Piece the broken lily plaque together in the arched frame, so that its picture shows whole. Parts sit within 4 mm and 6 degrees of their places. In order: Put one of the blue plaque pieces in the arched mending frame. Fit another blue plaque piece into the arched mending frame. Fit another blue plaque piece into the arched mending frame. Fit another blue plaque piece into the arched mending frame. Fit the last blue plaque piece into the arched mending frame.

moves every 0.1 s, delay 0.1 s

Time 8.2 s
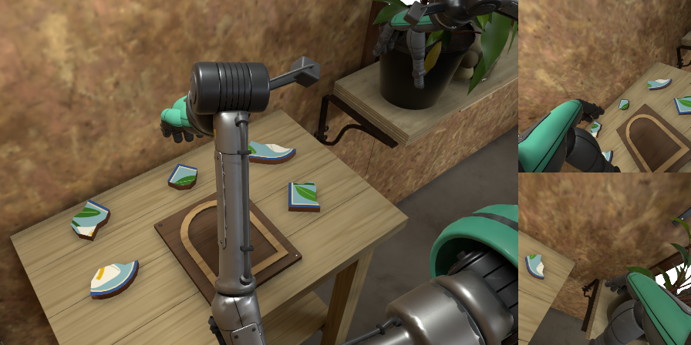C547 R564632445499600500453500588096t515488623i521606624m504606625r487607622l472604602e649621447 L483620371500600500547500412096t515512623i521394624m504394625r487393622l472396602e502635294

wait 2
Li501500500r500511501l500502501
Li502500500m501500500r500542494l502524507
Lm502500500r502564467l506554496
Li502500500r503553448l507562468
Lr502525453l504539454
Lr501504475l501512464
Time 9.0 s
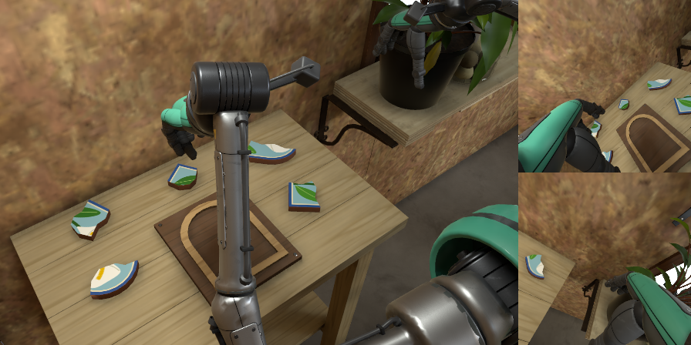C547 R564632445499600500453500588096t515488623i521606624m504606625r487607622l472604602e649621447 L483620371500600500547500412096t515512623i523395624m506394625r489456593l477449599e502635294

Ll501500483
Li500502501r500500497l501500495
L503505507500501500500t500494501i500509501m500506500l501500497
L506513518500503500500t500489501i500514501m500512500l500500498
L510522532500505500500t500489501i500512500m500512500
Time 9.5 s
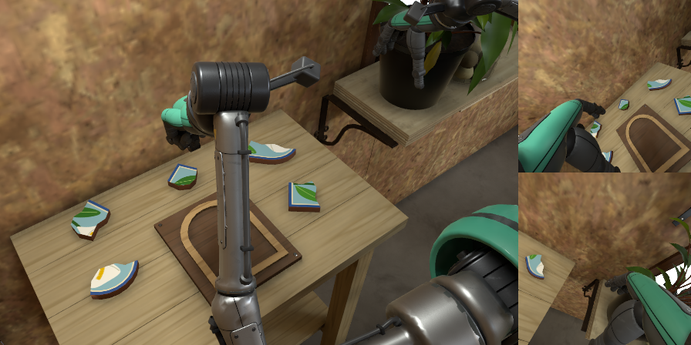C547 R564632445499600500453500588096t515488623i521606624m504606625r487607622l472604602e649621447 L484621372500600500547500412096t515511623i524398625m506395625r490460567l479461561e502635294

L513530543500507500500t500488500i500510499m500512500
L515535548500508500500t500489500i500504500m500511500
L516537550501508500500t500494500i500505500m500505500
L517537551501508501500t500498500i500501500m501500500
L517538551501508501500t500492500i500506500m500502500r500499499l500500499e502448521
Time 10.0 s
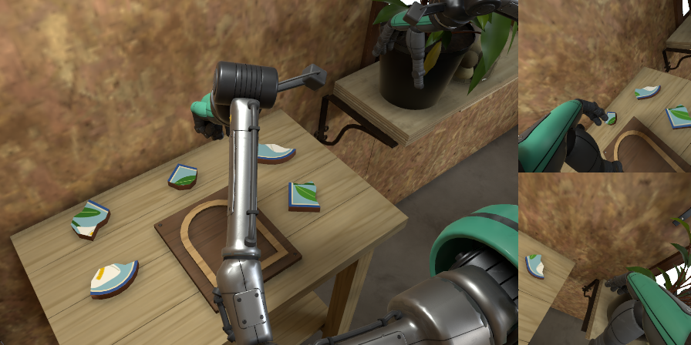C547 R564632445500600500453500588096t515488623i521606624m504606625r487607622l472604602e649621447 L490637394501600499536499407066t515494624i524413625m506413625r490460566l479461560e502622294

L516538551502508500500t500498500i500501500r500499500l501500500e501456534
L516539551502508499500t500493500i500504500m500505500r500500499l500500499
L515539550502508500500t500502500i500498500m500501500r500500501l500500501
L516541550502508500500
L516541548502507500500i500498500
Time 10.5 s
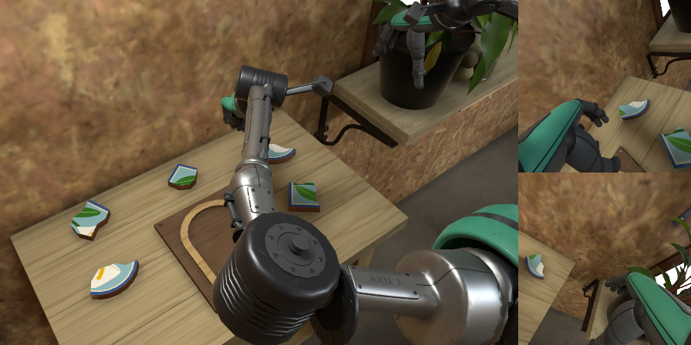C547 R564632445499600500453500588096t515488623i521606624m504606625r487607622l472604602e649621447 L498657421500600498522498402057t515488624i524417625m506416625r490460566l478461559e503598314

L515542546502507500500
L512539538502506500500
L509534528502504500500
L506522516502502500500
L502509506501501500500
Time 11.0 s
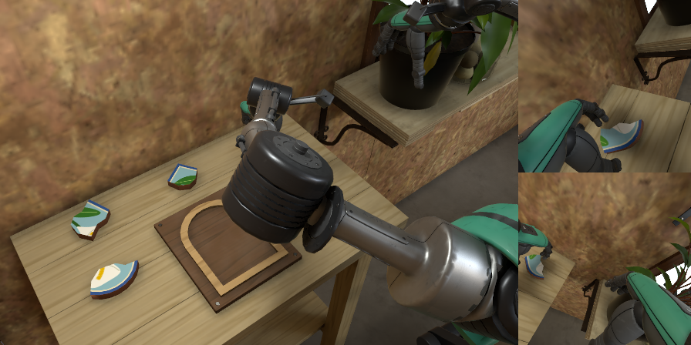C547 R564632446499600500453500588096t515488623i521606624m504606625r487607622l472604602e649621447 L504678442500600499511499401061t515491624i524415625m506415625r490460567l478461560e504599340

L500501501
hold
hold
L500501500
L500503500501500500500
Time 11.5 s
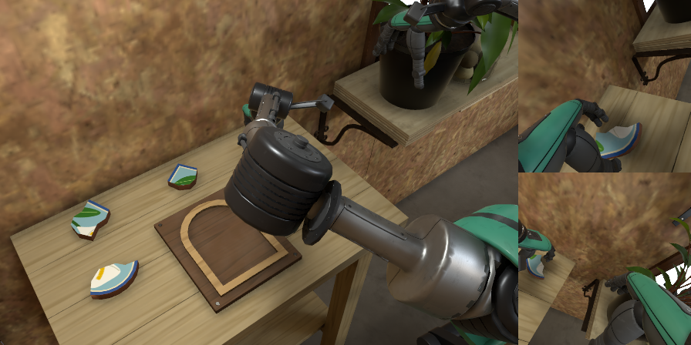C547 R564632445499600500453500588096t515488623i521606624m504606625r487607622l472604602e649621447 L505680444500600500510500401061t515491624i524415625m506415625r490460567l478461560e504600342

L500505499
L501506499
L501505499
L501505500
L500505500
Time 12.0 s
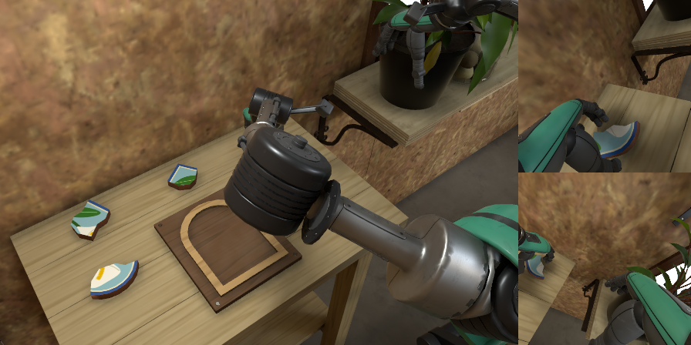C547 R564632445499600500453500588096t515488623i521606624m504606625r487607622l472604602e649621447 L505683443500600500510500401061t515491624i524415625m506415625r490460567l478461560e504600342

L500506500
L500505500501499500500
L500505500
L500505500500500500500
L500506499
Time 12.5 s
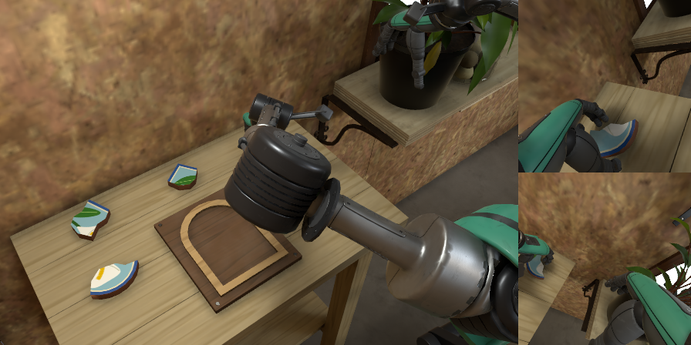C547 R564632445499600500453500588096t515488623i521606624m504606625r487607622l472604602e649621447 L505686444500600501511501401061t515491624i524415625m506415625r490460567l478461560e504601343

L500506500
L500506500
L500505500
L501505499
L500500500
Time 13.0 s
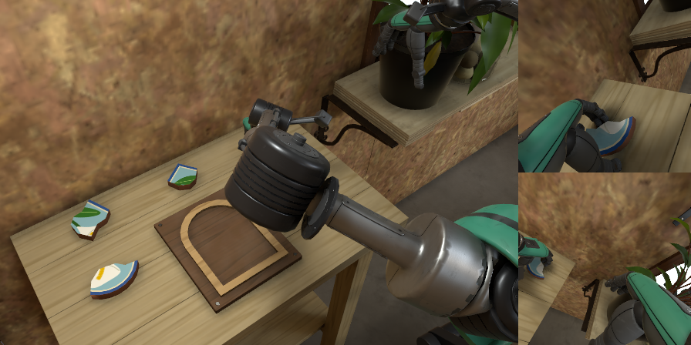C547 R564632445499600500453500588096t515488623i521606624m504606625r487607622l472604602e649621447 L505689444500600501511501401062t515492624i524415625m506415625r490460567l478461560e504602344

L500499499
hold
hold
hold
L500500500
hold
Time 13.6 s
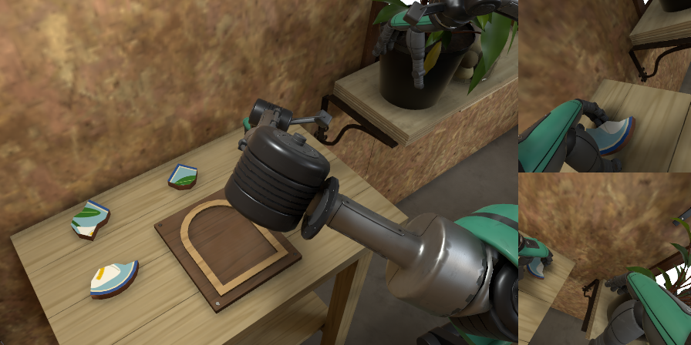C547 R564632445499600500453500588096t515488623i521606624m504606625r487607622l472604602e649621447 L505689443500600501511501401061t515491624i524415625m506415625r490460567l478461560e504602344

L500498500
L500496500
L500496500
hold
hold
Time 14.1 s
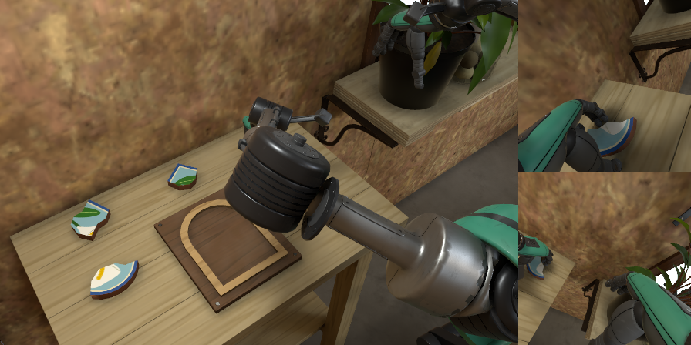C547 R564632445499600500453500588096t515488623i521606624m504606625r487607622l472604602e649621447 L505688444500600501511501401062t515491624i524415625m506415625r490460567l478461560e504601344

hold
Lt500494500i500505500m500505500
hold
Li500505500m500505500
Lt500496500i500505500m500505500
Lt500496500i500505500m500505500
Lt500496500i500505500m500505500
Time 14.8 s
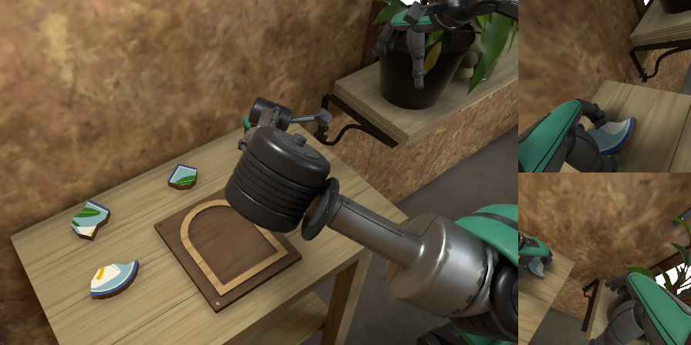C547 R564632445499600500453500588096t515488623i521606624m504606625r487607622l472604602e649621447 L505688444500600501511501401050t515486624i524420625m506420625r490460567l478461560e504601344

Lt500501500i500501500m500501500
Lt500496499i500502499m500502499r500500499l501500499
Lt500489499i499504500m500504499r500500497l501500497
Lt501485498i499506499m500507498
Lr500500497
Lt501485498i500508499m500508498r500500497l501500497
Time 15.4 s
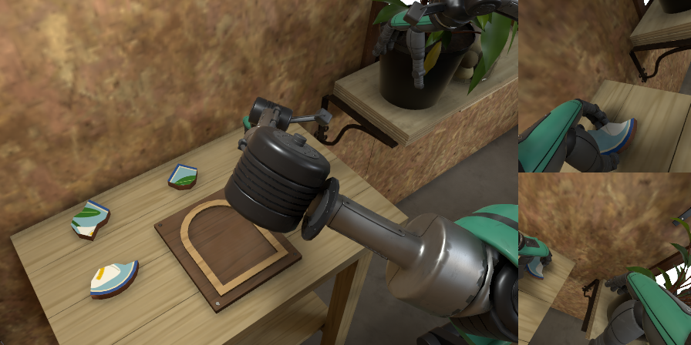C547 R564632445499600500453500588096t515488623i521606624m504606625r487607622l472604602e649621447 L505688443500600501511501401044t515483624i523424625m506423625r490460564l479461557e504601344

L500499500r500500497
Lr500500497
L500498500i499508499r500500497l500500498
L500496500
L500490498500497500500r500499497l500499498e500496495
L498480493500491500500e499493487
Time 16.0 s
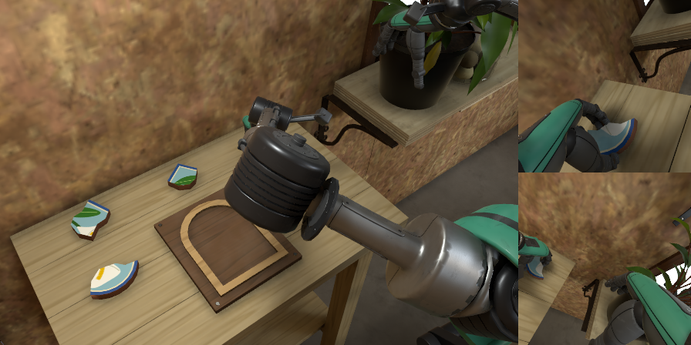C547 R564632445499600500453500588096t515488623i521606624m504606625r487607622l472604602e649621447 L505687444500600501511501401044t515483624i524424625m506424625r490460559l479461554e504601344

L496474486500482500500e498492480
L493474479500471500500r500499498l500499499e499490478
L491478474500464500500
L490484472500460500500
L489490470499458500500r499499499l500499499
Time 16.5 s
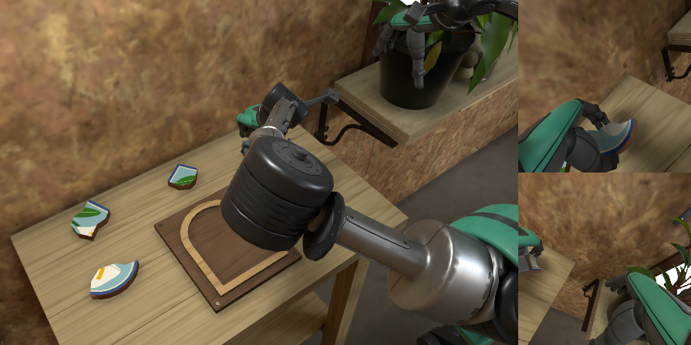C547 R564632445499600500453500588096t515488623i521606624m504606625r487607622l472604602e649621447 L502676435500600501548501412044t515483624i524424625m506424625r490459557l479459552e504596334

L489493470499458500500
L489495470499458500500
L490496470499459500500e502498505
L490498470499459500500e499504506
L489501470499458499500
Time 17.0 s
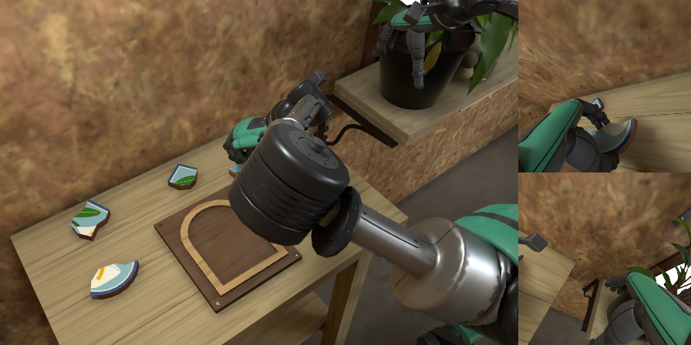C547 R564632445499600500453500588096t515488623i521606624m504606625r487607622l472604602e649621447 L496673420500600502595501470044t515483624i524424625m506424625r490458556l478458551e506592333

L489502470498458499500
L489504470498458500500
L490506469499459500500
L490508470499459499500
L490511473499463499500
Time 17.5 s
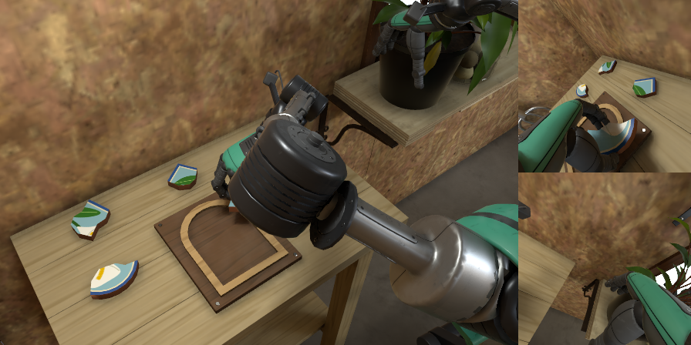C547 R564632446499600500453500588096t515488623i521606624m504606625r487607622l472604602e649621447 L491674404500600501590500543044t515483624i524424625m506424625r490458556l478458551e506593336

L492516478499471500500
L495515485499481500500
L499508493499491500500
hold
hold
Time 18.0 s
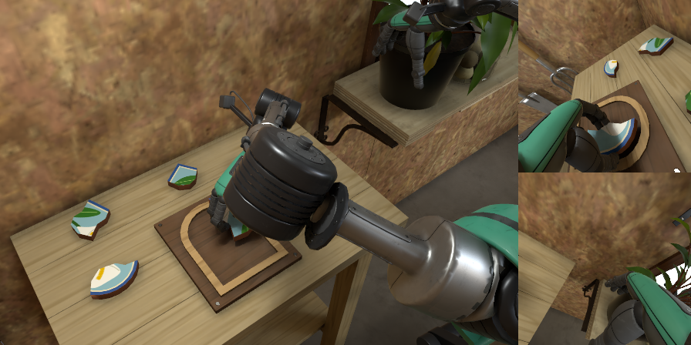C547 R564632445500600500453500588096t515488623i521606624m504606625r487607622l472604602e649621447 L488680394500600500562500578044t515483624i524424625m506424625r490458556l478458551e505596338

L500499500
L500500500
L500503501500500499500
L501505501
L501505500
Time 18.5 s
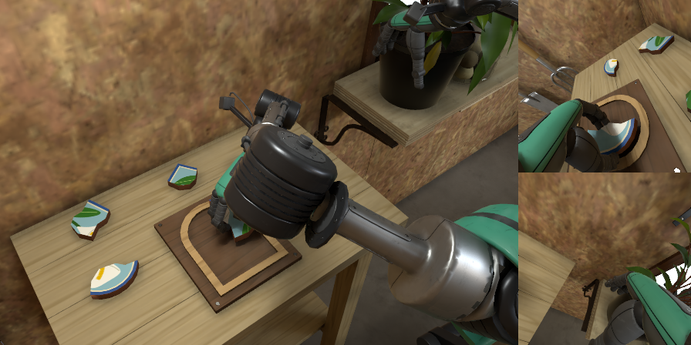C547 R564632445499600500453500588096t515488623i521606624m504606625r487607622l472604602e649621447 L488681394500600500562500578044t515483624i524424625m506424625r490458556l478458551e505596338

L501504500500501500500
L501504500
L501503501
L501502501
L500501501
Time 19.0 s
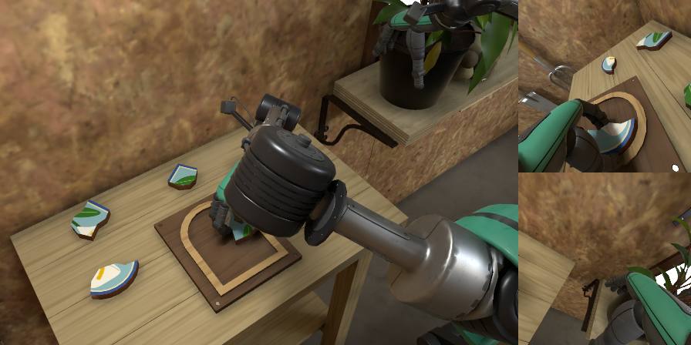C547 R564632445499600500453500588096t515488623i521606624m504606625r487607622l472604602e649621447 L488684395501600500563500578044t515483624i524424625m506424625r490458556l478458551e505597340

L500502500
L500502500
hold
L500499500
hold
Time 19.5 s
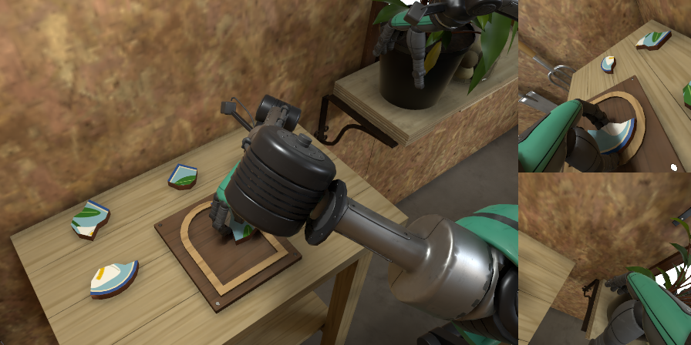C547 R564632445499600500453500588096t515488623i521606624m504606625r487607622l472604602e649621447 L488684395501600500563499578044t515483624i524424625m506424625r490458556l478458551e505598340

hold
hold
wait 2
Lt501492499i500504500m500504500
Lt500499500i500501500m500501500
Lt500501500i500499500m500499500
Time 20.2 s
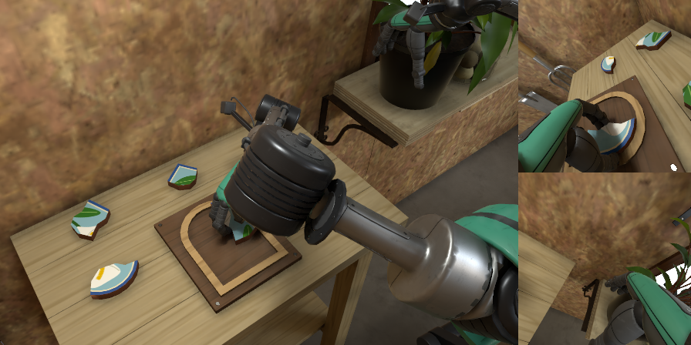C547 R564632445499600500453500588096t515488623i521606624m504606625r487607622l472604602e649621447 L488684395501600500563500578044t515483624i524424626m506423626r490458556l478458551e505598340

Lt500502500i500499500m500499500
Lt500502500i500498500m500498500
Lt500502500i500497500m500497500
Lt500507500i500492500m500492500r500501502l500501501
Lt500512500i500488500m500487500r500502506l501502505
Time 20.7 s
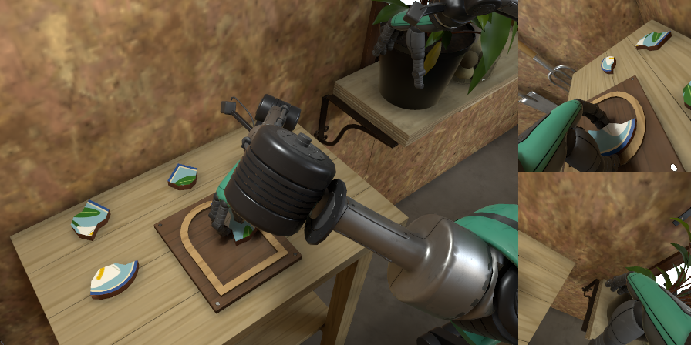C547 R564632445499600500453500588096t515488623i521606624m504606625r487607622l472604602e649621447 L488684395501600500563500578051t515486625i524421626m506420626r490458556l478458551e505598340

Li500489500m500490500r500501505l500501504
Ll501502504
Lr500500502l501502503
Lr500500502l501501503
Lr500500502
L501498500r500500502
L498491498500499500500r500500502l500500502
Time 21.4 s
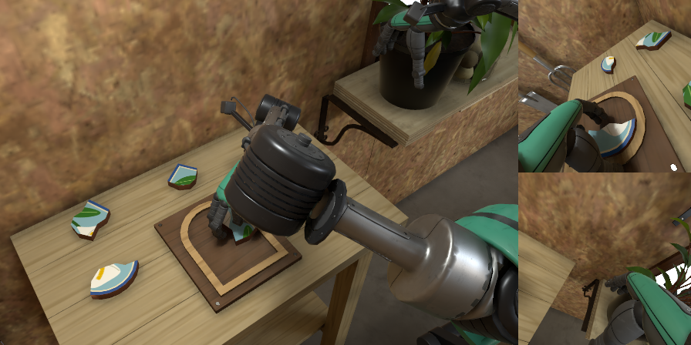C547 R564632445499600500453500588096t515488623i521606624m504606625r487607622l472604602e649621447 L488684395501600500563500578074t515498625i524409626m506409626r490460563l479461558e505598340

L493480495500497500500r500500502
L482473489500492500500r500500502
L466473480500485500500
L453479472500480500500
L446487467500478500500
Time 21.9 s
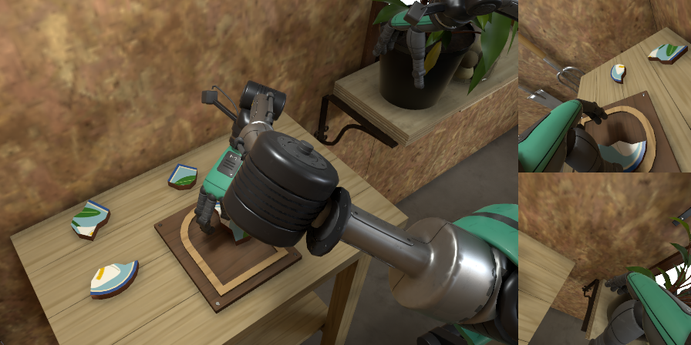C547 R564632445499600500453500588096t515488623i521606624m504606625r487607622l472604602e649621447 L480674390501600500553499585074t515498625i524409626m506409626r490460566l478461560e504596334

L444496466499477501500
L443502466499476501500
L444507466499476501500
L446512466499477501500
L453517471499480501500
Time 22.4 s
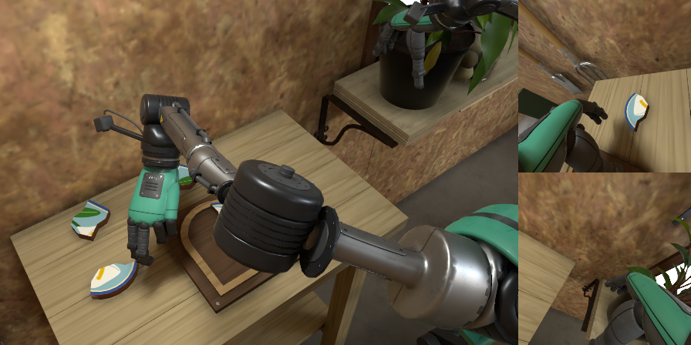C547 R564632445499600500453500588096t515488623i521606624m504606625r487607622l472604602e649621447 L451672373501600500513499599074t515498625i524408626m506409626r490460566l479461560e501602331

L465521479500485501500
L479518488500492502500
L491510495500497502500
hold
hold
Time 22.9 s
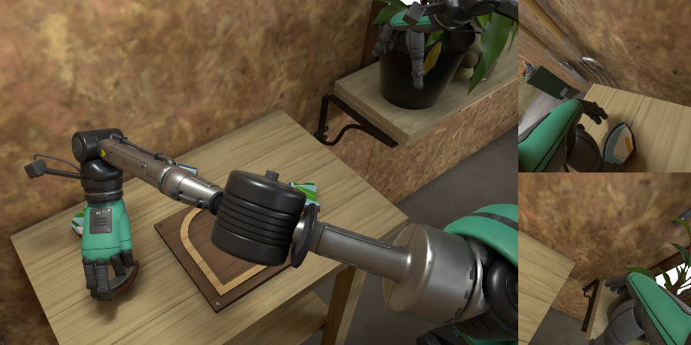C547 R564632445499600500453500588096t515488623i521606624m504606625r487607622l472604602e649621447 L436681363500600500490500600074t515498625i524408626m506409626r490460566l479461560e499613339

hold
L499506503
L499511505500500499500
L500514504
L500513502
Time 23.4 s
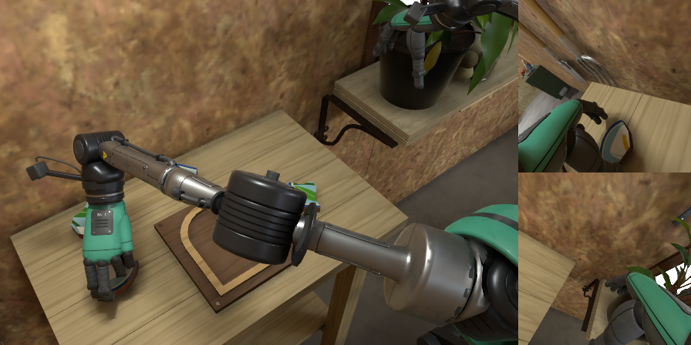C547 R564632445499600500453500588096t515488623i521606624m504606625r487607622l472604602e649621447 L435683364500600501490500600074t515498625i524408626m506409626r490460566l479461560e499615341

L500510500
L500506500
L500503500
hold
hold
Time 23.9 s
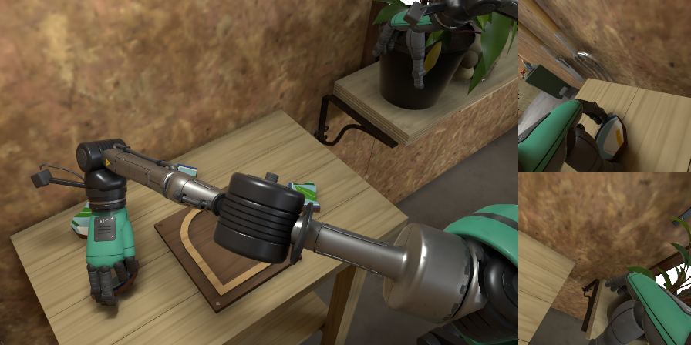C547 R564632445499600500453500588096t515488623i521606624m504606625r487607622l472604602e649621447 L435688365501600500490500600074t515498625i524408626m506409626r490460566l479461560e499618343

hold
Lt500496500i500504500m500505500
hold
Lt500496500m500505500
Lt500496500i500504500m500505500
Lt500496500i500504500m500505500
Lt500496500m500505500
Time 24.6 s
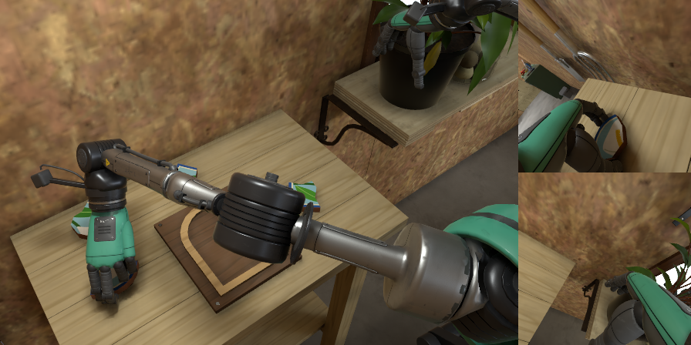C547 R564632445499600500453500588096t515488623i521606624m504606625r487607622l472604602e649621447 L435688365501600501490500600065t515494625i524413626m506415626r490460566l479461560e499618343

Lt500496500i500499500m500505500
Lt500496500m500505500
Lt500496500m500506500
Lt500500499m500501500
Lt500495500i500503500m500503499r500500499l500499499
Lt500489499i499506500m500505498r500500497l501500497
Lt500485499i499507500m500507498
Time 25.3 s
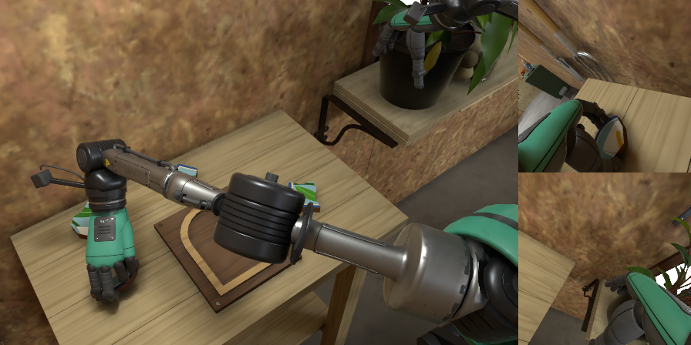C547 R564632445499600500453500588096t515488623i521606624m504606625r487607622l472604602e649621447 L435688365501600501490500600056t515489624i524415626m506421626r490460566l478461559e499618343

Lm500507498r500500497l501499497
Lt501485498i500507499m500510498r500500497l501499497
hold
Lr500500497l500500498
Lr500499497l500500498
hold
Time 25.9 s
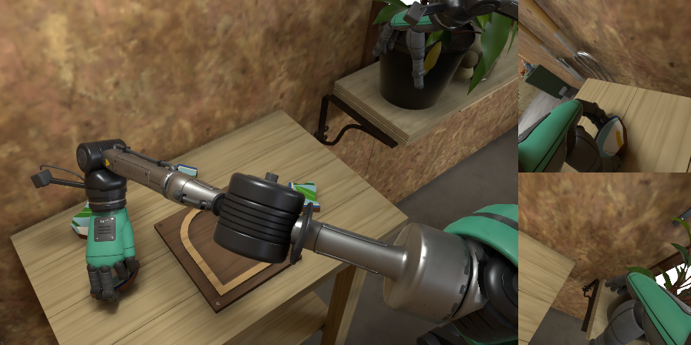C547 R564632445499600500453500588096t515488623i521606624m504606625r487607622l472604602e649621447 L435688365501600501490500600053t515487624i524417625m507422625r490460561l479460555e499618343

Li499505500r500499497l500499498
L501497500
L501496500
L502490501500503500500r500499499l500499499
L505480503500509500500
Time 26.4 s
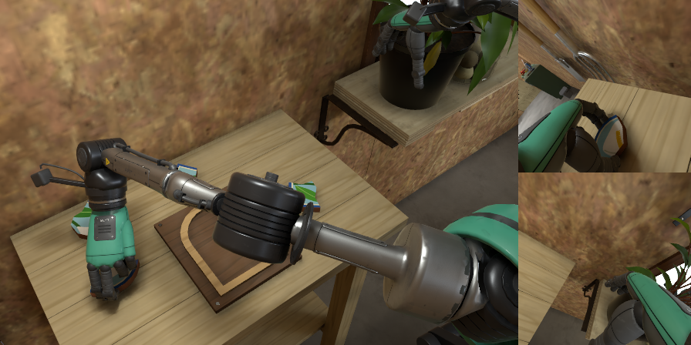C547 R564632445499600500453500588096t515488623i521606624m504606625r487607622l472604602e649621447 L435687365501600501490499600053t515487624i524417625m507422625r490459557l478459552e499617343

L510474507500519500500
L515475511500529500500
L519480514499536500500
L521485516499539500500
L521489516500540499500
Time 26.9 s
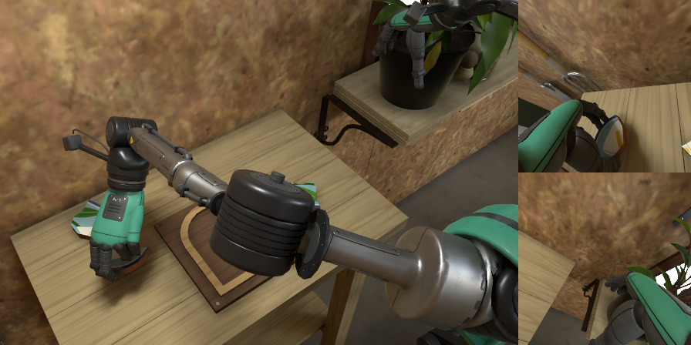C547 R564632445499600500453500588096t515488623i521606624m504606625r487607622l472604602e649621447 L441676369500600500530500595053t515487624i524417625m507422625r490458557l478458551e500604330

L521492515500540499500
L521493515500540499500
L521495515500540500500
L521496515500540500500
L521498515500540500500
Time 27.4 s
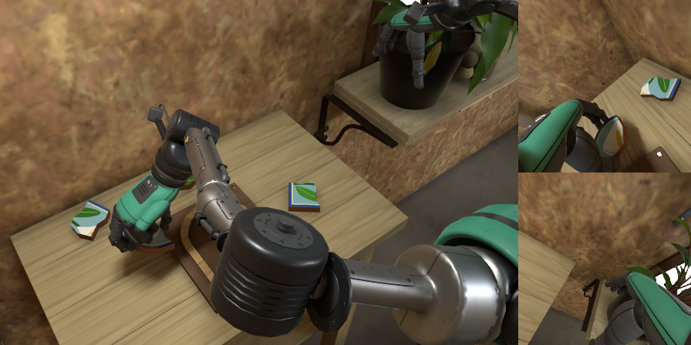C547 R564632445499600499453500588096t515488623i521606624m504606625r487607622l472604602e649621447 L452672377500600499586500550053t515487624i524417625m507422625r490458557l478458551e502601312

L520499515500540499500
L520500514500540499500
L521501515500540500500e503527471
L521503516501540500500e506507481
L520504515500540500500e508490486
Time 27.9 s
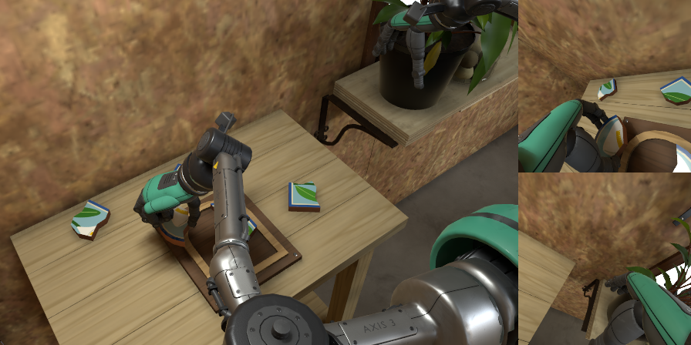C547 R564632445499600500453500588096t515488623i521606624m504606625r487607622l472604602e649621447 L462672385500600499598500479053t515487624i524417625m507422625r490458556l478458551e503614296

L520506513500539499500
L518510511500534499500
L512513509501526500500
L507512506501517500500t500485499i500506500r499499499
L503506502
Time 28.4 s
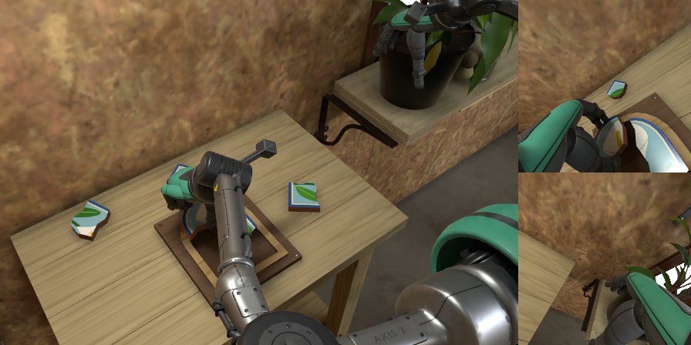C547 R564632445499600500453500588096t515488623i521606624m504606625r487607622l472604602e649621447 L472677392499600499565500424053t515487624i524417625m507422625r490458556l478458551e505611292

hold
hold
L500499500
hold
L500501500500499499500
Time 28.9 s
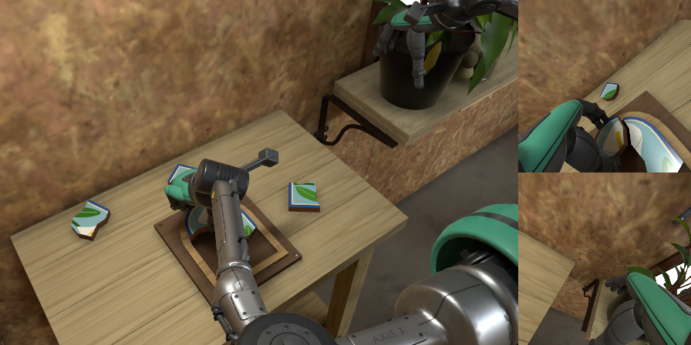C547 R564632445499600500453500588096t515488623i521606624m504606625r487607622l472604602e649621447 L473679393499600500560501420053t515487625i524417626m507422625r489457556l478458551e505612292

L500503499500497499500
L500504499500496499500
L500505500
L500505500
L501504500
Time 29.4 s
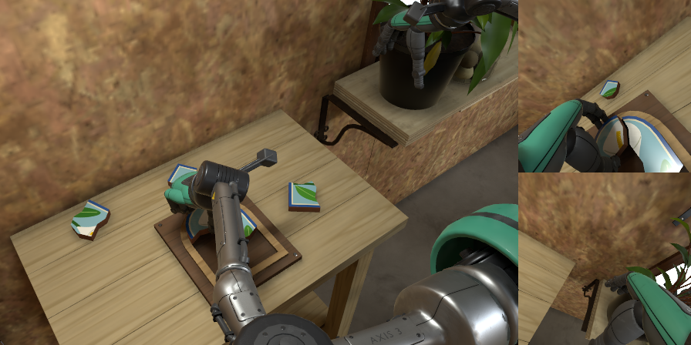C547 R564632445499600500453500588096t515488623i521606624m504606625r487607622l472604602e649621447 L473681393501600500563500423053t515487625i524417626m507422625r489457556l478458551e504613292

L503503500
L503504500
L502505500
L500504500
L499502501
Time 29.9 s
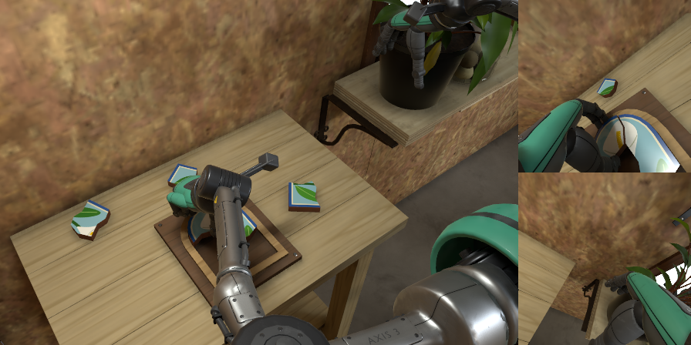C547 R564632445499600500453500588096t515488623i521606624m504606625r487607622l472604602e649621447 L473683393501600500563500423053t515487625i524417626m507422625r489457556l478458551e504614292

L499501500
L500501500
L500502500
hold
L500499500
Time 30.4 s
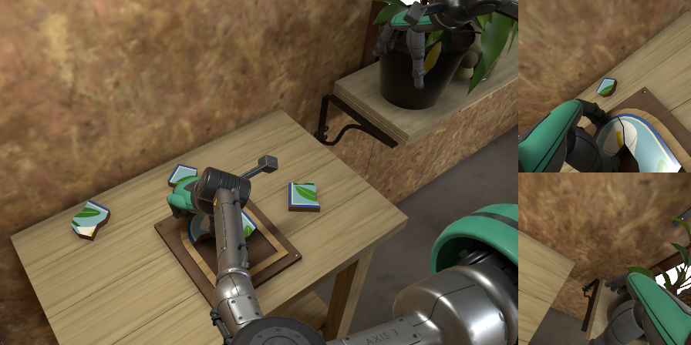C547 R564632445499600500453500588096t515488623i521606624m504606625r487607622l472604602e649621447 L473684393501600500563500423053t515487625i524417626m507422625r489457556l478458551e504615292

hold
hold
hold
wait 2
Lt502485498i500505500m499508498
Lt501493499i500502500m500504499
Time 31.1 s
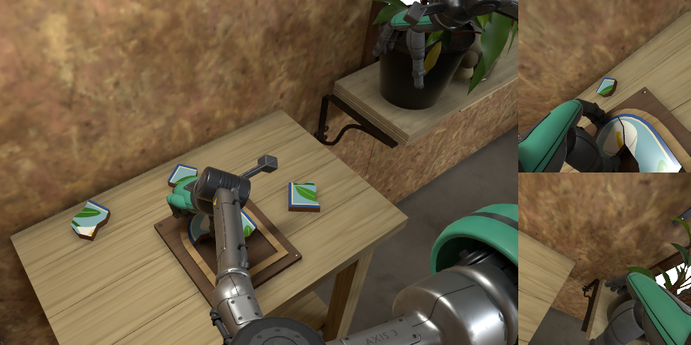C547 R564632445499600500453500588096t515488623i521606624m504606625r487607622l472604602e649621447 L473684393501600500563500423053t515487625i524417626m507422625r489457556l478458551e504615293

Lt500501500i499500500m501500500
Li500499500m500499500
Lt499501500i500498500m500498500
Lt500501500i500497500m500497500
Lt500503500i500496500m500496500
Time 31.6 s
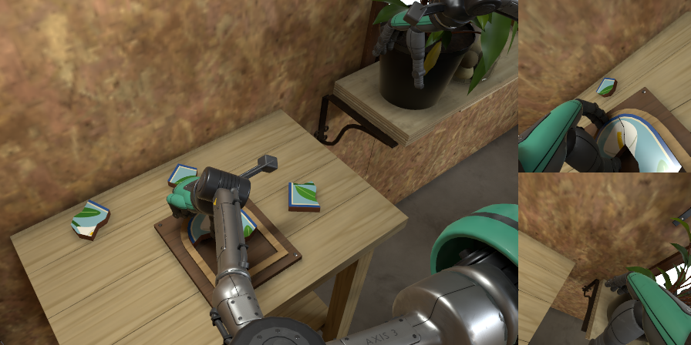C547 R564632445499600500453500588096t515488623i521606624m504606625r487607622l472604602e649621447 L473684393501600500563500423056t515490625i524416626m507421625r489457556l478458551e504615292

Lt500507500i500494500m500491500r500501502l500500502
Lt500505500i500496500r500502506l500500503
Li500499500r500501504l500501504
Lr500501503l501502506
Lr501502504l501503504
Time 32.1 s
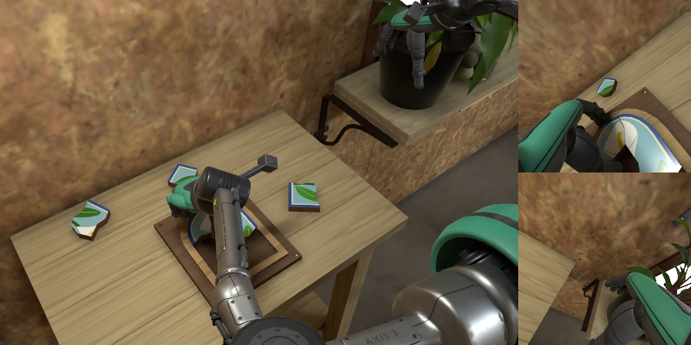C547 R564632445499600500453500588096t515488623i521606624m504606625r487607622l472604602e649621447 L473684393501600500563500423069t515495625i524410626m507412625r490459560l478459554e504615292

L501498500l501501503
L497490500500499500500l500500502
L492478500500498500500r500500502
L478472500500495500500l500500501
L461473500500491500500
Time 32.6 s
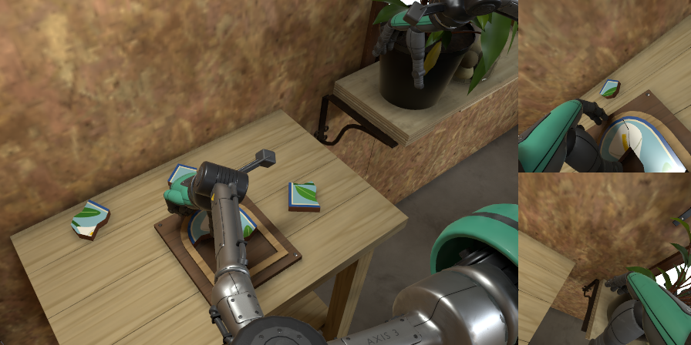C547 R564632445499600500453500588096t515488623i521606624m504606625r487607622l472604602e649621447 L471680393501600500564500423069t515496625i524411626m507411625r491461564l478461559e504614292

L453481499500488500500r500499501
L455491498500488500500e492570518
L460498498499489500500
L458499501499490501500
L450502501499488502500
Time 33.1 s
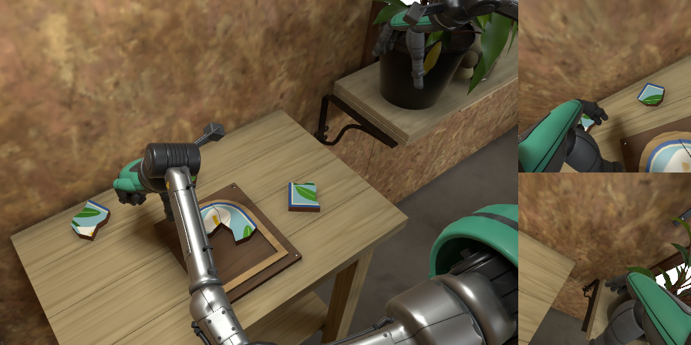C547 R564632445500600500453500588096t515488623i521606624m504606625r487607622l472604602e649621447 L450671392502600501577499436069t515496625i524411626m507411625r490460566l478461560e501639299

L443507501499486502500
L442513501499485501500
L450518501499487501500
L464521500500491502500
L479518500500495503500
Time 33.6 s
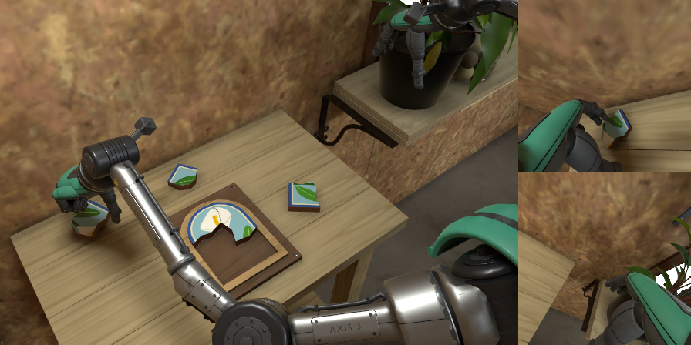C547 R564632445499600500453500588096t515488623i521606624m504606625r487607622l472604602e649621447 L422676392503600500590498456069t515496625i524411626m507411625r490460566l478461560e499649321

L490508500500497503500
L497501500
hold
hold
Le499496498
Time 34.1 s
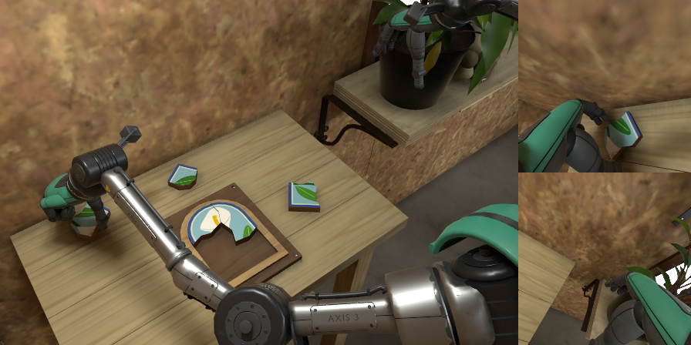C547 R564632445499600500453500588096t515488623i521606624m504606625r487607622l472604602e649621447 L417681392500600500592500461069t515496625i524411626m507411625r490460566l478461560e499650325

Le497489494
Le495484492
L500499500e495484493
Le496485494
Le497485495
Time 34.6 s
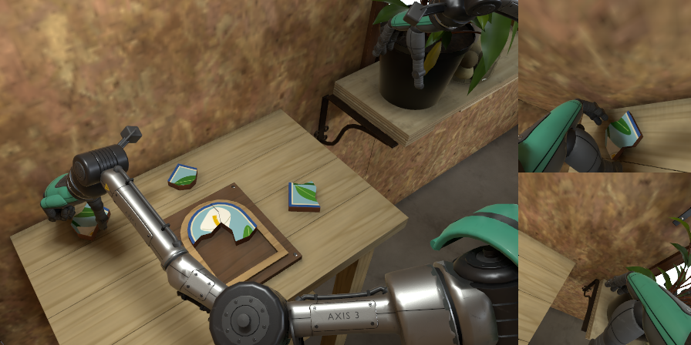C547 R564632445499600500453500588096t515488623i521606624m504606625r487607622l472604602e649621447 L417681392500600500592500461069t515496625i524411626m507411625r490460566l478461560e498644322

Le498485495
Le498486496
Le498487497
L500499500500501500500e498488498
Le499488498
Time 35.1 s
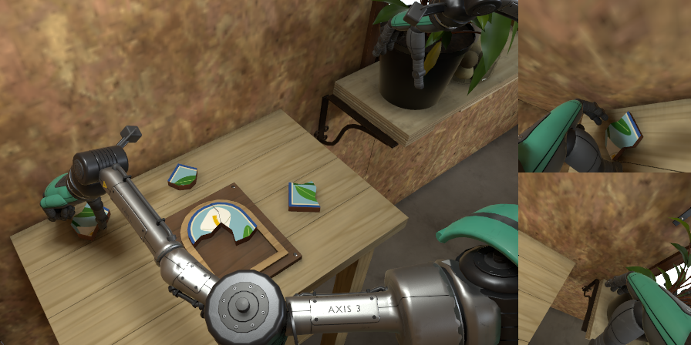C547 R564632445499600500453500588096t515488623i521606624m504606625r487607622l472604602e649621447 L417681392500600500592500461069t515496625i524411626m507411625r490460566l478461560e497637320

Le499488499
Le500488498
Le499488500
L500499500e500488500
Le499489502
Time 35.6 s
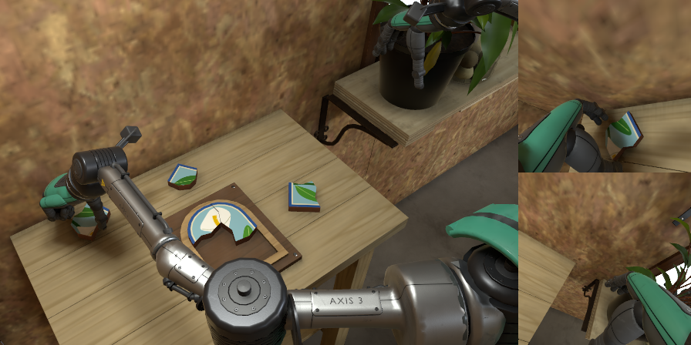C547 R564632445499600500453500588096t515488623i521606624m504606625r487607622l472604602e649621447 L417681392500600500592500460069t515496625i524411626m507411625r490460566l478461560e496630319

Le500489501
Le500490501
hold
L500499500
hold
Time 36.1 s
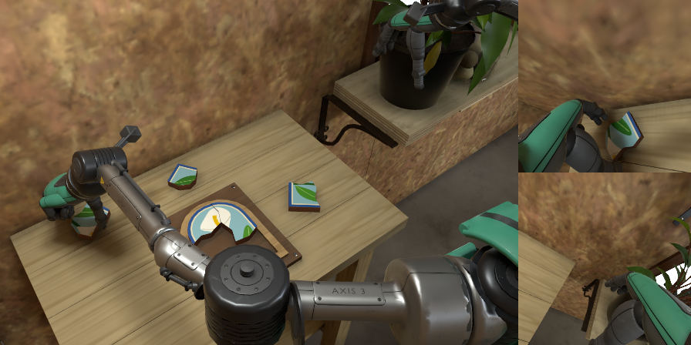C547 R564632445499600500453500588096t515488623i521606624m504606625r487607622l472604602e649621447 L417681392500600500592500461069t515496625i524411626m507411625r490460566l478461560e496625320

hold
L502498500
L509490500500504500500
L518482499500509500500
L533479498500517500500
L546480498500523500500
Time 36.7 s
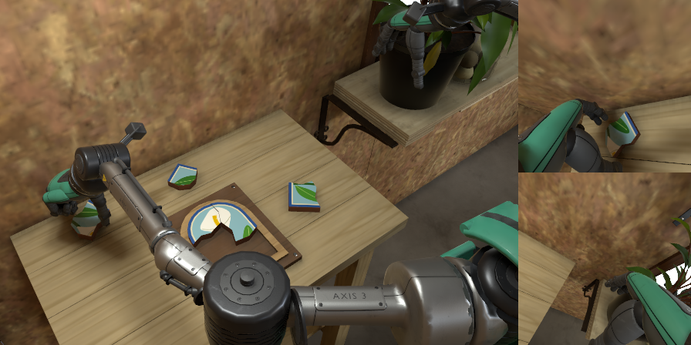C547 R564632446499600500453500588096t515488623i521606624m504606625r487607622l472604602e649621447 L420677392500600500589500455069t515496625i524411626m507411625r490460566l478461560e496625316

L555484497500527500500
L558488498500529499500
L559492498499530499500
L560495498499531499500
L559499498500530498500
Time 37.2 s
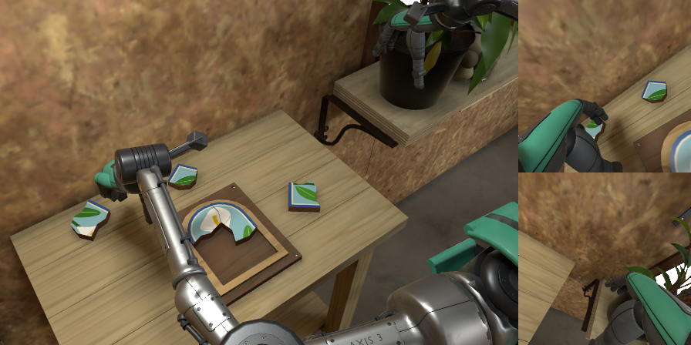C547 R564632445499600500453500588096t515488623i521606624m504606625r487607622l472604602e649621447 L448670392499600500559501419069t515496625i524411626m507411625r490460566l478461560e501627297

L555504498500528498500
L543511498500522498500
L529514499500515499500
L515511499500508499500
hold
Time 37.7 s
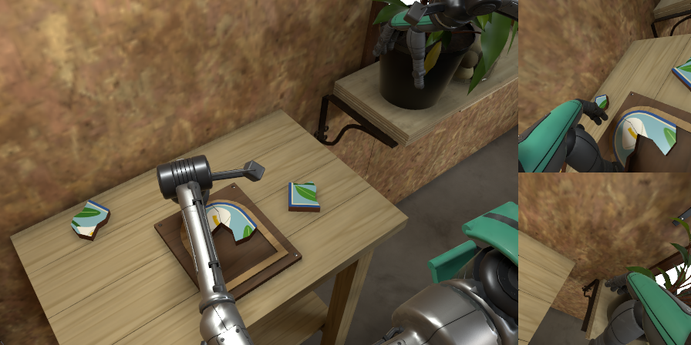C547 R564632445499600500453500588096t515488623i521606624m504606625r487607622l472604602e649621447 L472673391499600500519500402069t515496625i524411626m507411625r490460566l478461560e505629288

hold
hold
Lt505497500i500497499m500499500
Lt531480499i501482496m500490501r499501505l500500501
Lt553455487i502467489m499468498r498491535l500500516
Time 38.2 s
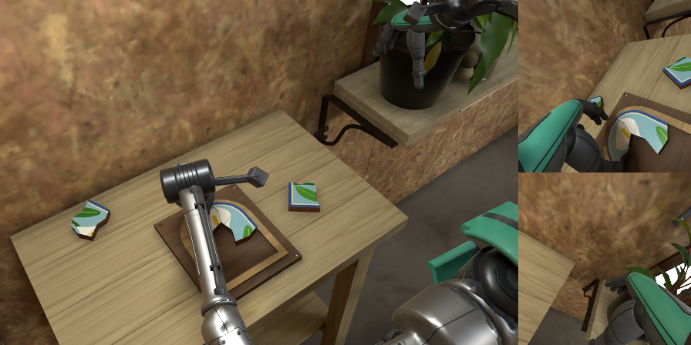C547 R564632445499600500453500588096t515488623i521606624m504606625r487607622l472604602e649621447 L474674391500600500517500401069t518494625i524410625m507411625r490460566l478461560e505629288

Lt551432468i502456479m498448485r494449554l493478540
Lt519424454i501467480m498454482r493404532l482436537
Lt490439460m499472484r494404498l479422513
Lt482465476i500494494m499488491r497441477l486438488
Lt493490492i499501501m500497497l495474485
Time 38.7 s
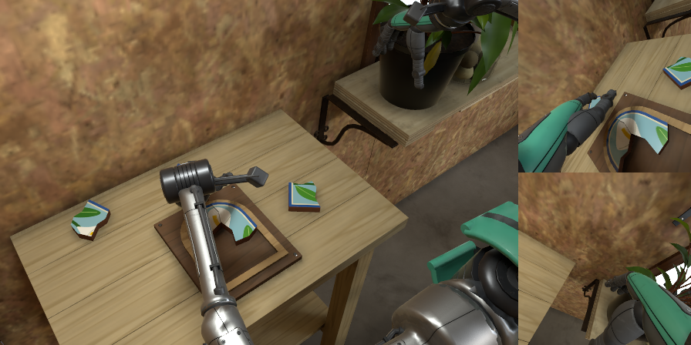C547 R564632445499600500453500588096t515488623i521606624m504606625r487607622l472604602e649621447 L474674391500600500517500401031t566403578i526362603m505354609r483365608l460394599e505629288

Lt496506506i494519515m499520512r500501501l500494494
Lt494521513i490552526m499569516r503549521l503520512
Lt482534513i493579520m501598483r506592502l512561510
Lt471543503i497571508m502580456r507593464l518577482
Lt470539494m503538453r505555446l514558462
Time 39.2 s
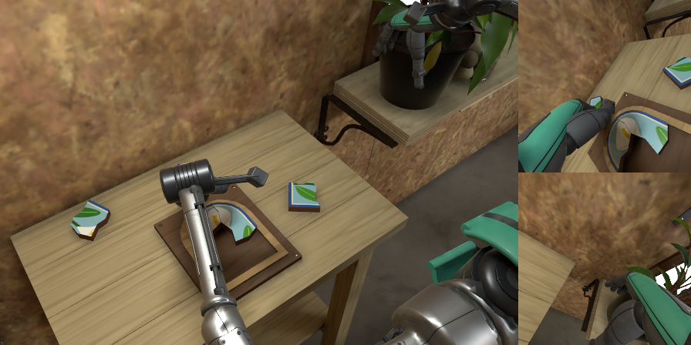C547 R564632445499600500453500588096t515488623i521606624m504606625r487607622l472604602e649621447 L474674391500600500517500401000t548422588i516423629m504437612r486428616l466421604e505629288

Lt479526495i501515497m501508477l510523461
Lt489513498i500504499m500501492
Lt496504499i501504499l501500493
Lt499501501i500501500m500500499r500500499l500499498
Lt499503516i499485503m500499511
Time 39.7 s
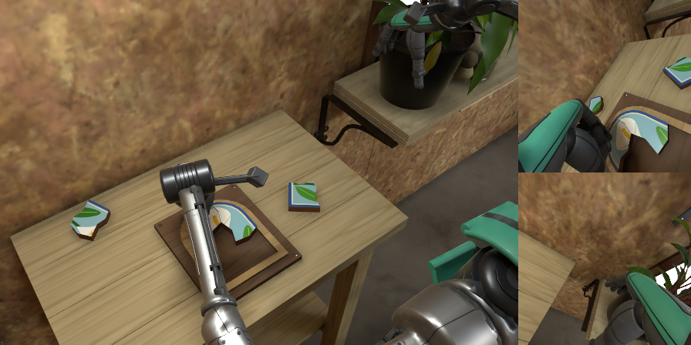C547 R564632445499600500453500588096t515488623i521606624m504606625r487607622l472604602e649621447 L474674391500600500517500401000t522455583i517451625m506456574r490460567l478462560e505629288

Lt496520537i501464504m499491532
Lt494543539i504453500m499463547l501500500
Lt494554524i505458497m501441538
Lt497539506i506474495m501453519
Lt499520498i504486496m502469503
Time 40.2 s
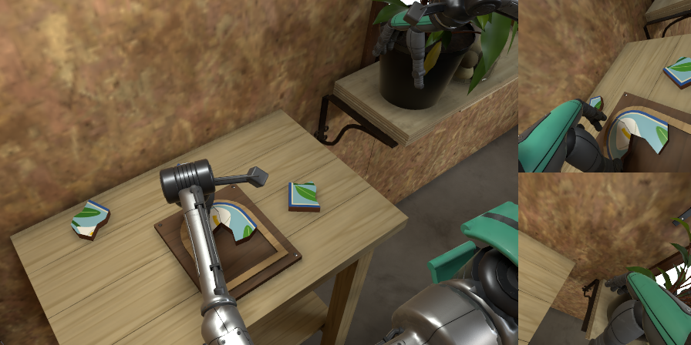C547 R564632445499600500453500588096t515488623i521606624m504606625r487607622l472604602e649621447 L474674391500600500517500401077t516500625i521404627m505413625r490460566l478461560e505629288

hold
hold
Lm500498500
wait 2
L500498500t499490502i500501500m500505500
L499494500t499485502i500507500m500510500
L495484501500497500500t500484501i500508499m500512500
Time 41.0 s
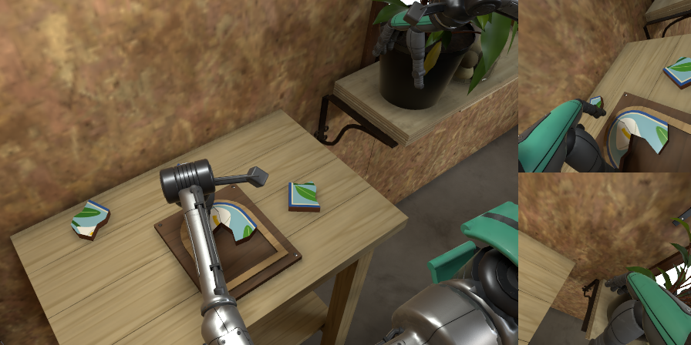C547 R564632445499600500453500588096t515488623i521606624m504606625r487607622l472604602e649621447 L474674391500600500517500401096t515510623i523400626m507395625r490460566l478461560e505629288

L486476501500493500500t500490500m500512500
L468477501500484500500t500498500i500506499m500505500
L452484502499475500500t500499500m500505500
L442495502500470500500t500496500i500501500m500501500
L438505502500469501500t500491500i500502500m500503500r500500498l501500498
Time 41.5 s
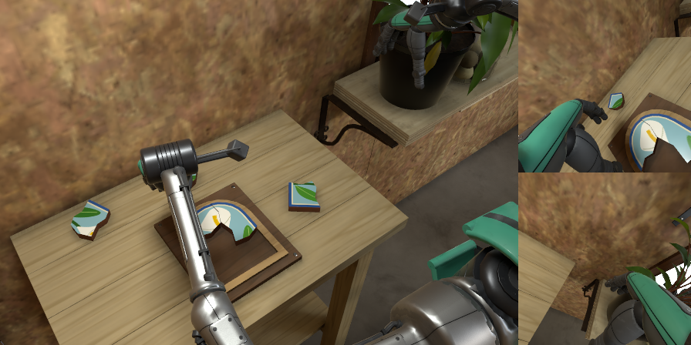C547 R564632445499600500453500588096t515488623i521606624m504606625r487607622l472604602e649621447 L461664391500600500538500407071t515496625i523411625m506409625r490460566l478461560e503627292

L437512502500469501500t500501500i501500500m500501500r500499500l501500500e489494528
L439516503500469501500t500496500i500505500m500504500r500500499l500500499e490492532
L442521502500470502500t500504500i500501500m500501500r500500501l500500501e492494536
L447526501500473502500e492497540
L460527501500480502500
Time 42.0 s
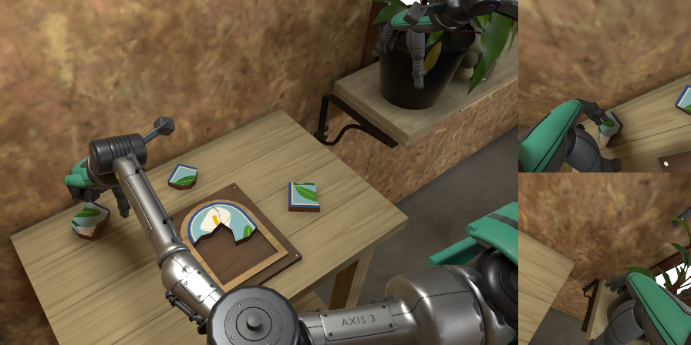C547 R564632445499600500453500588096t515488623i521606624m504606625r487607622l472604602e649621447 L429671392501600500581499441062t515491625i524414625m506413625r490460565l479461559e497624309

L473524501500487502500
L487516500500493501500
L496506499500497501500
hold
hold
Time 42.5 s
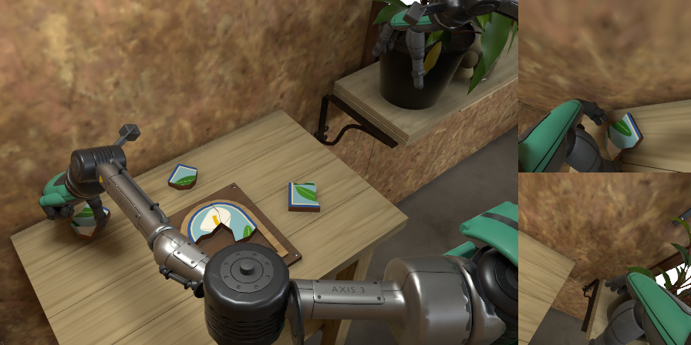C547 R564632445499600500453500588096t515488623i521606624m504606625r487607622l472604602e649621447 L417681392501600500592499461066t515494625i523413625m506412625r490460566l479461560e496625320

L498506503
L496512504500499500500
L497514503
L499513501
L500510500
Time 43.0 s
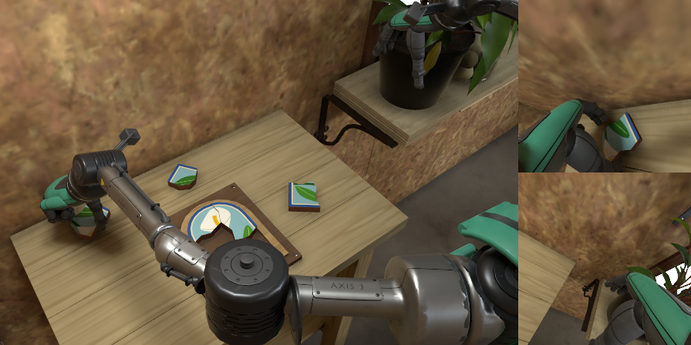C547 R564632445499600500453500588096t515488623i521606624m504606625r487607622l472604602e649621447 L416685393500600500592499461066t515494625i523413625m506412625r490460566l479461560e496626322

L500506500
L500503500
hold
hold
hold
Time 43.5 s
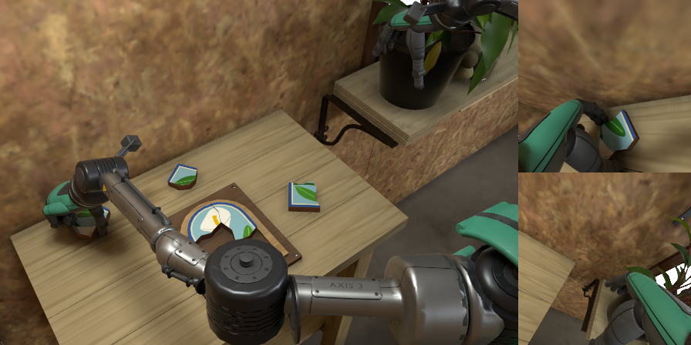C547 R564632445499600500453500588096t515488623i521606624m504606625r487607622l472604602e649621447 L415688393500600500592500462066t515494625i523413625m506412625r490460566l479461560e496627323

Lt500497500i500505500m500505500
hold
Li500505500m500505500
Lt500497500i500505500m500505500
Lt500497500i500505500m500505500
Lt500497500i501500500m500505500
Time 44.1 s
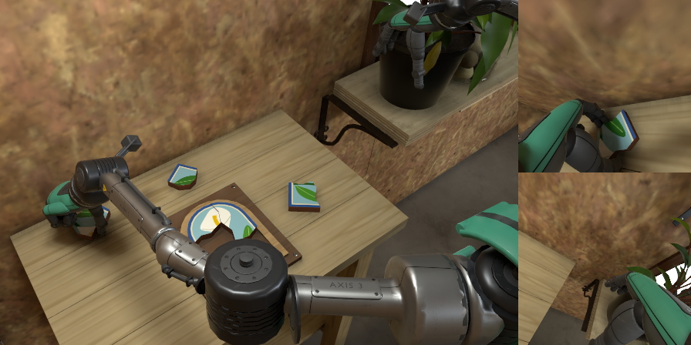C547 R564632445499600500453500588096t515488623i521606624m504606625r487607622l472604602e649621447 L415688393500600500592500462056t515490625i523419625m506419625r490460566l479461560e496627323

Lt500497500i500498500m500505500
Lt500496500m500505500
Lm500505500
Lt500499500i500501500m500501500
Lt500494499i500503500m500503499r500500499l500500499
Lt500488498i500506499m500505498r500500497l501500497
Lt501485498i499507499m500507498
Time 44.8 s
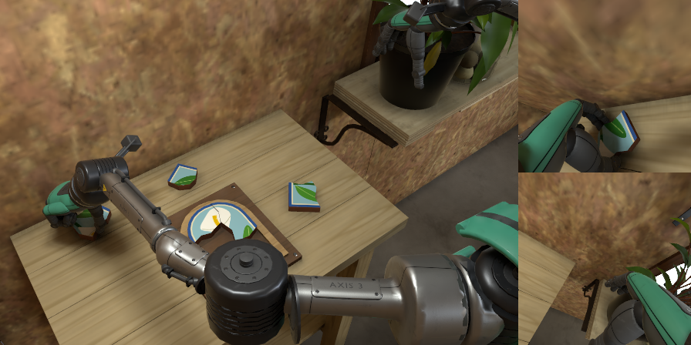C547 R564632445499600500453500588096t515488623i521606624m504606625r487607622l472604602e649621447 L415688393500600500592500462050t515487625i524420625m506424626r490460566l479461560e496627323

Lr500500497
L500497500t501485498i499507500m500510498r500500497l501500497
L500496500
L503490499500504500500r500500497
L508481498500510500500r500500497l500500498
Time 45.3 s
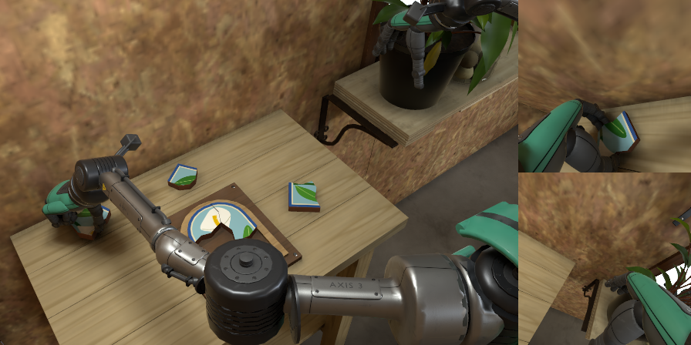C547 R564632445499600500453500588096t515488623i521606624m504606625r487607622l472604602e649621447 L415687394500600500592500461047t515486624i523422626m506425625r490460561l479461555e496627323

L514476497500520500500
L521477496500531500500r500499497l500500498
L525482494500538500500
L526486494500540499500
L527490495500541499500r499499499l500499499
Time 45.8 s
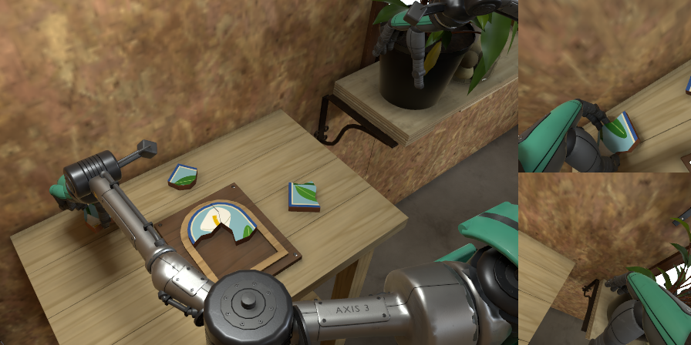C547 R564632445499600500453500588096t515488623i521606624m504606625r487607622l472604602e649621447 L425677392499600500563500422047t515486624i523422626m507425625r490460557l479461553e497626312

L527493495500542499500
L527494495500542499500
L528494495499542498500r500498499l500499499e499497509
L528495496499542498500e499496514
L528495496500542499500
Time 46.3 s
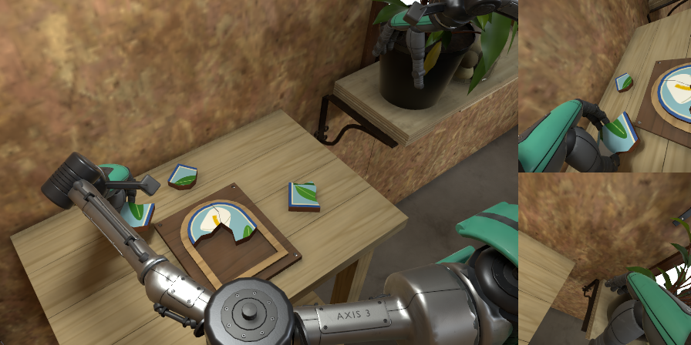C547 R564632445499600500453500588096t515488623i521606624m504606625r487607622l472604602e649621447 L439673389499600500492500400047t515486624i523422626m507425625r490458556l478459551e497627310

L528498495499542499500
L528498495499542499500
L528498496499542498500
L528499495499541498500
L528499496499541499500e500497519
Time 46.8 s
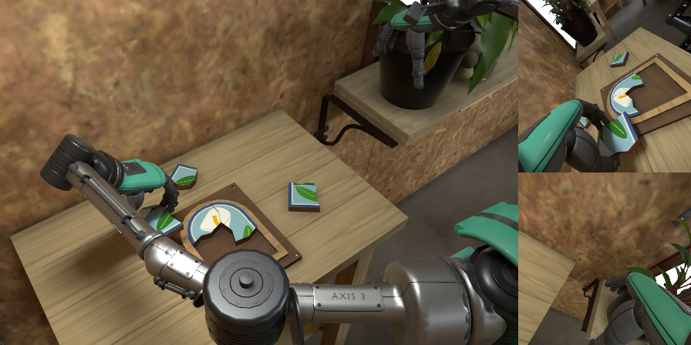C547 R564632445499600500453500588096t515488623i521606624m504606625r487607622l472604602e649621447 L453672387499600501425500433047t515486624i523422626m507426625r490457556l478459551e496626319

L528500495498542499500e501496518
L528500495498542499500e501498515
L528502495499542499500e501499510
L527503495499542499500
L528503496498542499500e501493507
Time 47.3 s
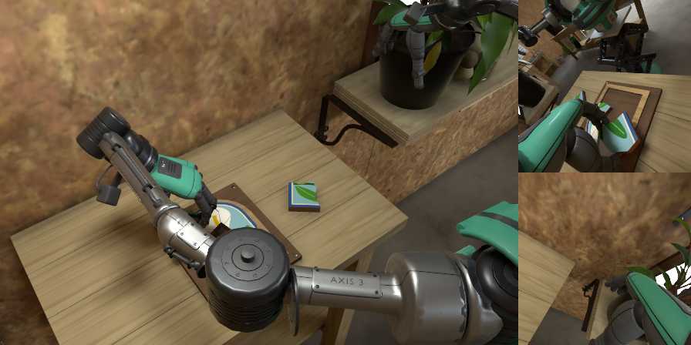C547 R564632445500600500453500588096t515488623i521606624m504606625r487607622l472604602e649621447 L468673385499600502400499503047t515486624i524422626m507426625r490457556l478459551e496625326

L528505496498541500500e501487504
L527506495499541500500e501484502
L524509495499536499500e501489501
L519512496499528499500e500496503
L512512498499518500500
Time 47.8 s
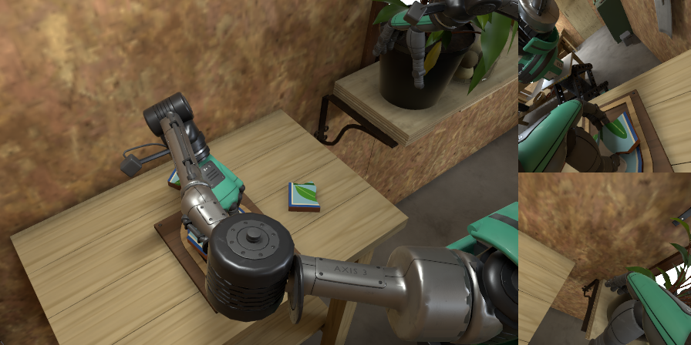C547 R564632445499600500453500588096t515488623i521606624m504606625r487607622l472604602e649621447 L481677382500600501425499567047t515486624i523422626m507426625r490457556l478459551e496620327

L505505499499508500500
hold
hold
L500499500500500500500
L500501500498500501500
L501502499495499502500
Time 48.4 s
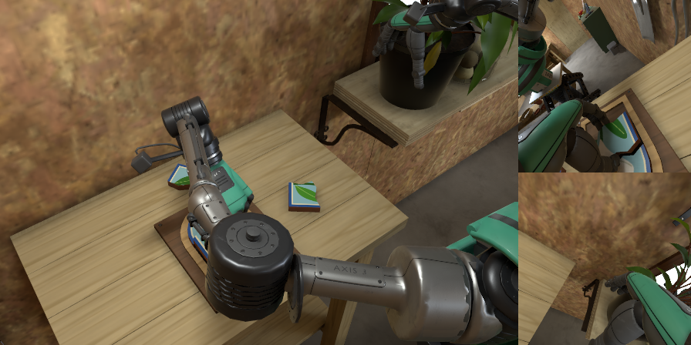C547 R564632445499600500453500588096t515488623i521606624m504606625r487607622l472604602e649621447 L483679382499600500434500575047t515486624i523422626m507426625r490457556l478459551e496620327

L500504499
L499504499499500499500
L500504500501500497500e500499502
L501503502502500498500e500499502
L501501503502500498500e500500502
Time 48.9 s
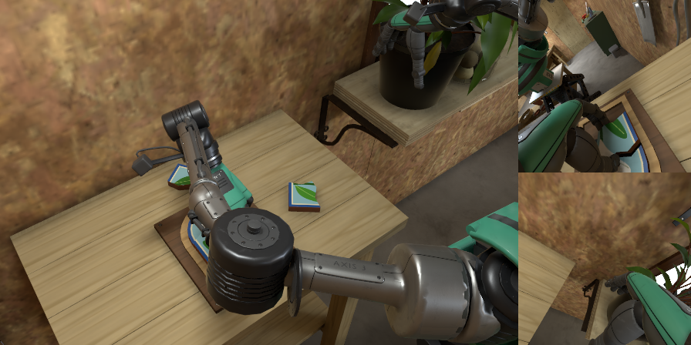C547 R564632445499600500453500588096t515488623i521606624m504606625r487607622l472604602e649621447 L483681382501600497433503574047t515486624i523422626m507426625r490457556l478459551e497620329

L499500501504500495500e500500498
L498500499505500493500
L499501499504500495500
hold
L500499500
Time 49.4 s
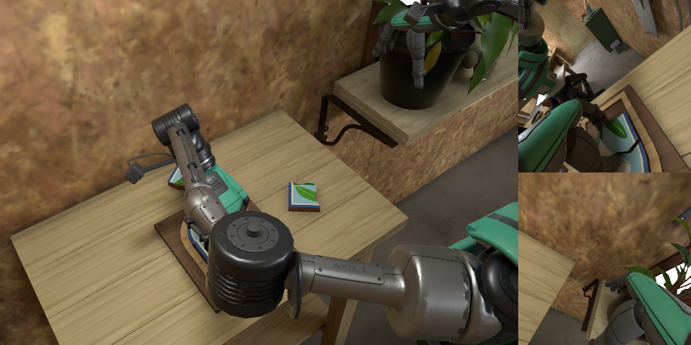C547 R564632445499600500453500588096t515488623i521606624m504606625r487607622l472604602e649621447 L483682383508600503433503574047t516486624i524422626m507425625r490457556l478459551e496621329

Lt499485498i500506499l500499500
hold
hold
hold
hold
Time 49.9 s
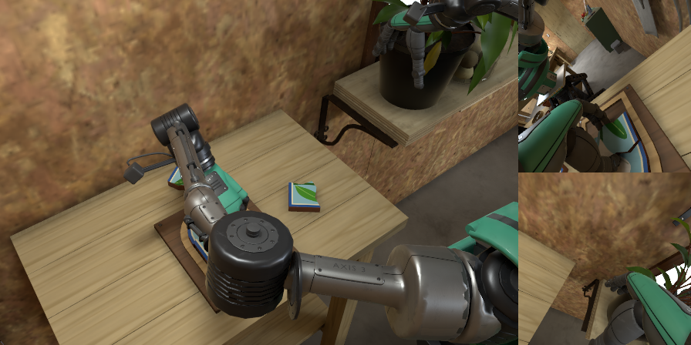C547 R564632445499600500453500588096t515488623i521606624m504606625r487607622l472604602e649621447 L483682383508600503433503574047t515486624i524422625m507425625r490457556l478458551e496621329

hold
L500498500
L500495500
L501494499499500502500
L502496498495499507500
L502499497493498510500t502485498
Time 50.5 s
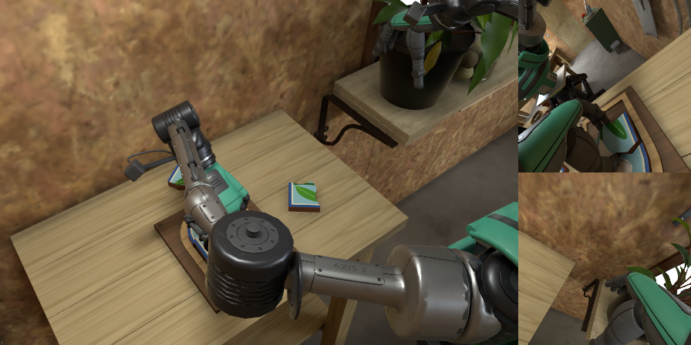C547 R564632445499600500453500588096t515488623i521606624m504606625r487607622l472604602e649621447 L483680382506600502433503574047t514486624i524422625m507425625r490457556l478458551e497621328

L501502498
L500504499500499500500
L500504501502500497500
L500502503502500497500
L500500503503500496500
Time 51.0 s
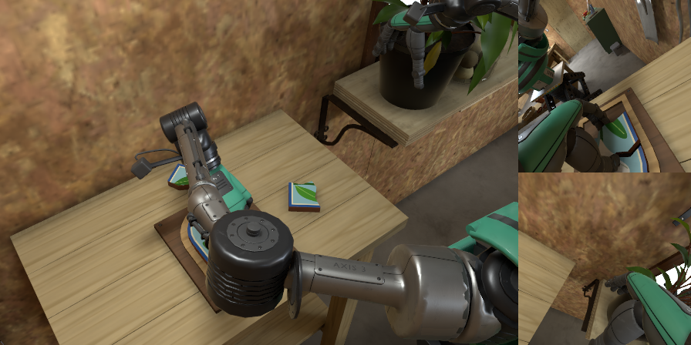C547 R564632445499600500453500588096t515488623i521606624m504606625r487607622l472604602e649621447 L483682382501600498432502573047t516486624i524422625m507426625r490457556l478458551e497621329

L499500501505500493500
L498501499504500494500
L499502499
L500499500500500500500
hold
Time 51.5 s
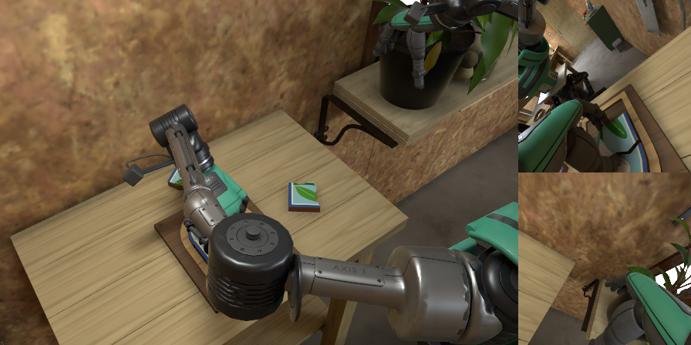C547 R564632445499600500453500588096t515488623i521606624m504606625r487607622l472604602e649621447 L483682383508600504432503573047t516486624i524422625m507426625r490457556l478458551e496622328

L500500500
hold
hold
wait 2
L500498499500500499500
L500495499
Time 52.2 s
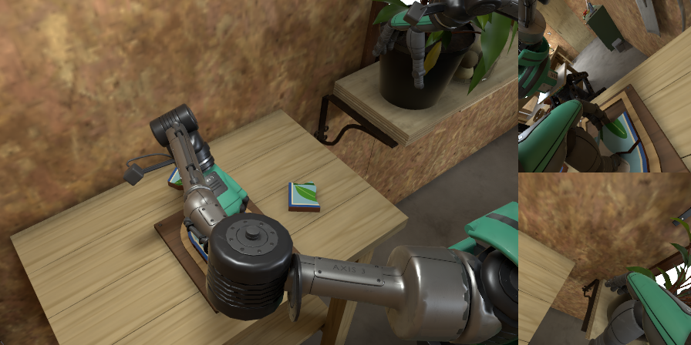C547 R564632445499600500453500588096t515488623i521606624m504606625r487607622l472604602e649621447 L483682383508600503432503573047t516486624i524422625m507426625r490457556l478458551e496622328

L500494500499500501500
L502496499495501507500
L503499498492502511500
L501501498495501506500
L500503499500500500500
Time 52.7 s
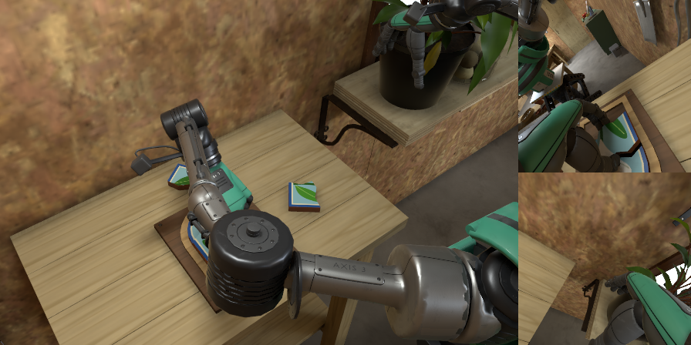C547 R564632445499600500453500588096t515488623i521606624m504606625r487607622l472604602e649621447 L483680382499600496433502574047t516486624i524422625m507426625r490457556l478458551e497621329

L500504501502500497500
L501503503502500498500
L500500503503500496500
L499500501505500494500
L499501499504500494500
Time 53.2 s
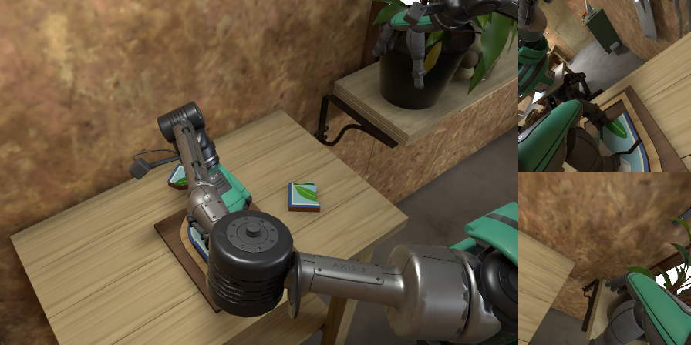C547 R564632445499600500453500588096t515488623i521606624m504606625r487607622l472604602e649621447 L483682383505600500433503574047t516486624i524422625m507426625r490457556l478458551e496621329

L499502498
hold
L500499500
hold
hold
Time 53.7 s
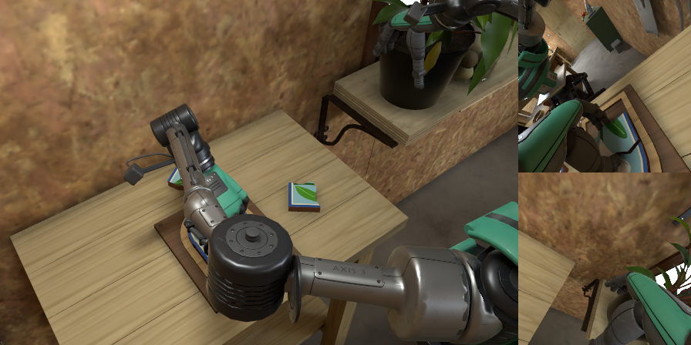C547 R564632445499600500453500588096t515488623i521606624m504606625r487607622l472604602e649621447 L483682383508600503433503574047t516486624i524422625m507426625r490457556l478458551e496622328

hold
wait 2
L500500499501500500500
L500500498503500501500
L501501498504500504500
L502501498505499507500
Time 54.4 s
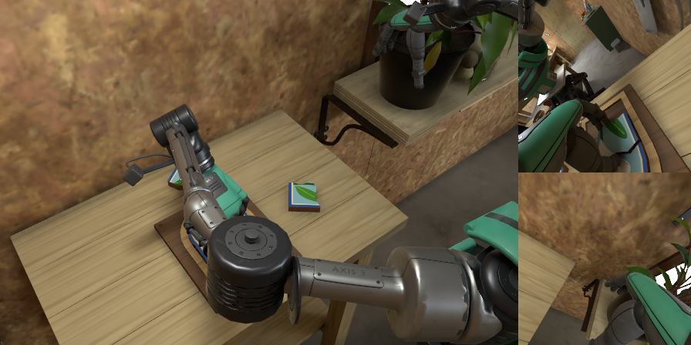C547 R564632445499600500453500588096t515488623i521606624m504606625r487607622l472604602e649621447 L483682382508600505433502574047t516486624i524422625m507426625r490457556l478458551e496622327

L502501499504499506500
L501502499
hold
hold
L500499500
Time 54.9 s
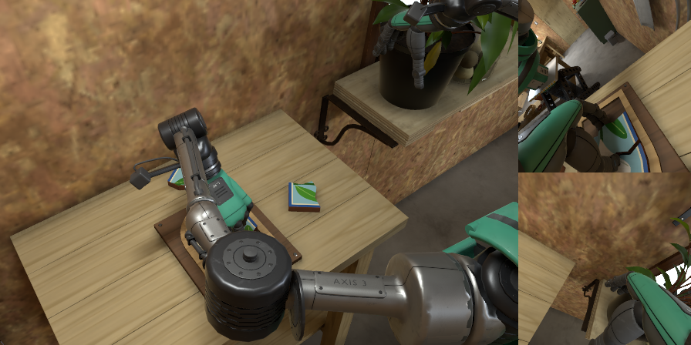C547 R564632445499600500453500588096t515488623i521606624m504606625r487607622l472604602e649621447 L483683382501599510432493573047t516486624i524422625m507426625r490457556l478458551e496622322

hold
hold
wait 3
L500500500t500492500i499504500m500505499
Lt500499500i500501500m500501500
Lt500501500i500499500m500499500
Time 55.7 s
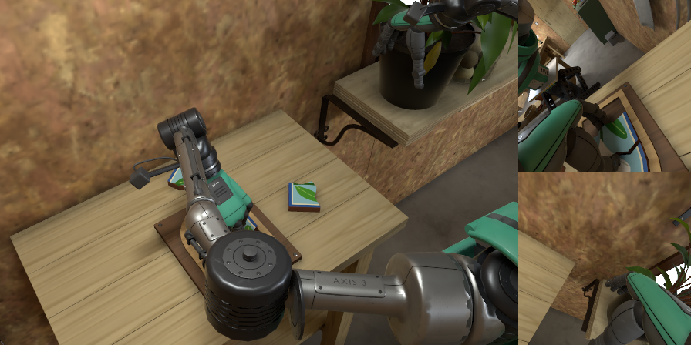C547 R564632445499600500453500588096t515488623i521606624m504606625r487607622l472604602e649621447 L483683382501600510432493573047t516486625i524422626m507425626r490457556l478458551e496622322

Lt500501500i500498500m500498500
L500499500t500502500i500497500m500498500
Lt500502500i500497500m500497500
Lt500507500i500493500m500490500r500502502l500501501
Lt500511500i500488500m500485500r500502506l501502505
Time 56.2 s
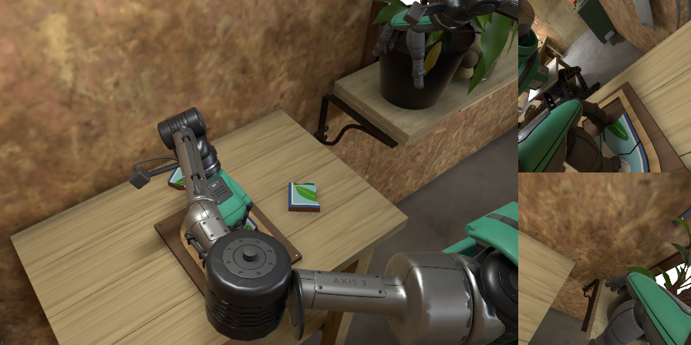C547 R564632445499600500453500588096t515488623i521606624m504606625r487607622l472604602e649621447 L483682382501600510432493573054t516489625i524418626m507422626r490457556l478458551e496622322

Lt500509500i499491500r500500505l501501503
Lr500501503l501501506
Lr500500502
Lr500500503l500501504
Lr500499503
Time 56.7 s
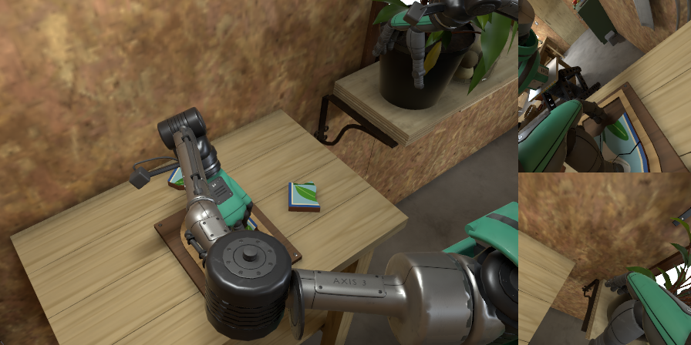C547 R564632445499600500453500588096t515488623i521606624m504606625r487607622l472604602e649621447 L483682382501600510432493573076t516499625i523408626m507408626r490459562l478460558e496622322

L501498500r500500502
L503491501500501500500r500500502l501500501
L507479505500503500500
L517472514499509501500r500501501
L533473526497517501500r500501501e503485527
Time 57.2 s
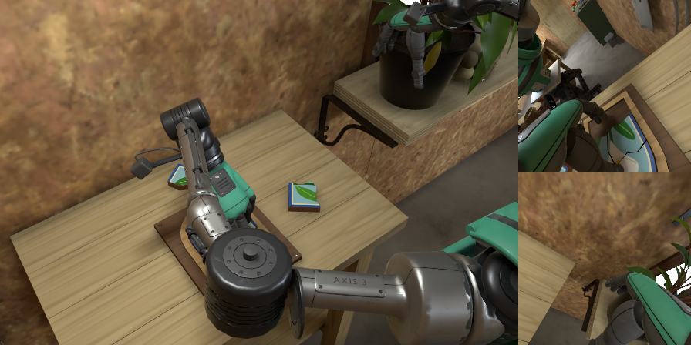C547 R564632445500600500453500588096t515488623i521606624m504606625r487607622l472604602e649621447 L485677384501600510435493576076t516499625i523408626m507408626r490459565l479461560e496621323

L546481536496523501500e507479539
L552492541496526501500e510484548
L553503542496526501500e514492551
L552514540496526501500e518498553
L545518535498523501500e520498547
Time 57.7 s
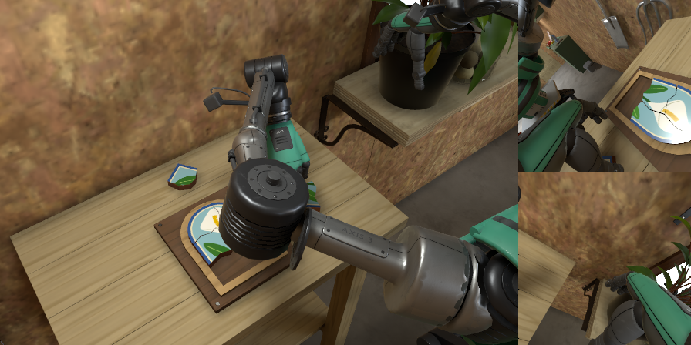C547 R564632446500600499453500588096t515488623i521606624m504606625r487607622l472604602e649622447 L509672403501600502473498596076t516499625i523408626m507408626r490460566l479461560e500615344

L533525524499516501500
L520521514500510501500
L508511506
hold
hold
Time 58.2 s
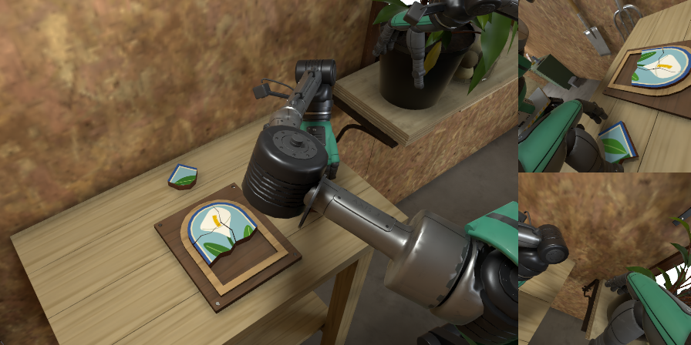C547 R564632445499600500453500588096t515488623i521606624m504606625r487607622l472604602e649621447 L522681412499600500495500600076t516499625i523408626m507408626r490460566l479461560e507616360

hold
hold
L499505500500499499500
L497510500500498499500
L498513500
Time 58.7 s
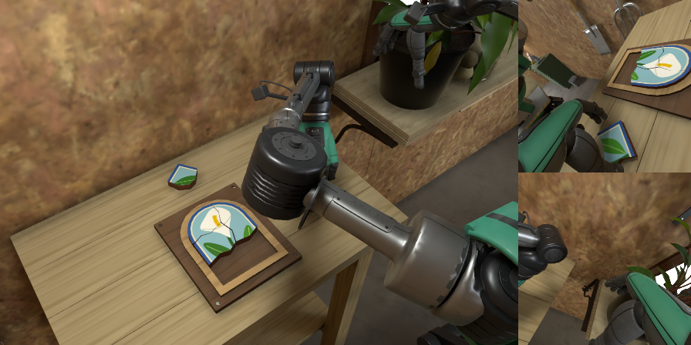C547 R564632445499600500453500588096t515488623i521606624m504606625r487607622l472604602e649621447 L521682412500600500494500600076t516499625i523408626m507408626r490460566l479461560e507616360

L499513500
L500510500
L500507500
hold
hold
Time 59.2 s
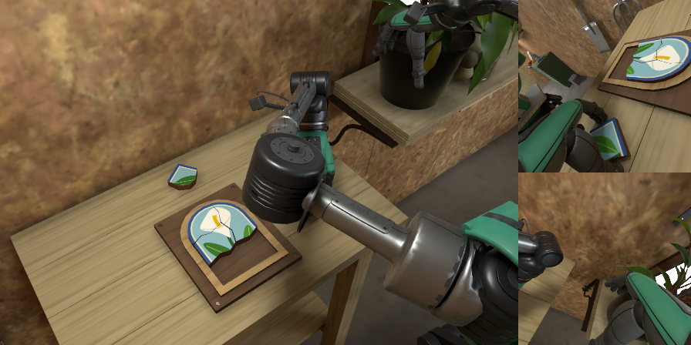C547 R564632445499600500453500588096t515488623i521606624m504606625r487607622l472604602e649621447 L521688413500600500493500600076t516499625i523408626m507408626r490460566l479461560e507619361

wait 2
Lt499498500i500502500m500503500
Lt499496500i500504500m500505500
hold
Lt500496500i500504500m500505500
Lt500496500i500504500m500505500
Lt500496500i500504500m500505500
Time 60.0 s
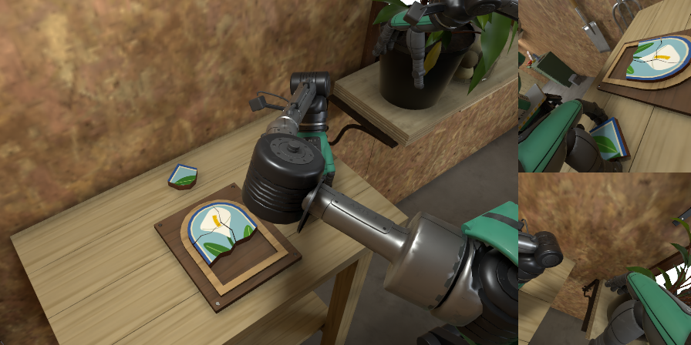C547 R564632445499600500453500588096t515488623i521606624m504606625r487607622l472604602e649621447 L521688413500600500493500600067t515495625i523412626m507413626r490460566l479461560e507619361

Lt500496500i500504500m500500499
Lt500496500i500504500
Lt500501500i500504500
Li500505500
Lt500495500i500502500m500503500l500500499
Lt501489500i500504500m500506500r500500497l500500497
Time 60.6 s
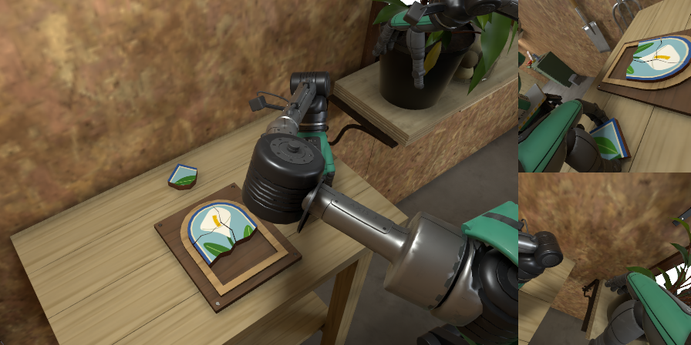C547 R564632445499600500453500588096t515488623i521606624m504606625r487607622l472604602e649621447 L521688413500600500493500600061t515493625i523418626m507414625r490460566l479461560e507619361

L501499500t501483498i500505499m500508499
L501497500t501485499i500507499r500500497
L500494499500499500500t501485499i499509499m499507499r500500497l501499498
L498485496500495500500m499508499r500500497l501499498
L496476493500488500500l501499498e495490489
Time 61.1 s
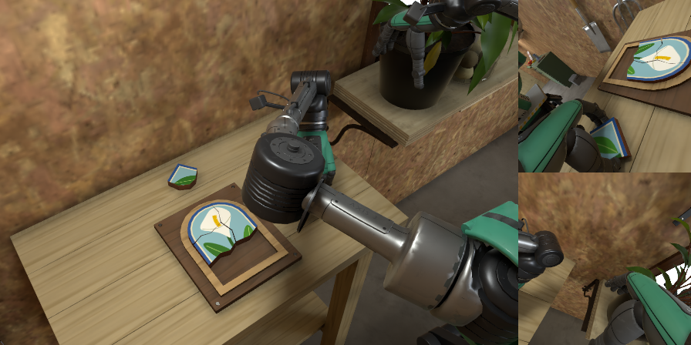C547 R564632445499600500453500588096t515488623i521606624m504606625r487607622l472604602e649621447 L521687413500600500492500600057t515490624i524418625m507417625r490460563l479461557e507619360

L492473488500477500500m500507499r500500497l500500498e491490480
L488476483500468500500e488492473
L486482480500463500500r500499497l500500498
L486487478500461500500
L486491478500461500500t500484498l500499498
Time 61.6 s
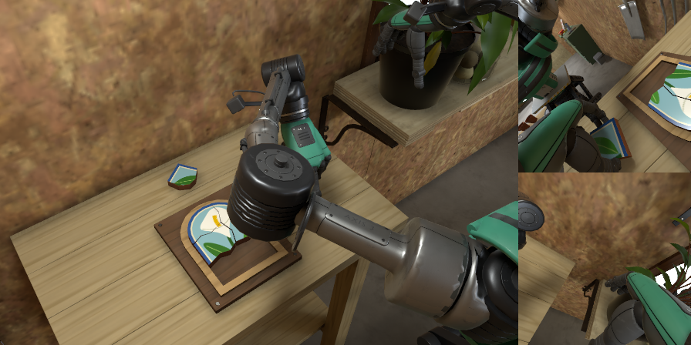C547 R564632445499600500453500588096t515488623i521606624m504606625r487607622l472604602e649621447 L516675406500600500450500587057t515490625i523419625m506418625r490460559l479460553e502615349

L486492479500461499500e489502457
L486494479500461499500r499499499e492502454
L486496479500461500500
L486498479500461500500
L486500479500461500500r500499499l500499499
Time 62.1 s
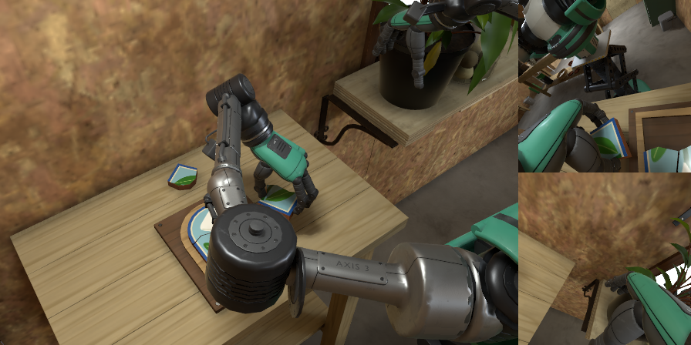C547 R564632445499600500453500588096t515488623i521606624m504606625r487607622l472604602e649621447 L509672395500600500405500532056t515490624i523419625m506418625r490458557l478459552e497617325

L486501479500461500500
L487502479500461500500
L487505479500462500500
L488508480500464500500
L490512483500470500500e516519463
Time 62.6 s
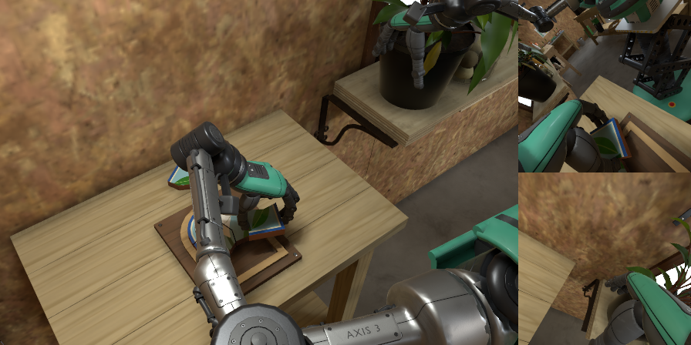C547 R564632445499600499453500588096t515488623i521606624m504606625r487607622l472604602e649621447 L502673383500600500408500462056t515490624i523419625m506418625r490458556l478458551e500626299

L493514488500479501500e514516474
L496510494500489501500
L499502499501496500500
hold
hold
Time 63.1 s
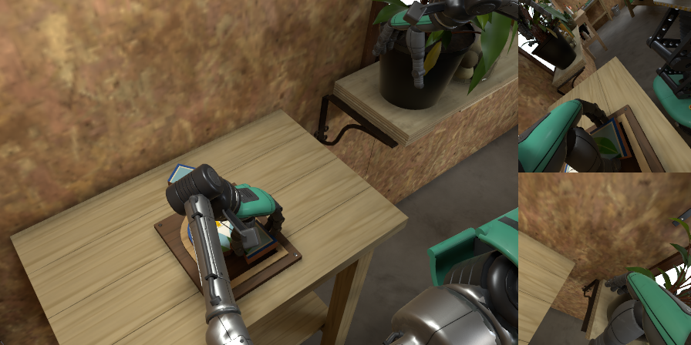C547 R564632445499600500453500588096t515488623i521606624m504606625r487607622l472604602e649621447 L499678378500600500425500433056t515490624i523419625m506418625r490458556l478458551e506632287

hold
L501501500501501501500
L502503500503502501500
L502505499
L501505499501501500500
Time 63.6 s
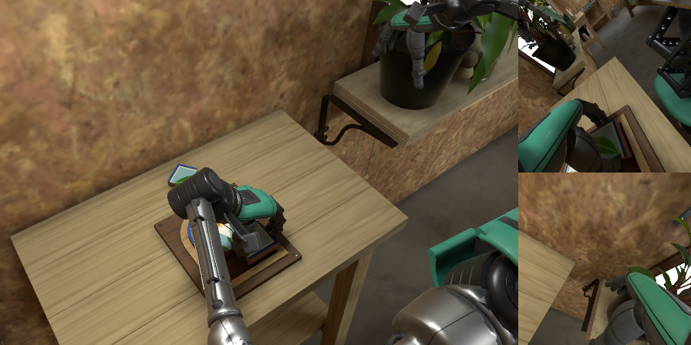C547 R564632445499600500453500588096t515488623i521606624m504606625r487607622l472604602e649621447 L499679378500600503424501435056t515490624i523419625m506418625r490458556l478458551e506632286

L501505500
L499505501
L498504501
L498503501
L500504500
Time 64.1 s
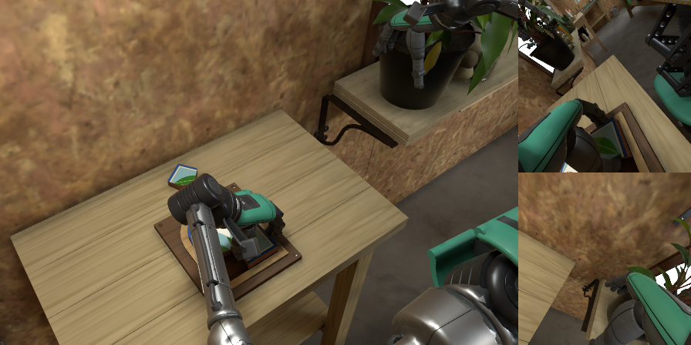C547 R564632445499600500453500588096t515488623i521606624m504606625r487607622l472604602e649621447 L499682379500600503424502435056t515490624i523419625m506418625r490458556l478458551e506632286

L501503500
L501502500
L501502500
L501502500
L500502500
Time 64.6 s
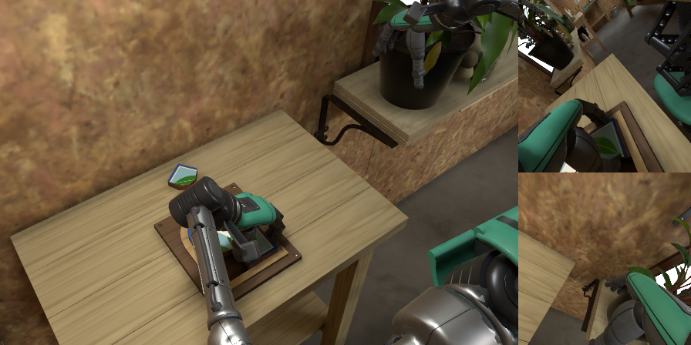C547 R564632445499600500453500588096t515488623i521606624m504606625r487607622l472604602e649621447 L499684379500600503424502435056t515490624i523419625m506418625r490458556l478458551e506632286

L500502500
L500499500
hold
hold
hold
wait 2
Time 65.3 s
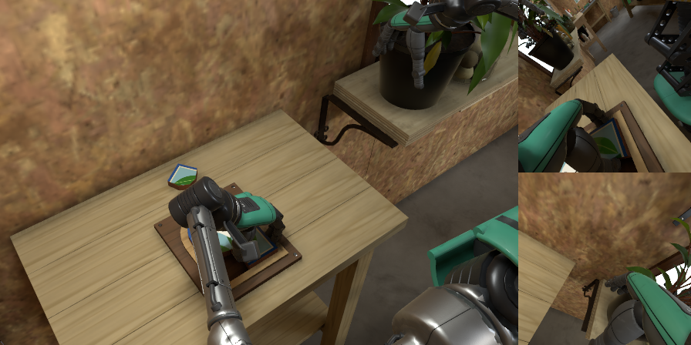C547 R564632445499600500453500588096t515488623i521606624m504606625r487607622l472604602e649621447 L499684379500600503424502435056t515490624i523419625m506418625r490458556l478458551e506632287

Lt500489499i500506499m500505499r500499500
Lt500496500i500502500m500502500r500499500
Lt500501500i500499500m500499500r500501500
Lt500501500i500498500r500501500
Lt500501500i500498500m500498500
Lt500502500i500498500m500497500
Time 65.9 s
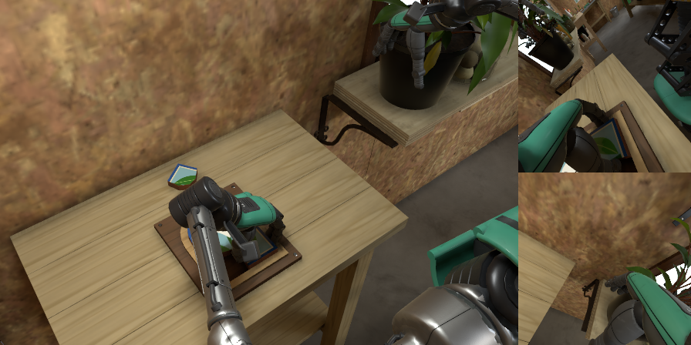C547 R564632445499600500453500588096t515488623i521606624m504606625r487607622l472604602e649621447 L499684379500600503424502435060t514492624i523418625m506416625r490458556l478458551e506632287

Lt500505500i500494500m500494500r500500501l500501501
Li500494500m500495500r500502503
Lt500503500r500501506l501502505
Lr500501504l501501503
Lt501500500r500500503l501502506
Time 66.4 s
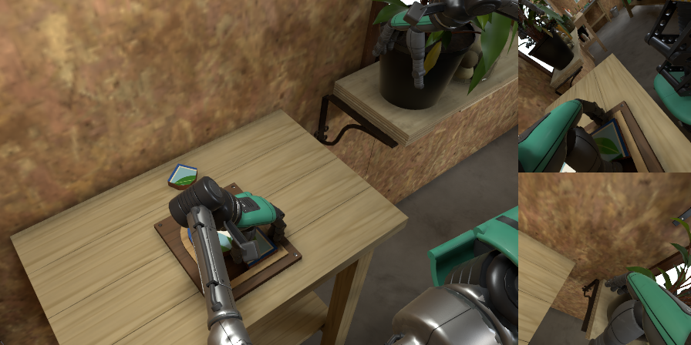C547 R564632445499600500453500588096t515488623i521606624m504606625r487607622l472604602e649621447 L499684379500600503424502435070t514496624i524411625m506411625r490460559l478459552e506632287

L500498499r500500502l500501504
L500495500l500501504
L497485504500498500500r500500502
L492475511500494500500r500500502
L482472524500488500500r500500502
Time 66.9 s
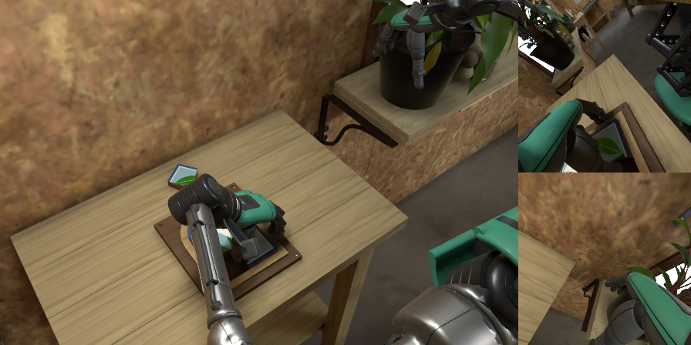C547 R564632445499600500453500588096t515488623i521606624m504606625r487607622l472604602e649621447 L498681379500600503425502434071t515496624i524411625m506411625r490460563l478461559e506632287

L472475538500481500500r500500502
L465484546499477500500
L462492550499475500500
L461499551500474500500
L461505550500474501500e491485542
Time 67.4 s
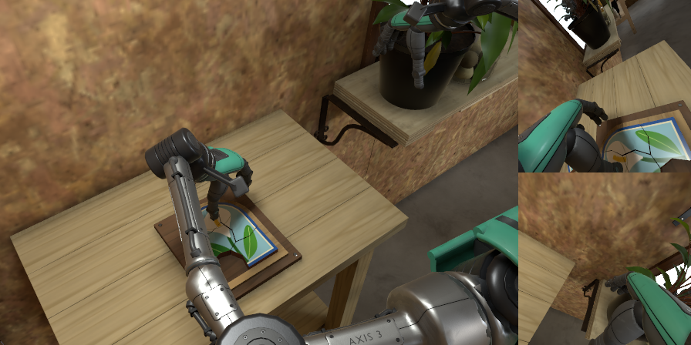C547 R564632445499600500453500588096t515488623i521606624m504606625r487607622l472604602e649621447 L483671398500600501451501413071t515496624i524411625m506411625r490460566l478461559e499625301

L462511548500475501500e494487545
L464515546500477501500e497493546
L472521535500482501500e499500537
L481521523501488501500e500501526
L490514510501494502500e500502512
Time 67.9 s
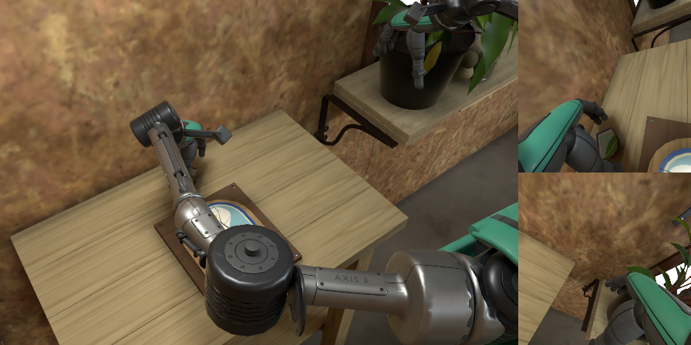C547 R564632446499600500453500588096t515488623i521606624m504606625r487607622l472604602e649621447 L465677422501600499490499401071t515496624i524411625m506411625r490460566l478461559e496620324

L497505503
hold
L500500499
hold
hold
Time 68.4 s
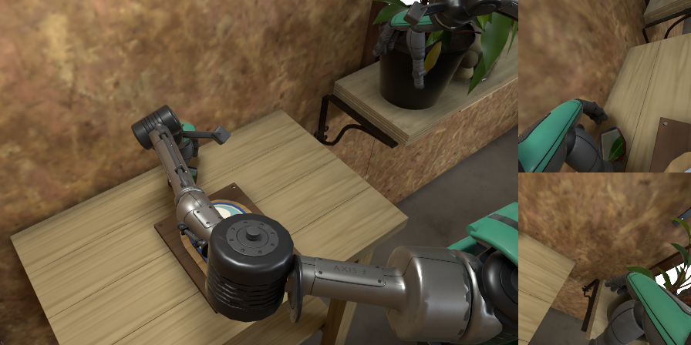C547 R564632445499600500453500588096t515488623i521606624m504606625r487607622l472604602e649621447 L462680425500600500495500400071t515496624i524411625m506411625r490460566l478461559e496621327

L499506501500499499500
L497512502500498499500
L498515502
L499514501
L500511500
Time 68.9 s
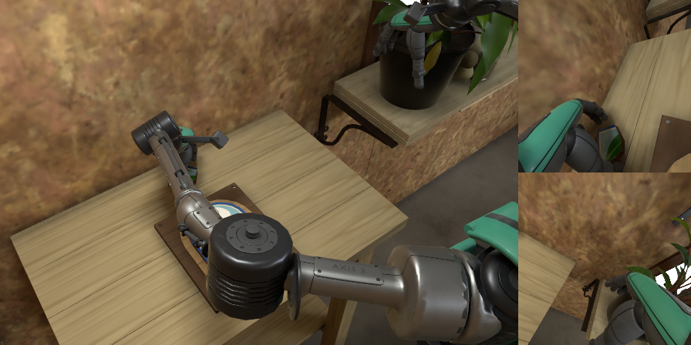C547 R564632445499600500453500588096t515488623i521606624m504606625r487607622l472604602e649621447 L461685425501600500497500400071t515496624i524411625m506411625r490460566l478461559e496622329

L500507500
hold
hold
hold
Lt500494500i500505500m500505500
hold
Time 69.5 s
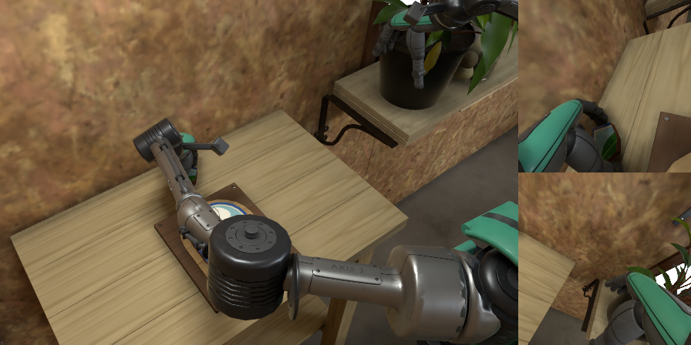C547 R564632445499600500453500588096t515488623i521606624m504606625r487607622l472604602e649621447 L461688426501600500497500400071t515496624i524411625m506411625r490460566l478461559e496624329

Li500505500m500505500
Lt500495500i500505500m500505500
Lt500495500i500505500m500505500
Li500505500m500505500
Lt500496500i500505500m500505500
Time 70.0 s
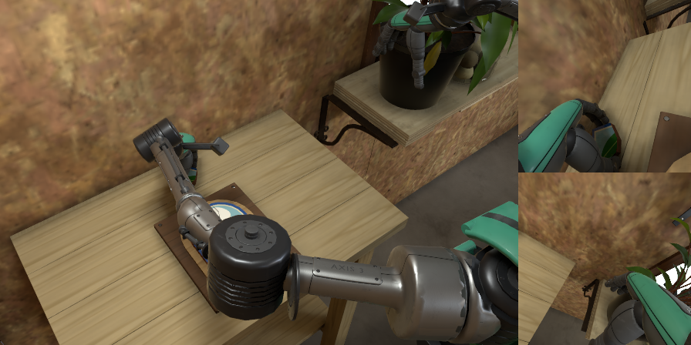C547 R564632445499600500453500588096t515488623i521606624m504606625r487607622l472604602e649621447 L461688426501600500497500400054t515488624i524419625m506418625r490460566l478461559e496624329

Lt500501500i500505500m500499500
Li500505500m500499500
Li500505500
Lt500495500i500501500m500503500
Lt500489499i500503499m500506499r500500498l500499498
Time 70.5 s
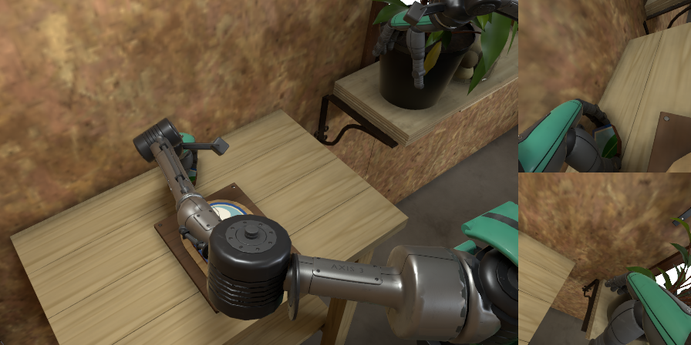C547 R564632445499600500453500588096t515488623i521606624m504606625r487607622l472604602e649621447 L461688426501600500497500400053t515489624i524425626m506418626r490460566l478461559e496624329

Lt501483498i499505499m500508498r500500497l501500497
Li499506499l501499497
L500498500t501485498i499508499m500508498r500500497l501499498
L500496500r500500497l501499498
L502489497501496500500l500500498
L504478491501489500500r500500497l500500498
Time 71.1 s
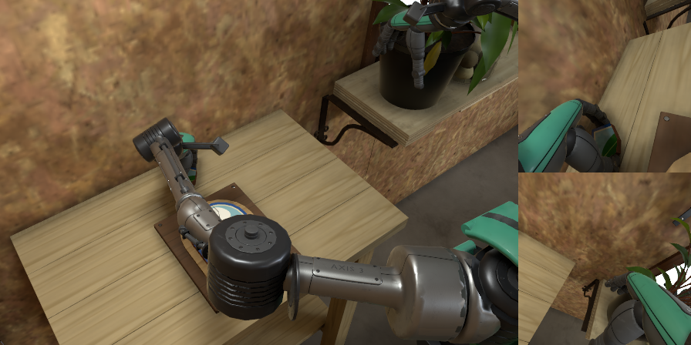C547 R564632445499600500453500588096t515488623i521606624m504606625r487607622l472604602e649621447 L461687426501600500497500400049t516486624i523425625m507420625r490460562l479460555e496624329

L506472483500480500500
L509474475500471500500r500499497l500499498
L513480471500464500500
L514485469500459500500
L514488468500457500500t500485498r499499499l500499498
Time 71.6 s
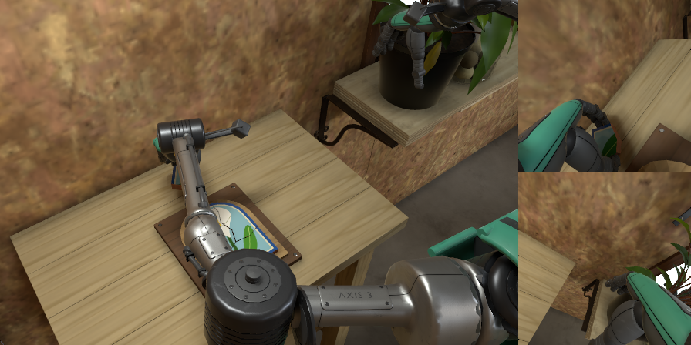C547 R564632445499600500453500588096t515488623i521606624m504606625r487607622l472604602e649621447 L465677416501600500537500407049t516486624i524425625m507420625r491459558l479459552e497620312

L513491467500456500500
L513493466500456500500
L513495466500456500500m499508499r500499499
L513497466499456500500
L514499465499456499500
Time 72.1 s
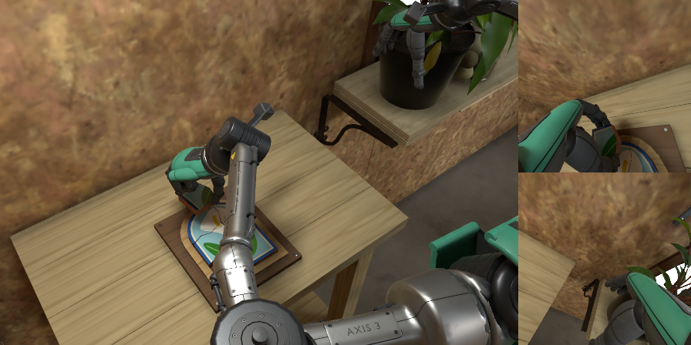C547 R564632445499600500453500588096t515488623i521606624m504606625r487607622l472604602e649621447 L473672398500600502592501461049t515486624i524425625m507420625r490458557l478458551e499623302

L514500465499456499500e498494509
L514503465498456499500e498492511
L514505466498456499500e498494511
L514508466498457499500e497498509
L513511469498461499500e498500506
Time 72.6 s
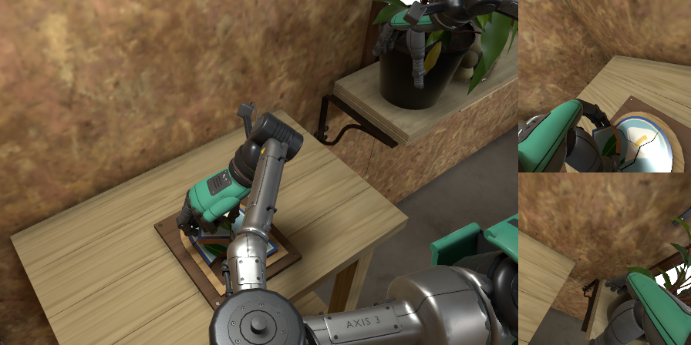C547 R564632445499600500453500588096t515488623i521606624m504606625r487607622l472604602e649621447 L480673380499600502592500539049t515486624i523425625m506420625r490458556l478458551e499622304

L510514474498468498500e499498503
Re501498500 L507514482499477498500e500496502
L504508490499489499500
L502503497
hold
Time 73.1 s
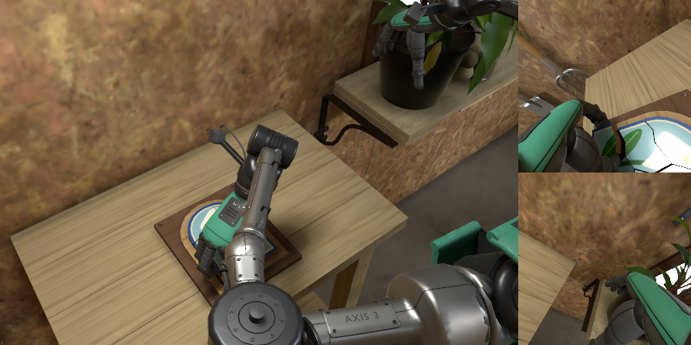C547 R564632445500600500453500588096t515488623i521606624m504606625r487607622l472604602e649621447 L484679369499600501562500578049t515486624i523425625m506420625r490458556l478458551e498621305

L500500500499500499500
hold
hold
L500500500
L500502501499499498500
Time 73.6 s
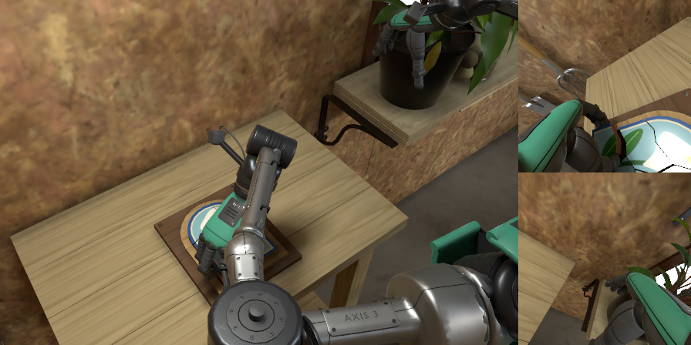C547 R564632445499600500453500588096t515488623i521606624m504606625r487607622l472604602e649620447 L484679369500600500562500578049t515486624i523425625m506420625r490458556l478458551e498621306

L499504502498498497500
L499505501500499498500
L500506499502500499500
L501505499503500499500
L501503501
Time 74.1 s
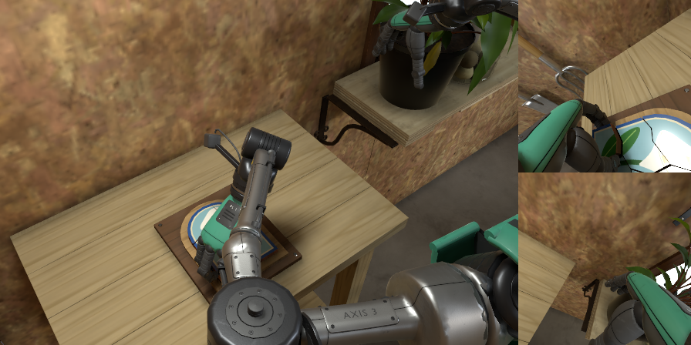C547 R564632445499600500453500588096t515488623i521606624m504606625r487607622l472604602e649621447 L484682369503600501561498579049t515486624i523425625m506420625r490458556l478458551e498621306

L500502503503500500500
L500502501505500500500
L500503499507500500500
L500502498505500500500
L500502499
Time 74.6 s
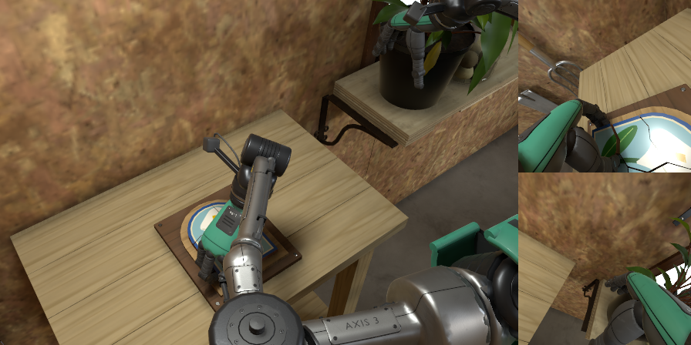C547 R564632445499600500453500588096t515488623i521606624m504606625r487607622l472604602e649621447 L484683370503600509561491579049t515486624i523425625m506420625r490458556l478458551e499623303

L501502500
L500500500500500500500
hold
hold
hold
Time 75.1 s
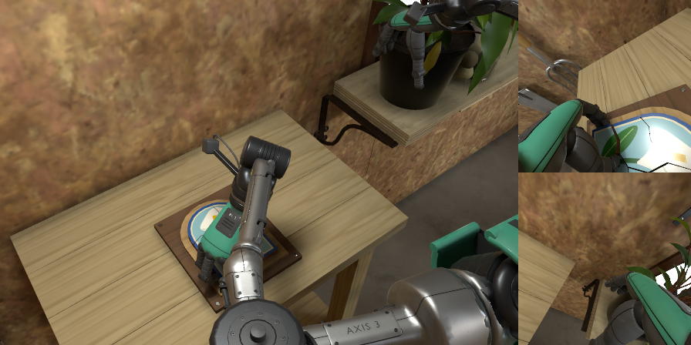C547 R564632445499600500453500588096t515488623i521606624m504606625r487607622l472604602e649621447 L484683370504599510561490579048t515486624i523425625m506420626r490458556l478458551e499624302

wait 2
Lt501486499i500507499
Lt501494500i500503500m500503500
L501499500t500501500i500499500m500499500
hold
Lt500502500i500498500m500498500
Lt500502500i500498500m500498500
Lt500504500i500495500m500496500
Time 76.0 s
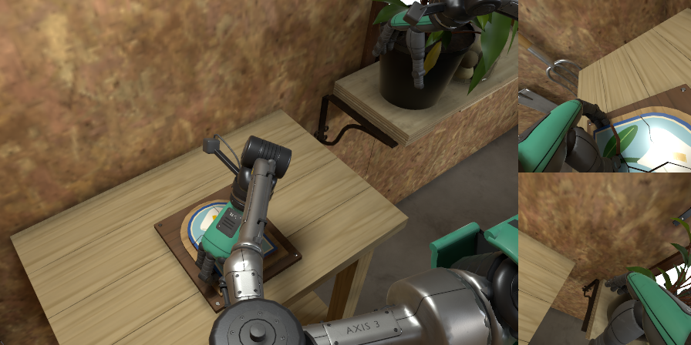C547 R564632445499600500453500588096t515488623i521606624m504606625r487607622l472604602e649621447 L484683370504599510561490579052t515488624i524424625m506419626r490458556l478458551e499624302

Lt500505500i500491500m500495500r500502503l500501501
Li500492500r500502506l501502505
Lt500502500r500501505l500502504
Li500498500r500500503l501502506
L500499500r500500502l500501504
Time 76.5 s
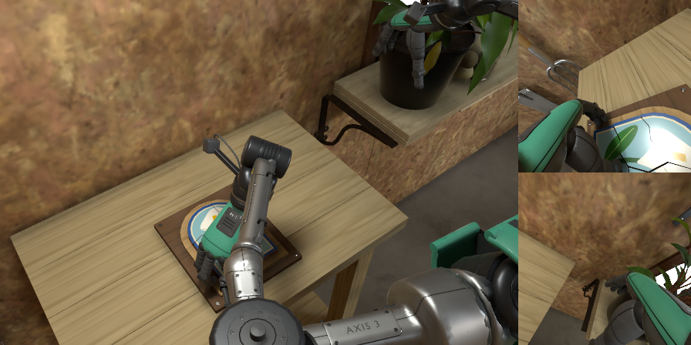C547 R564632445499600500453500588096t515488623i521606624m504606625r487607622l472604602e649621447 L484683370504599510561490579064t515493624i524414625m506413626r490459561l479460554e499624302

L500497500r500500502l500500504
L497488500500501500500r500500502l500500502
L493477499499504500500r500500502
L480468497498511501500r500500502
L465464497498520502500r500500502
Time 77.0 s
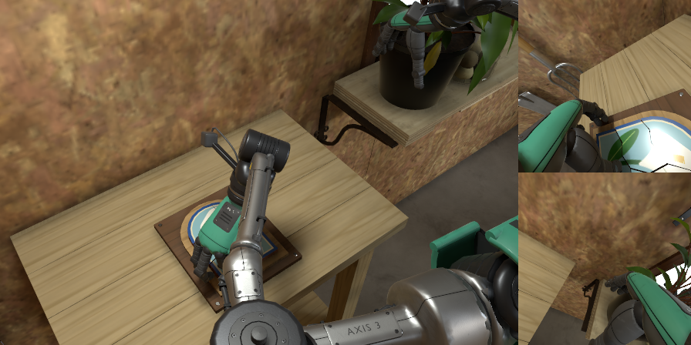C547 R564632445499600500453500588096t515488623i521606624m504606625r487607622l472604602e649621447 L483678370504600509563490577065t515493624i524414626m506413626r490459564l478461559e499623301

L452468495497528502500
L444475494496533502500
L441483494496535503500
L441488494497535504500
L448492494498530505500
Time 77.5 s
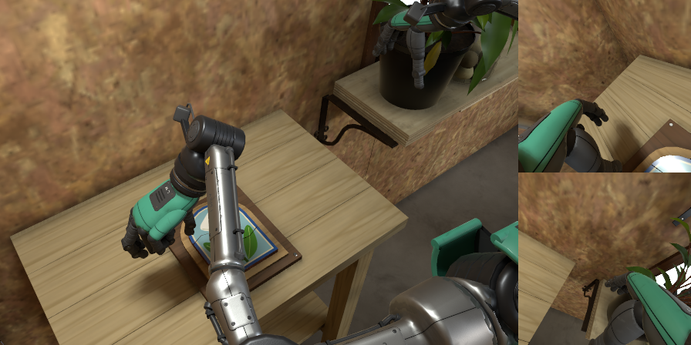C547 R564632445499600500453500588096t515488623i521606624m504606625r487607622l472604602e649621447 L458664367505600502593495537065t515493624i524414626m506413626r490459566l478461559e502627294

L458495494499524504500
L474497496500515503500
L490499499500507502500
hold
hold
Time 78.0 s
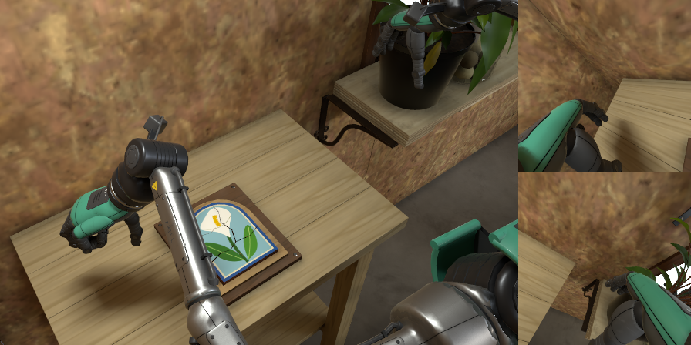C547 R564632445499600500453500588096t515488623i521606624m504606625r487607622l472604602e649621447 L440661365500600499600500501065t515493624i524414626m506413626r490459566l478461559e504629290

hold
hold
hold
L500500500
hold
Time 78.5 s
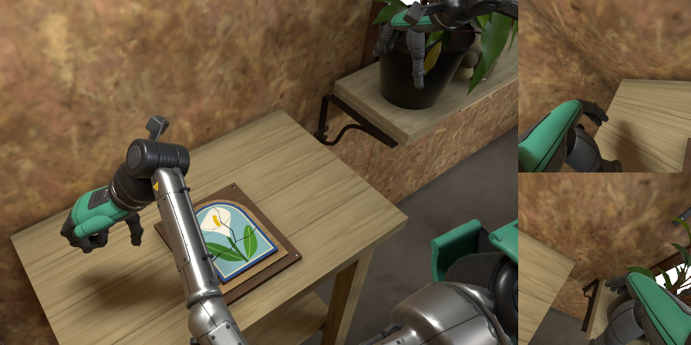C547 R564632445499600500453500588096t515488623i521606624m504606625r487607622l472604602e649621447 L440661365500600500600500501065t515493624i524414626m506413626r490459566l478461559e504629290

hold
hold
hold
hold
hold
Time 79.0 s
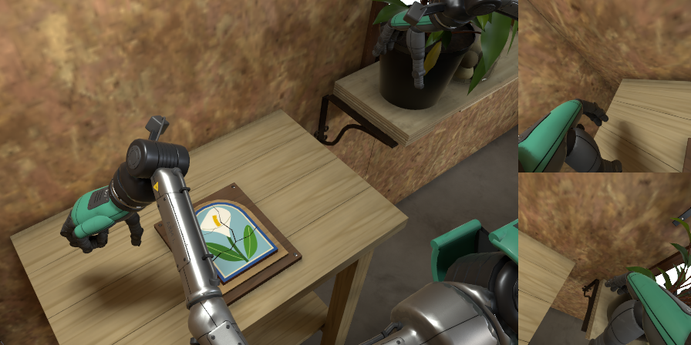C547 R564632445499600500453500588096t515488623i521606624m504606625r487607622l472604602e649621447 L440661365500600500600500501065t515493624i524414626m506413626r490459566l478461559e504629290

done
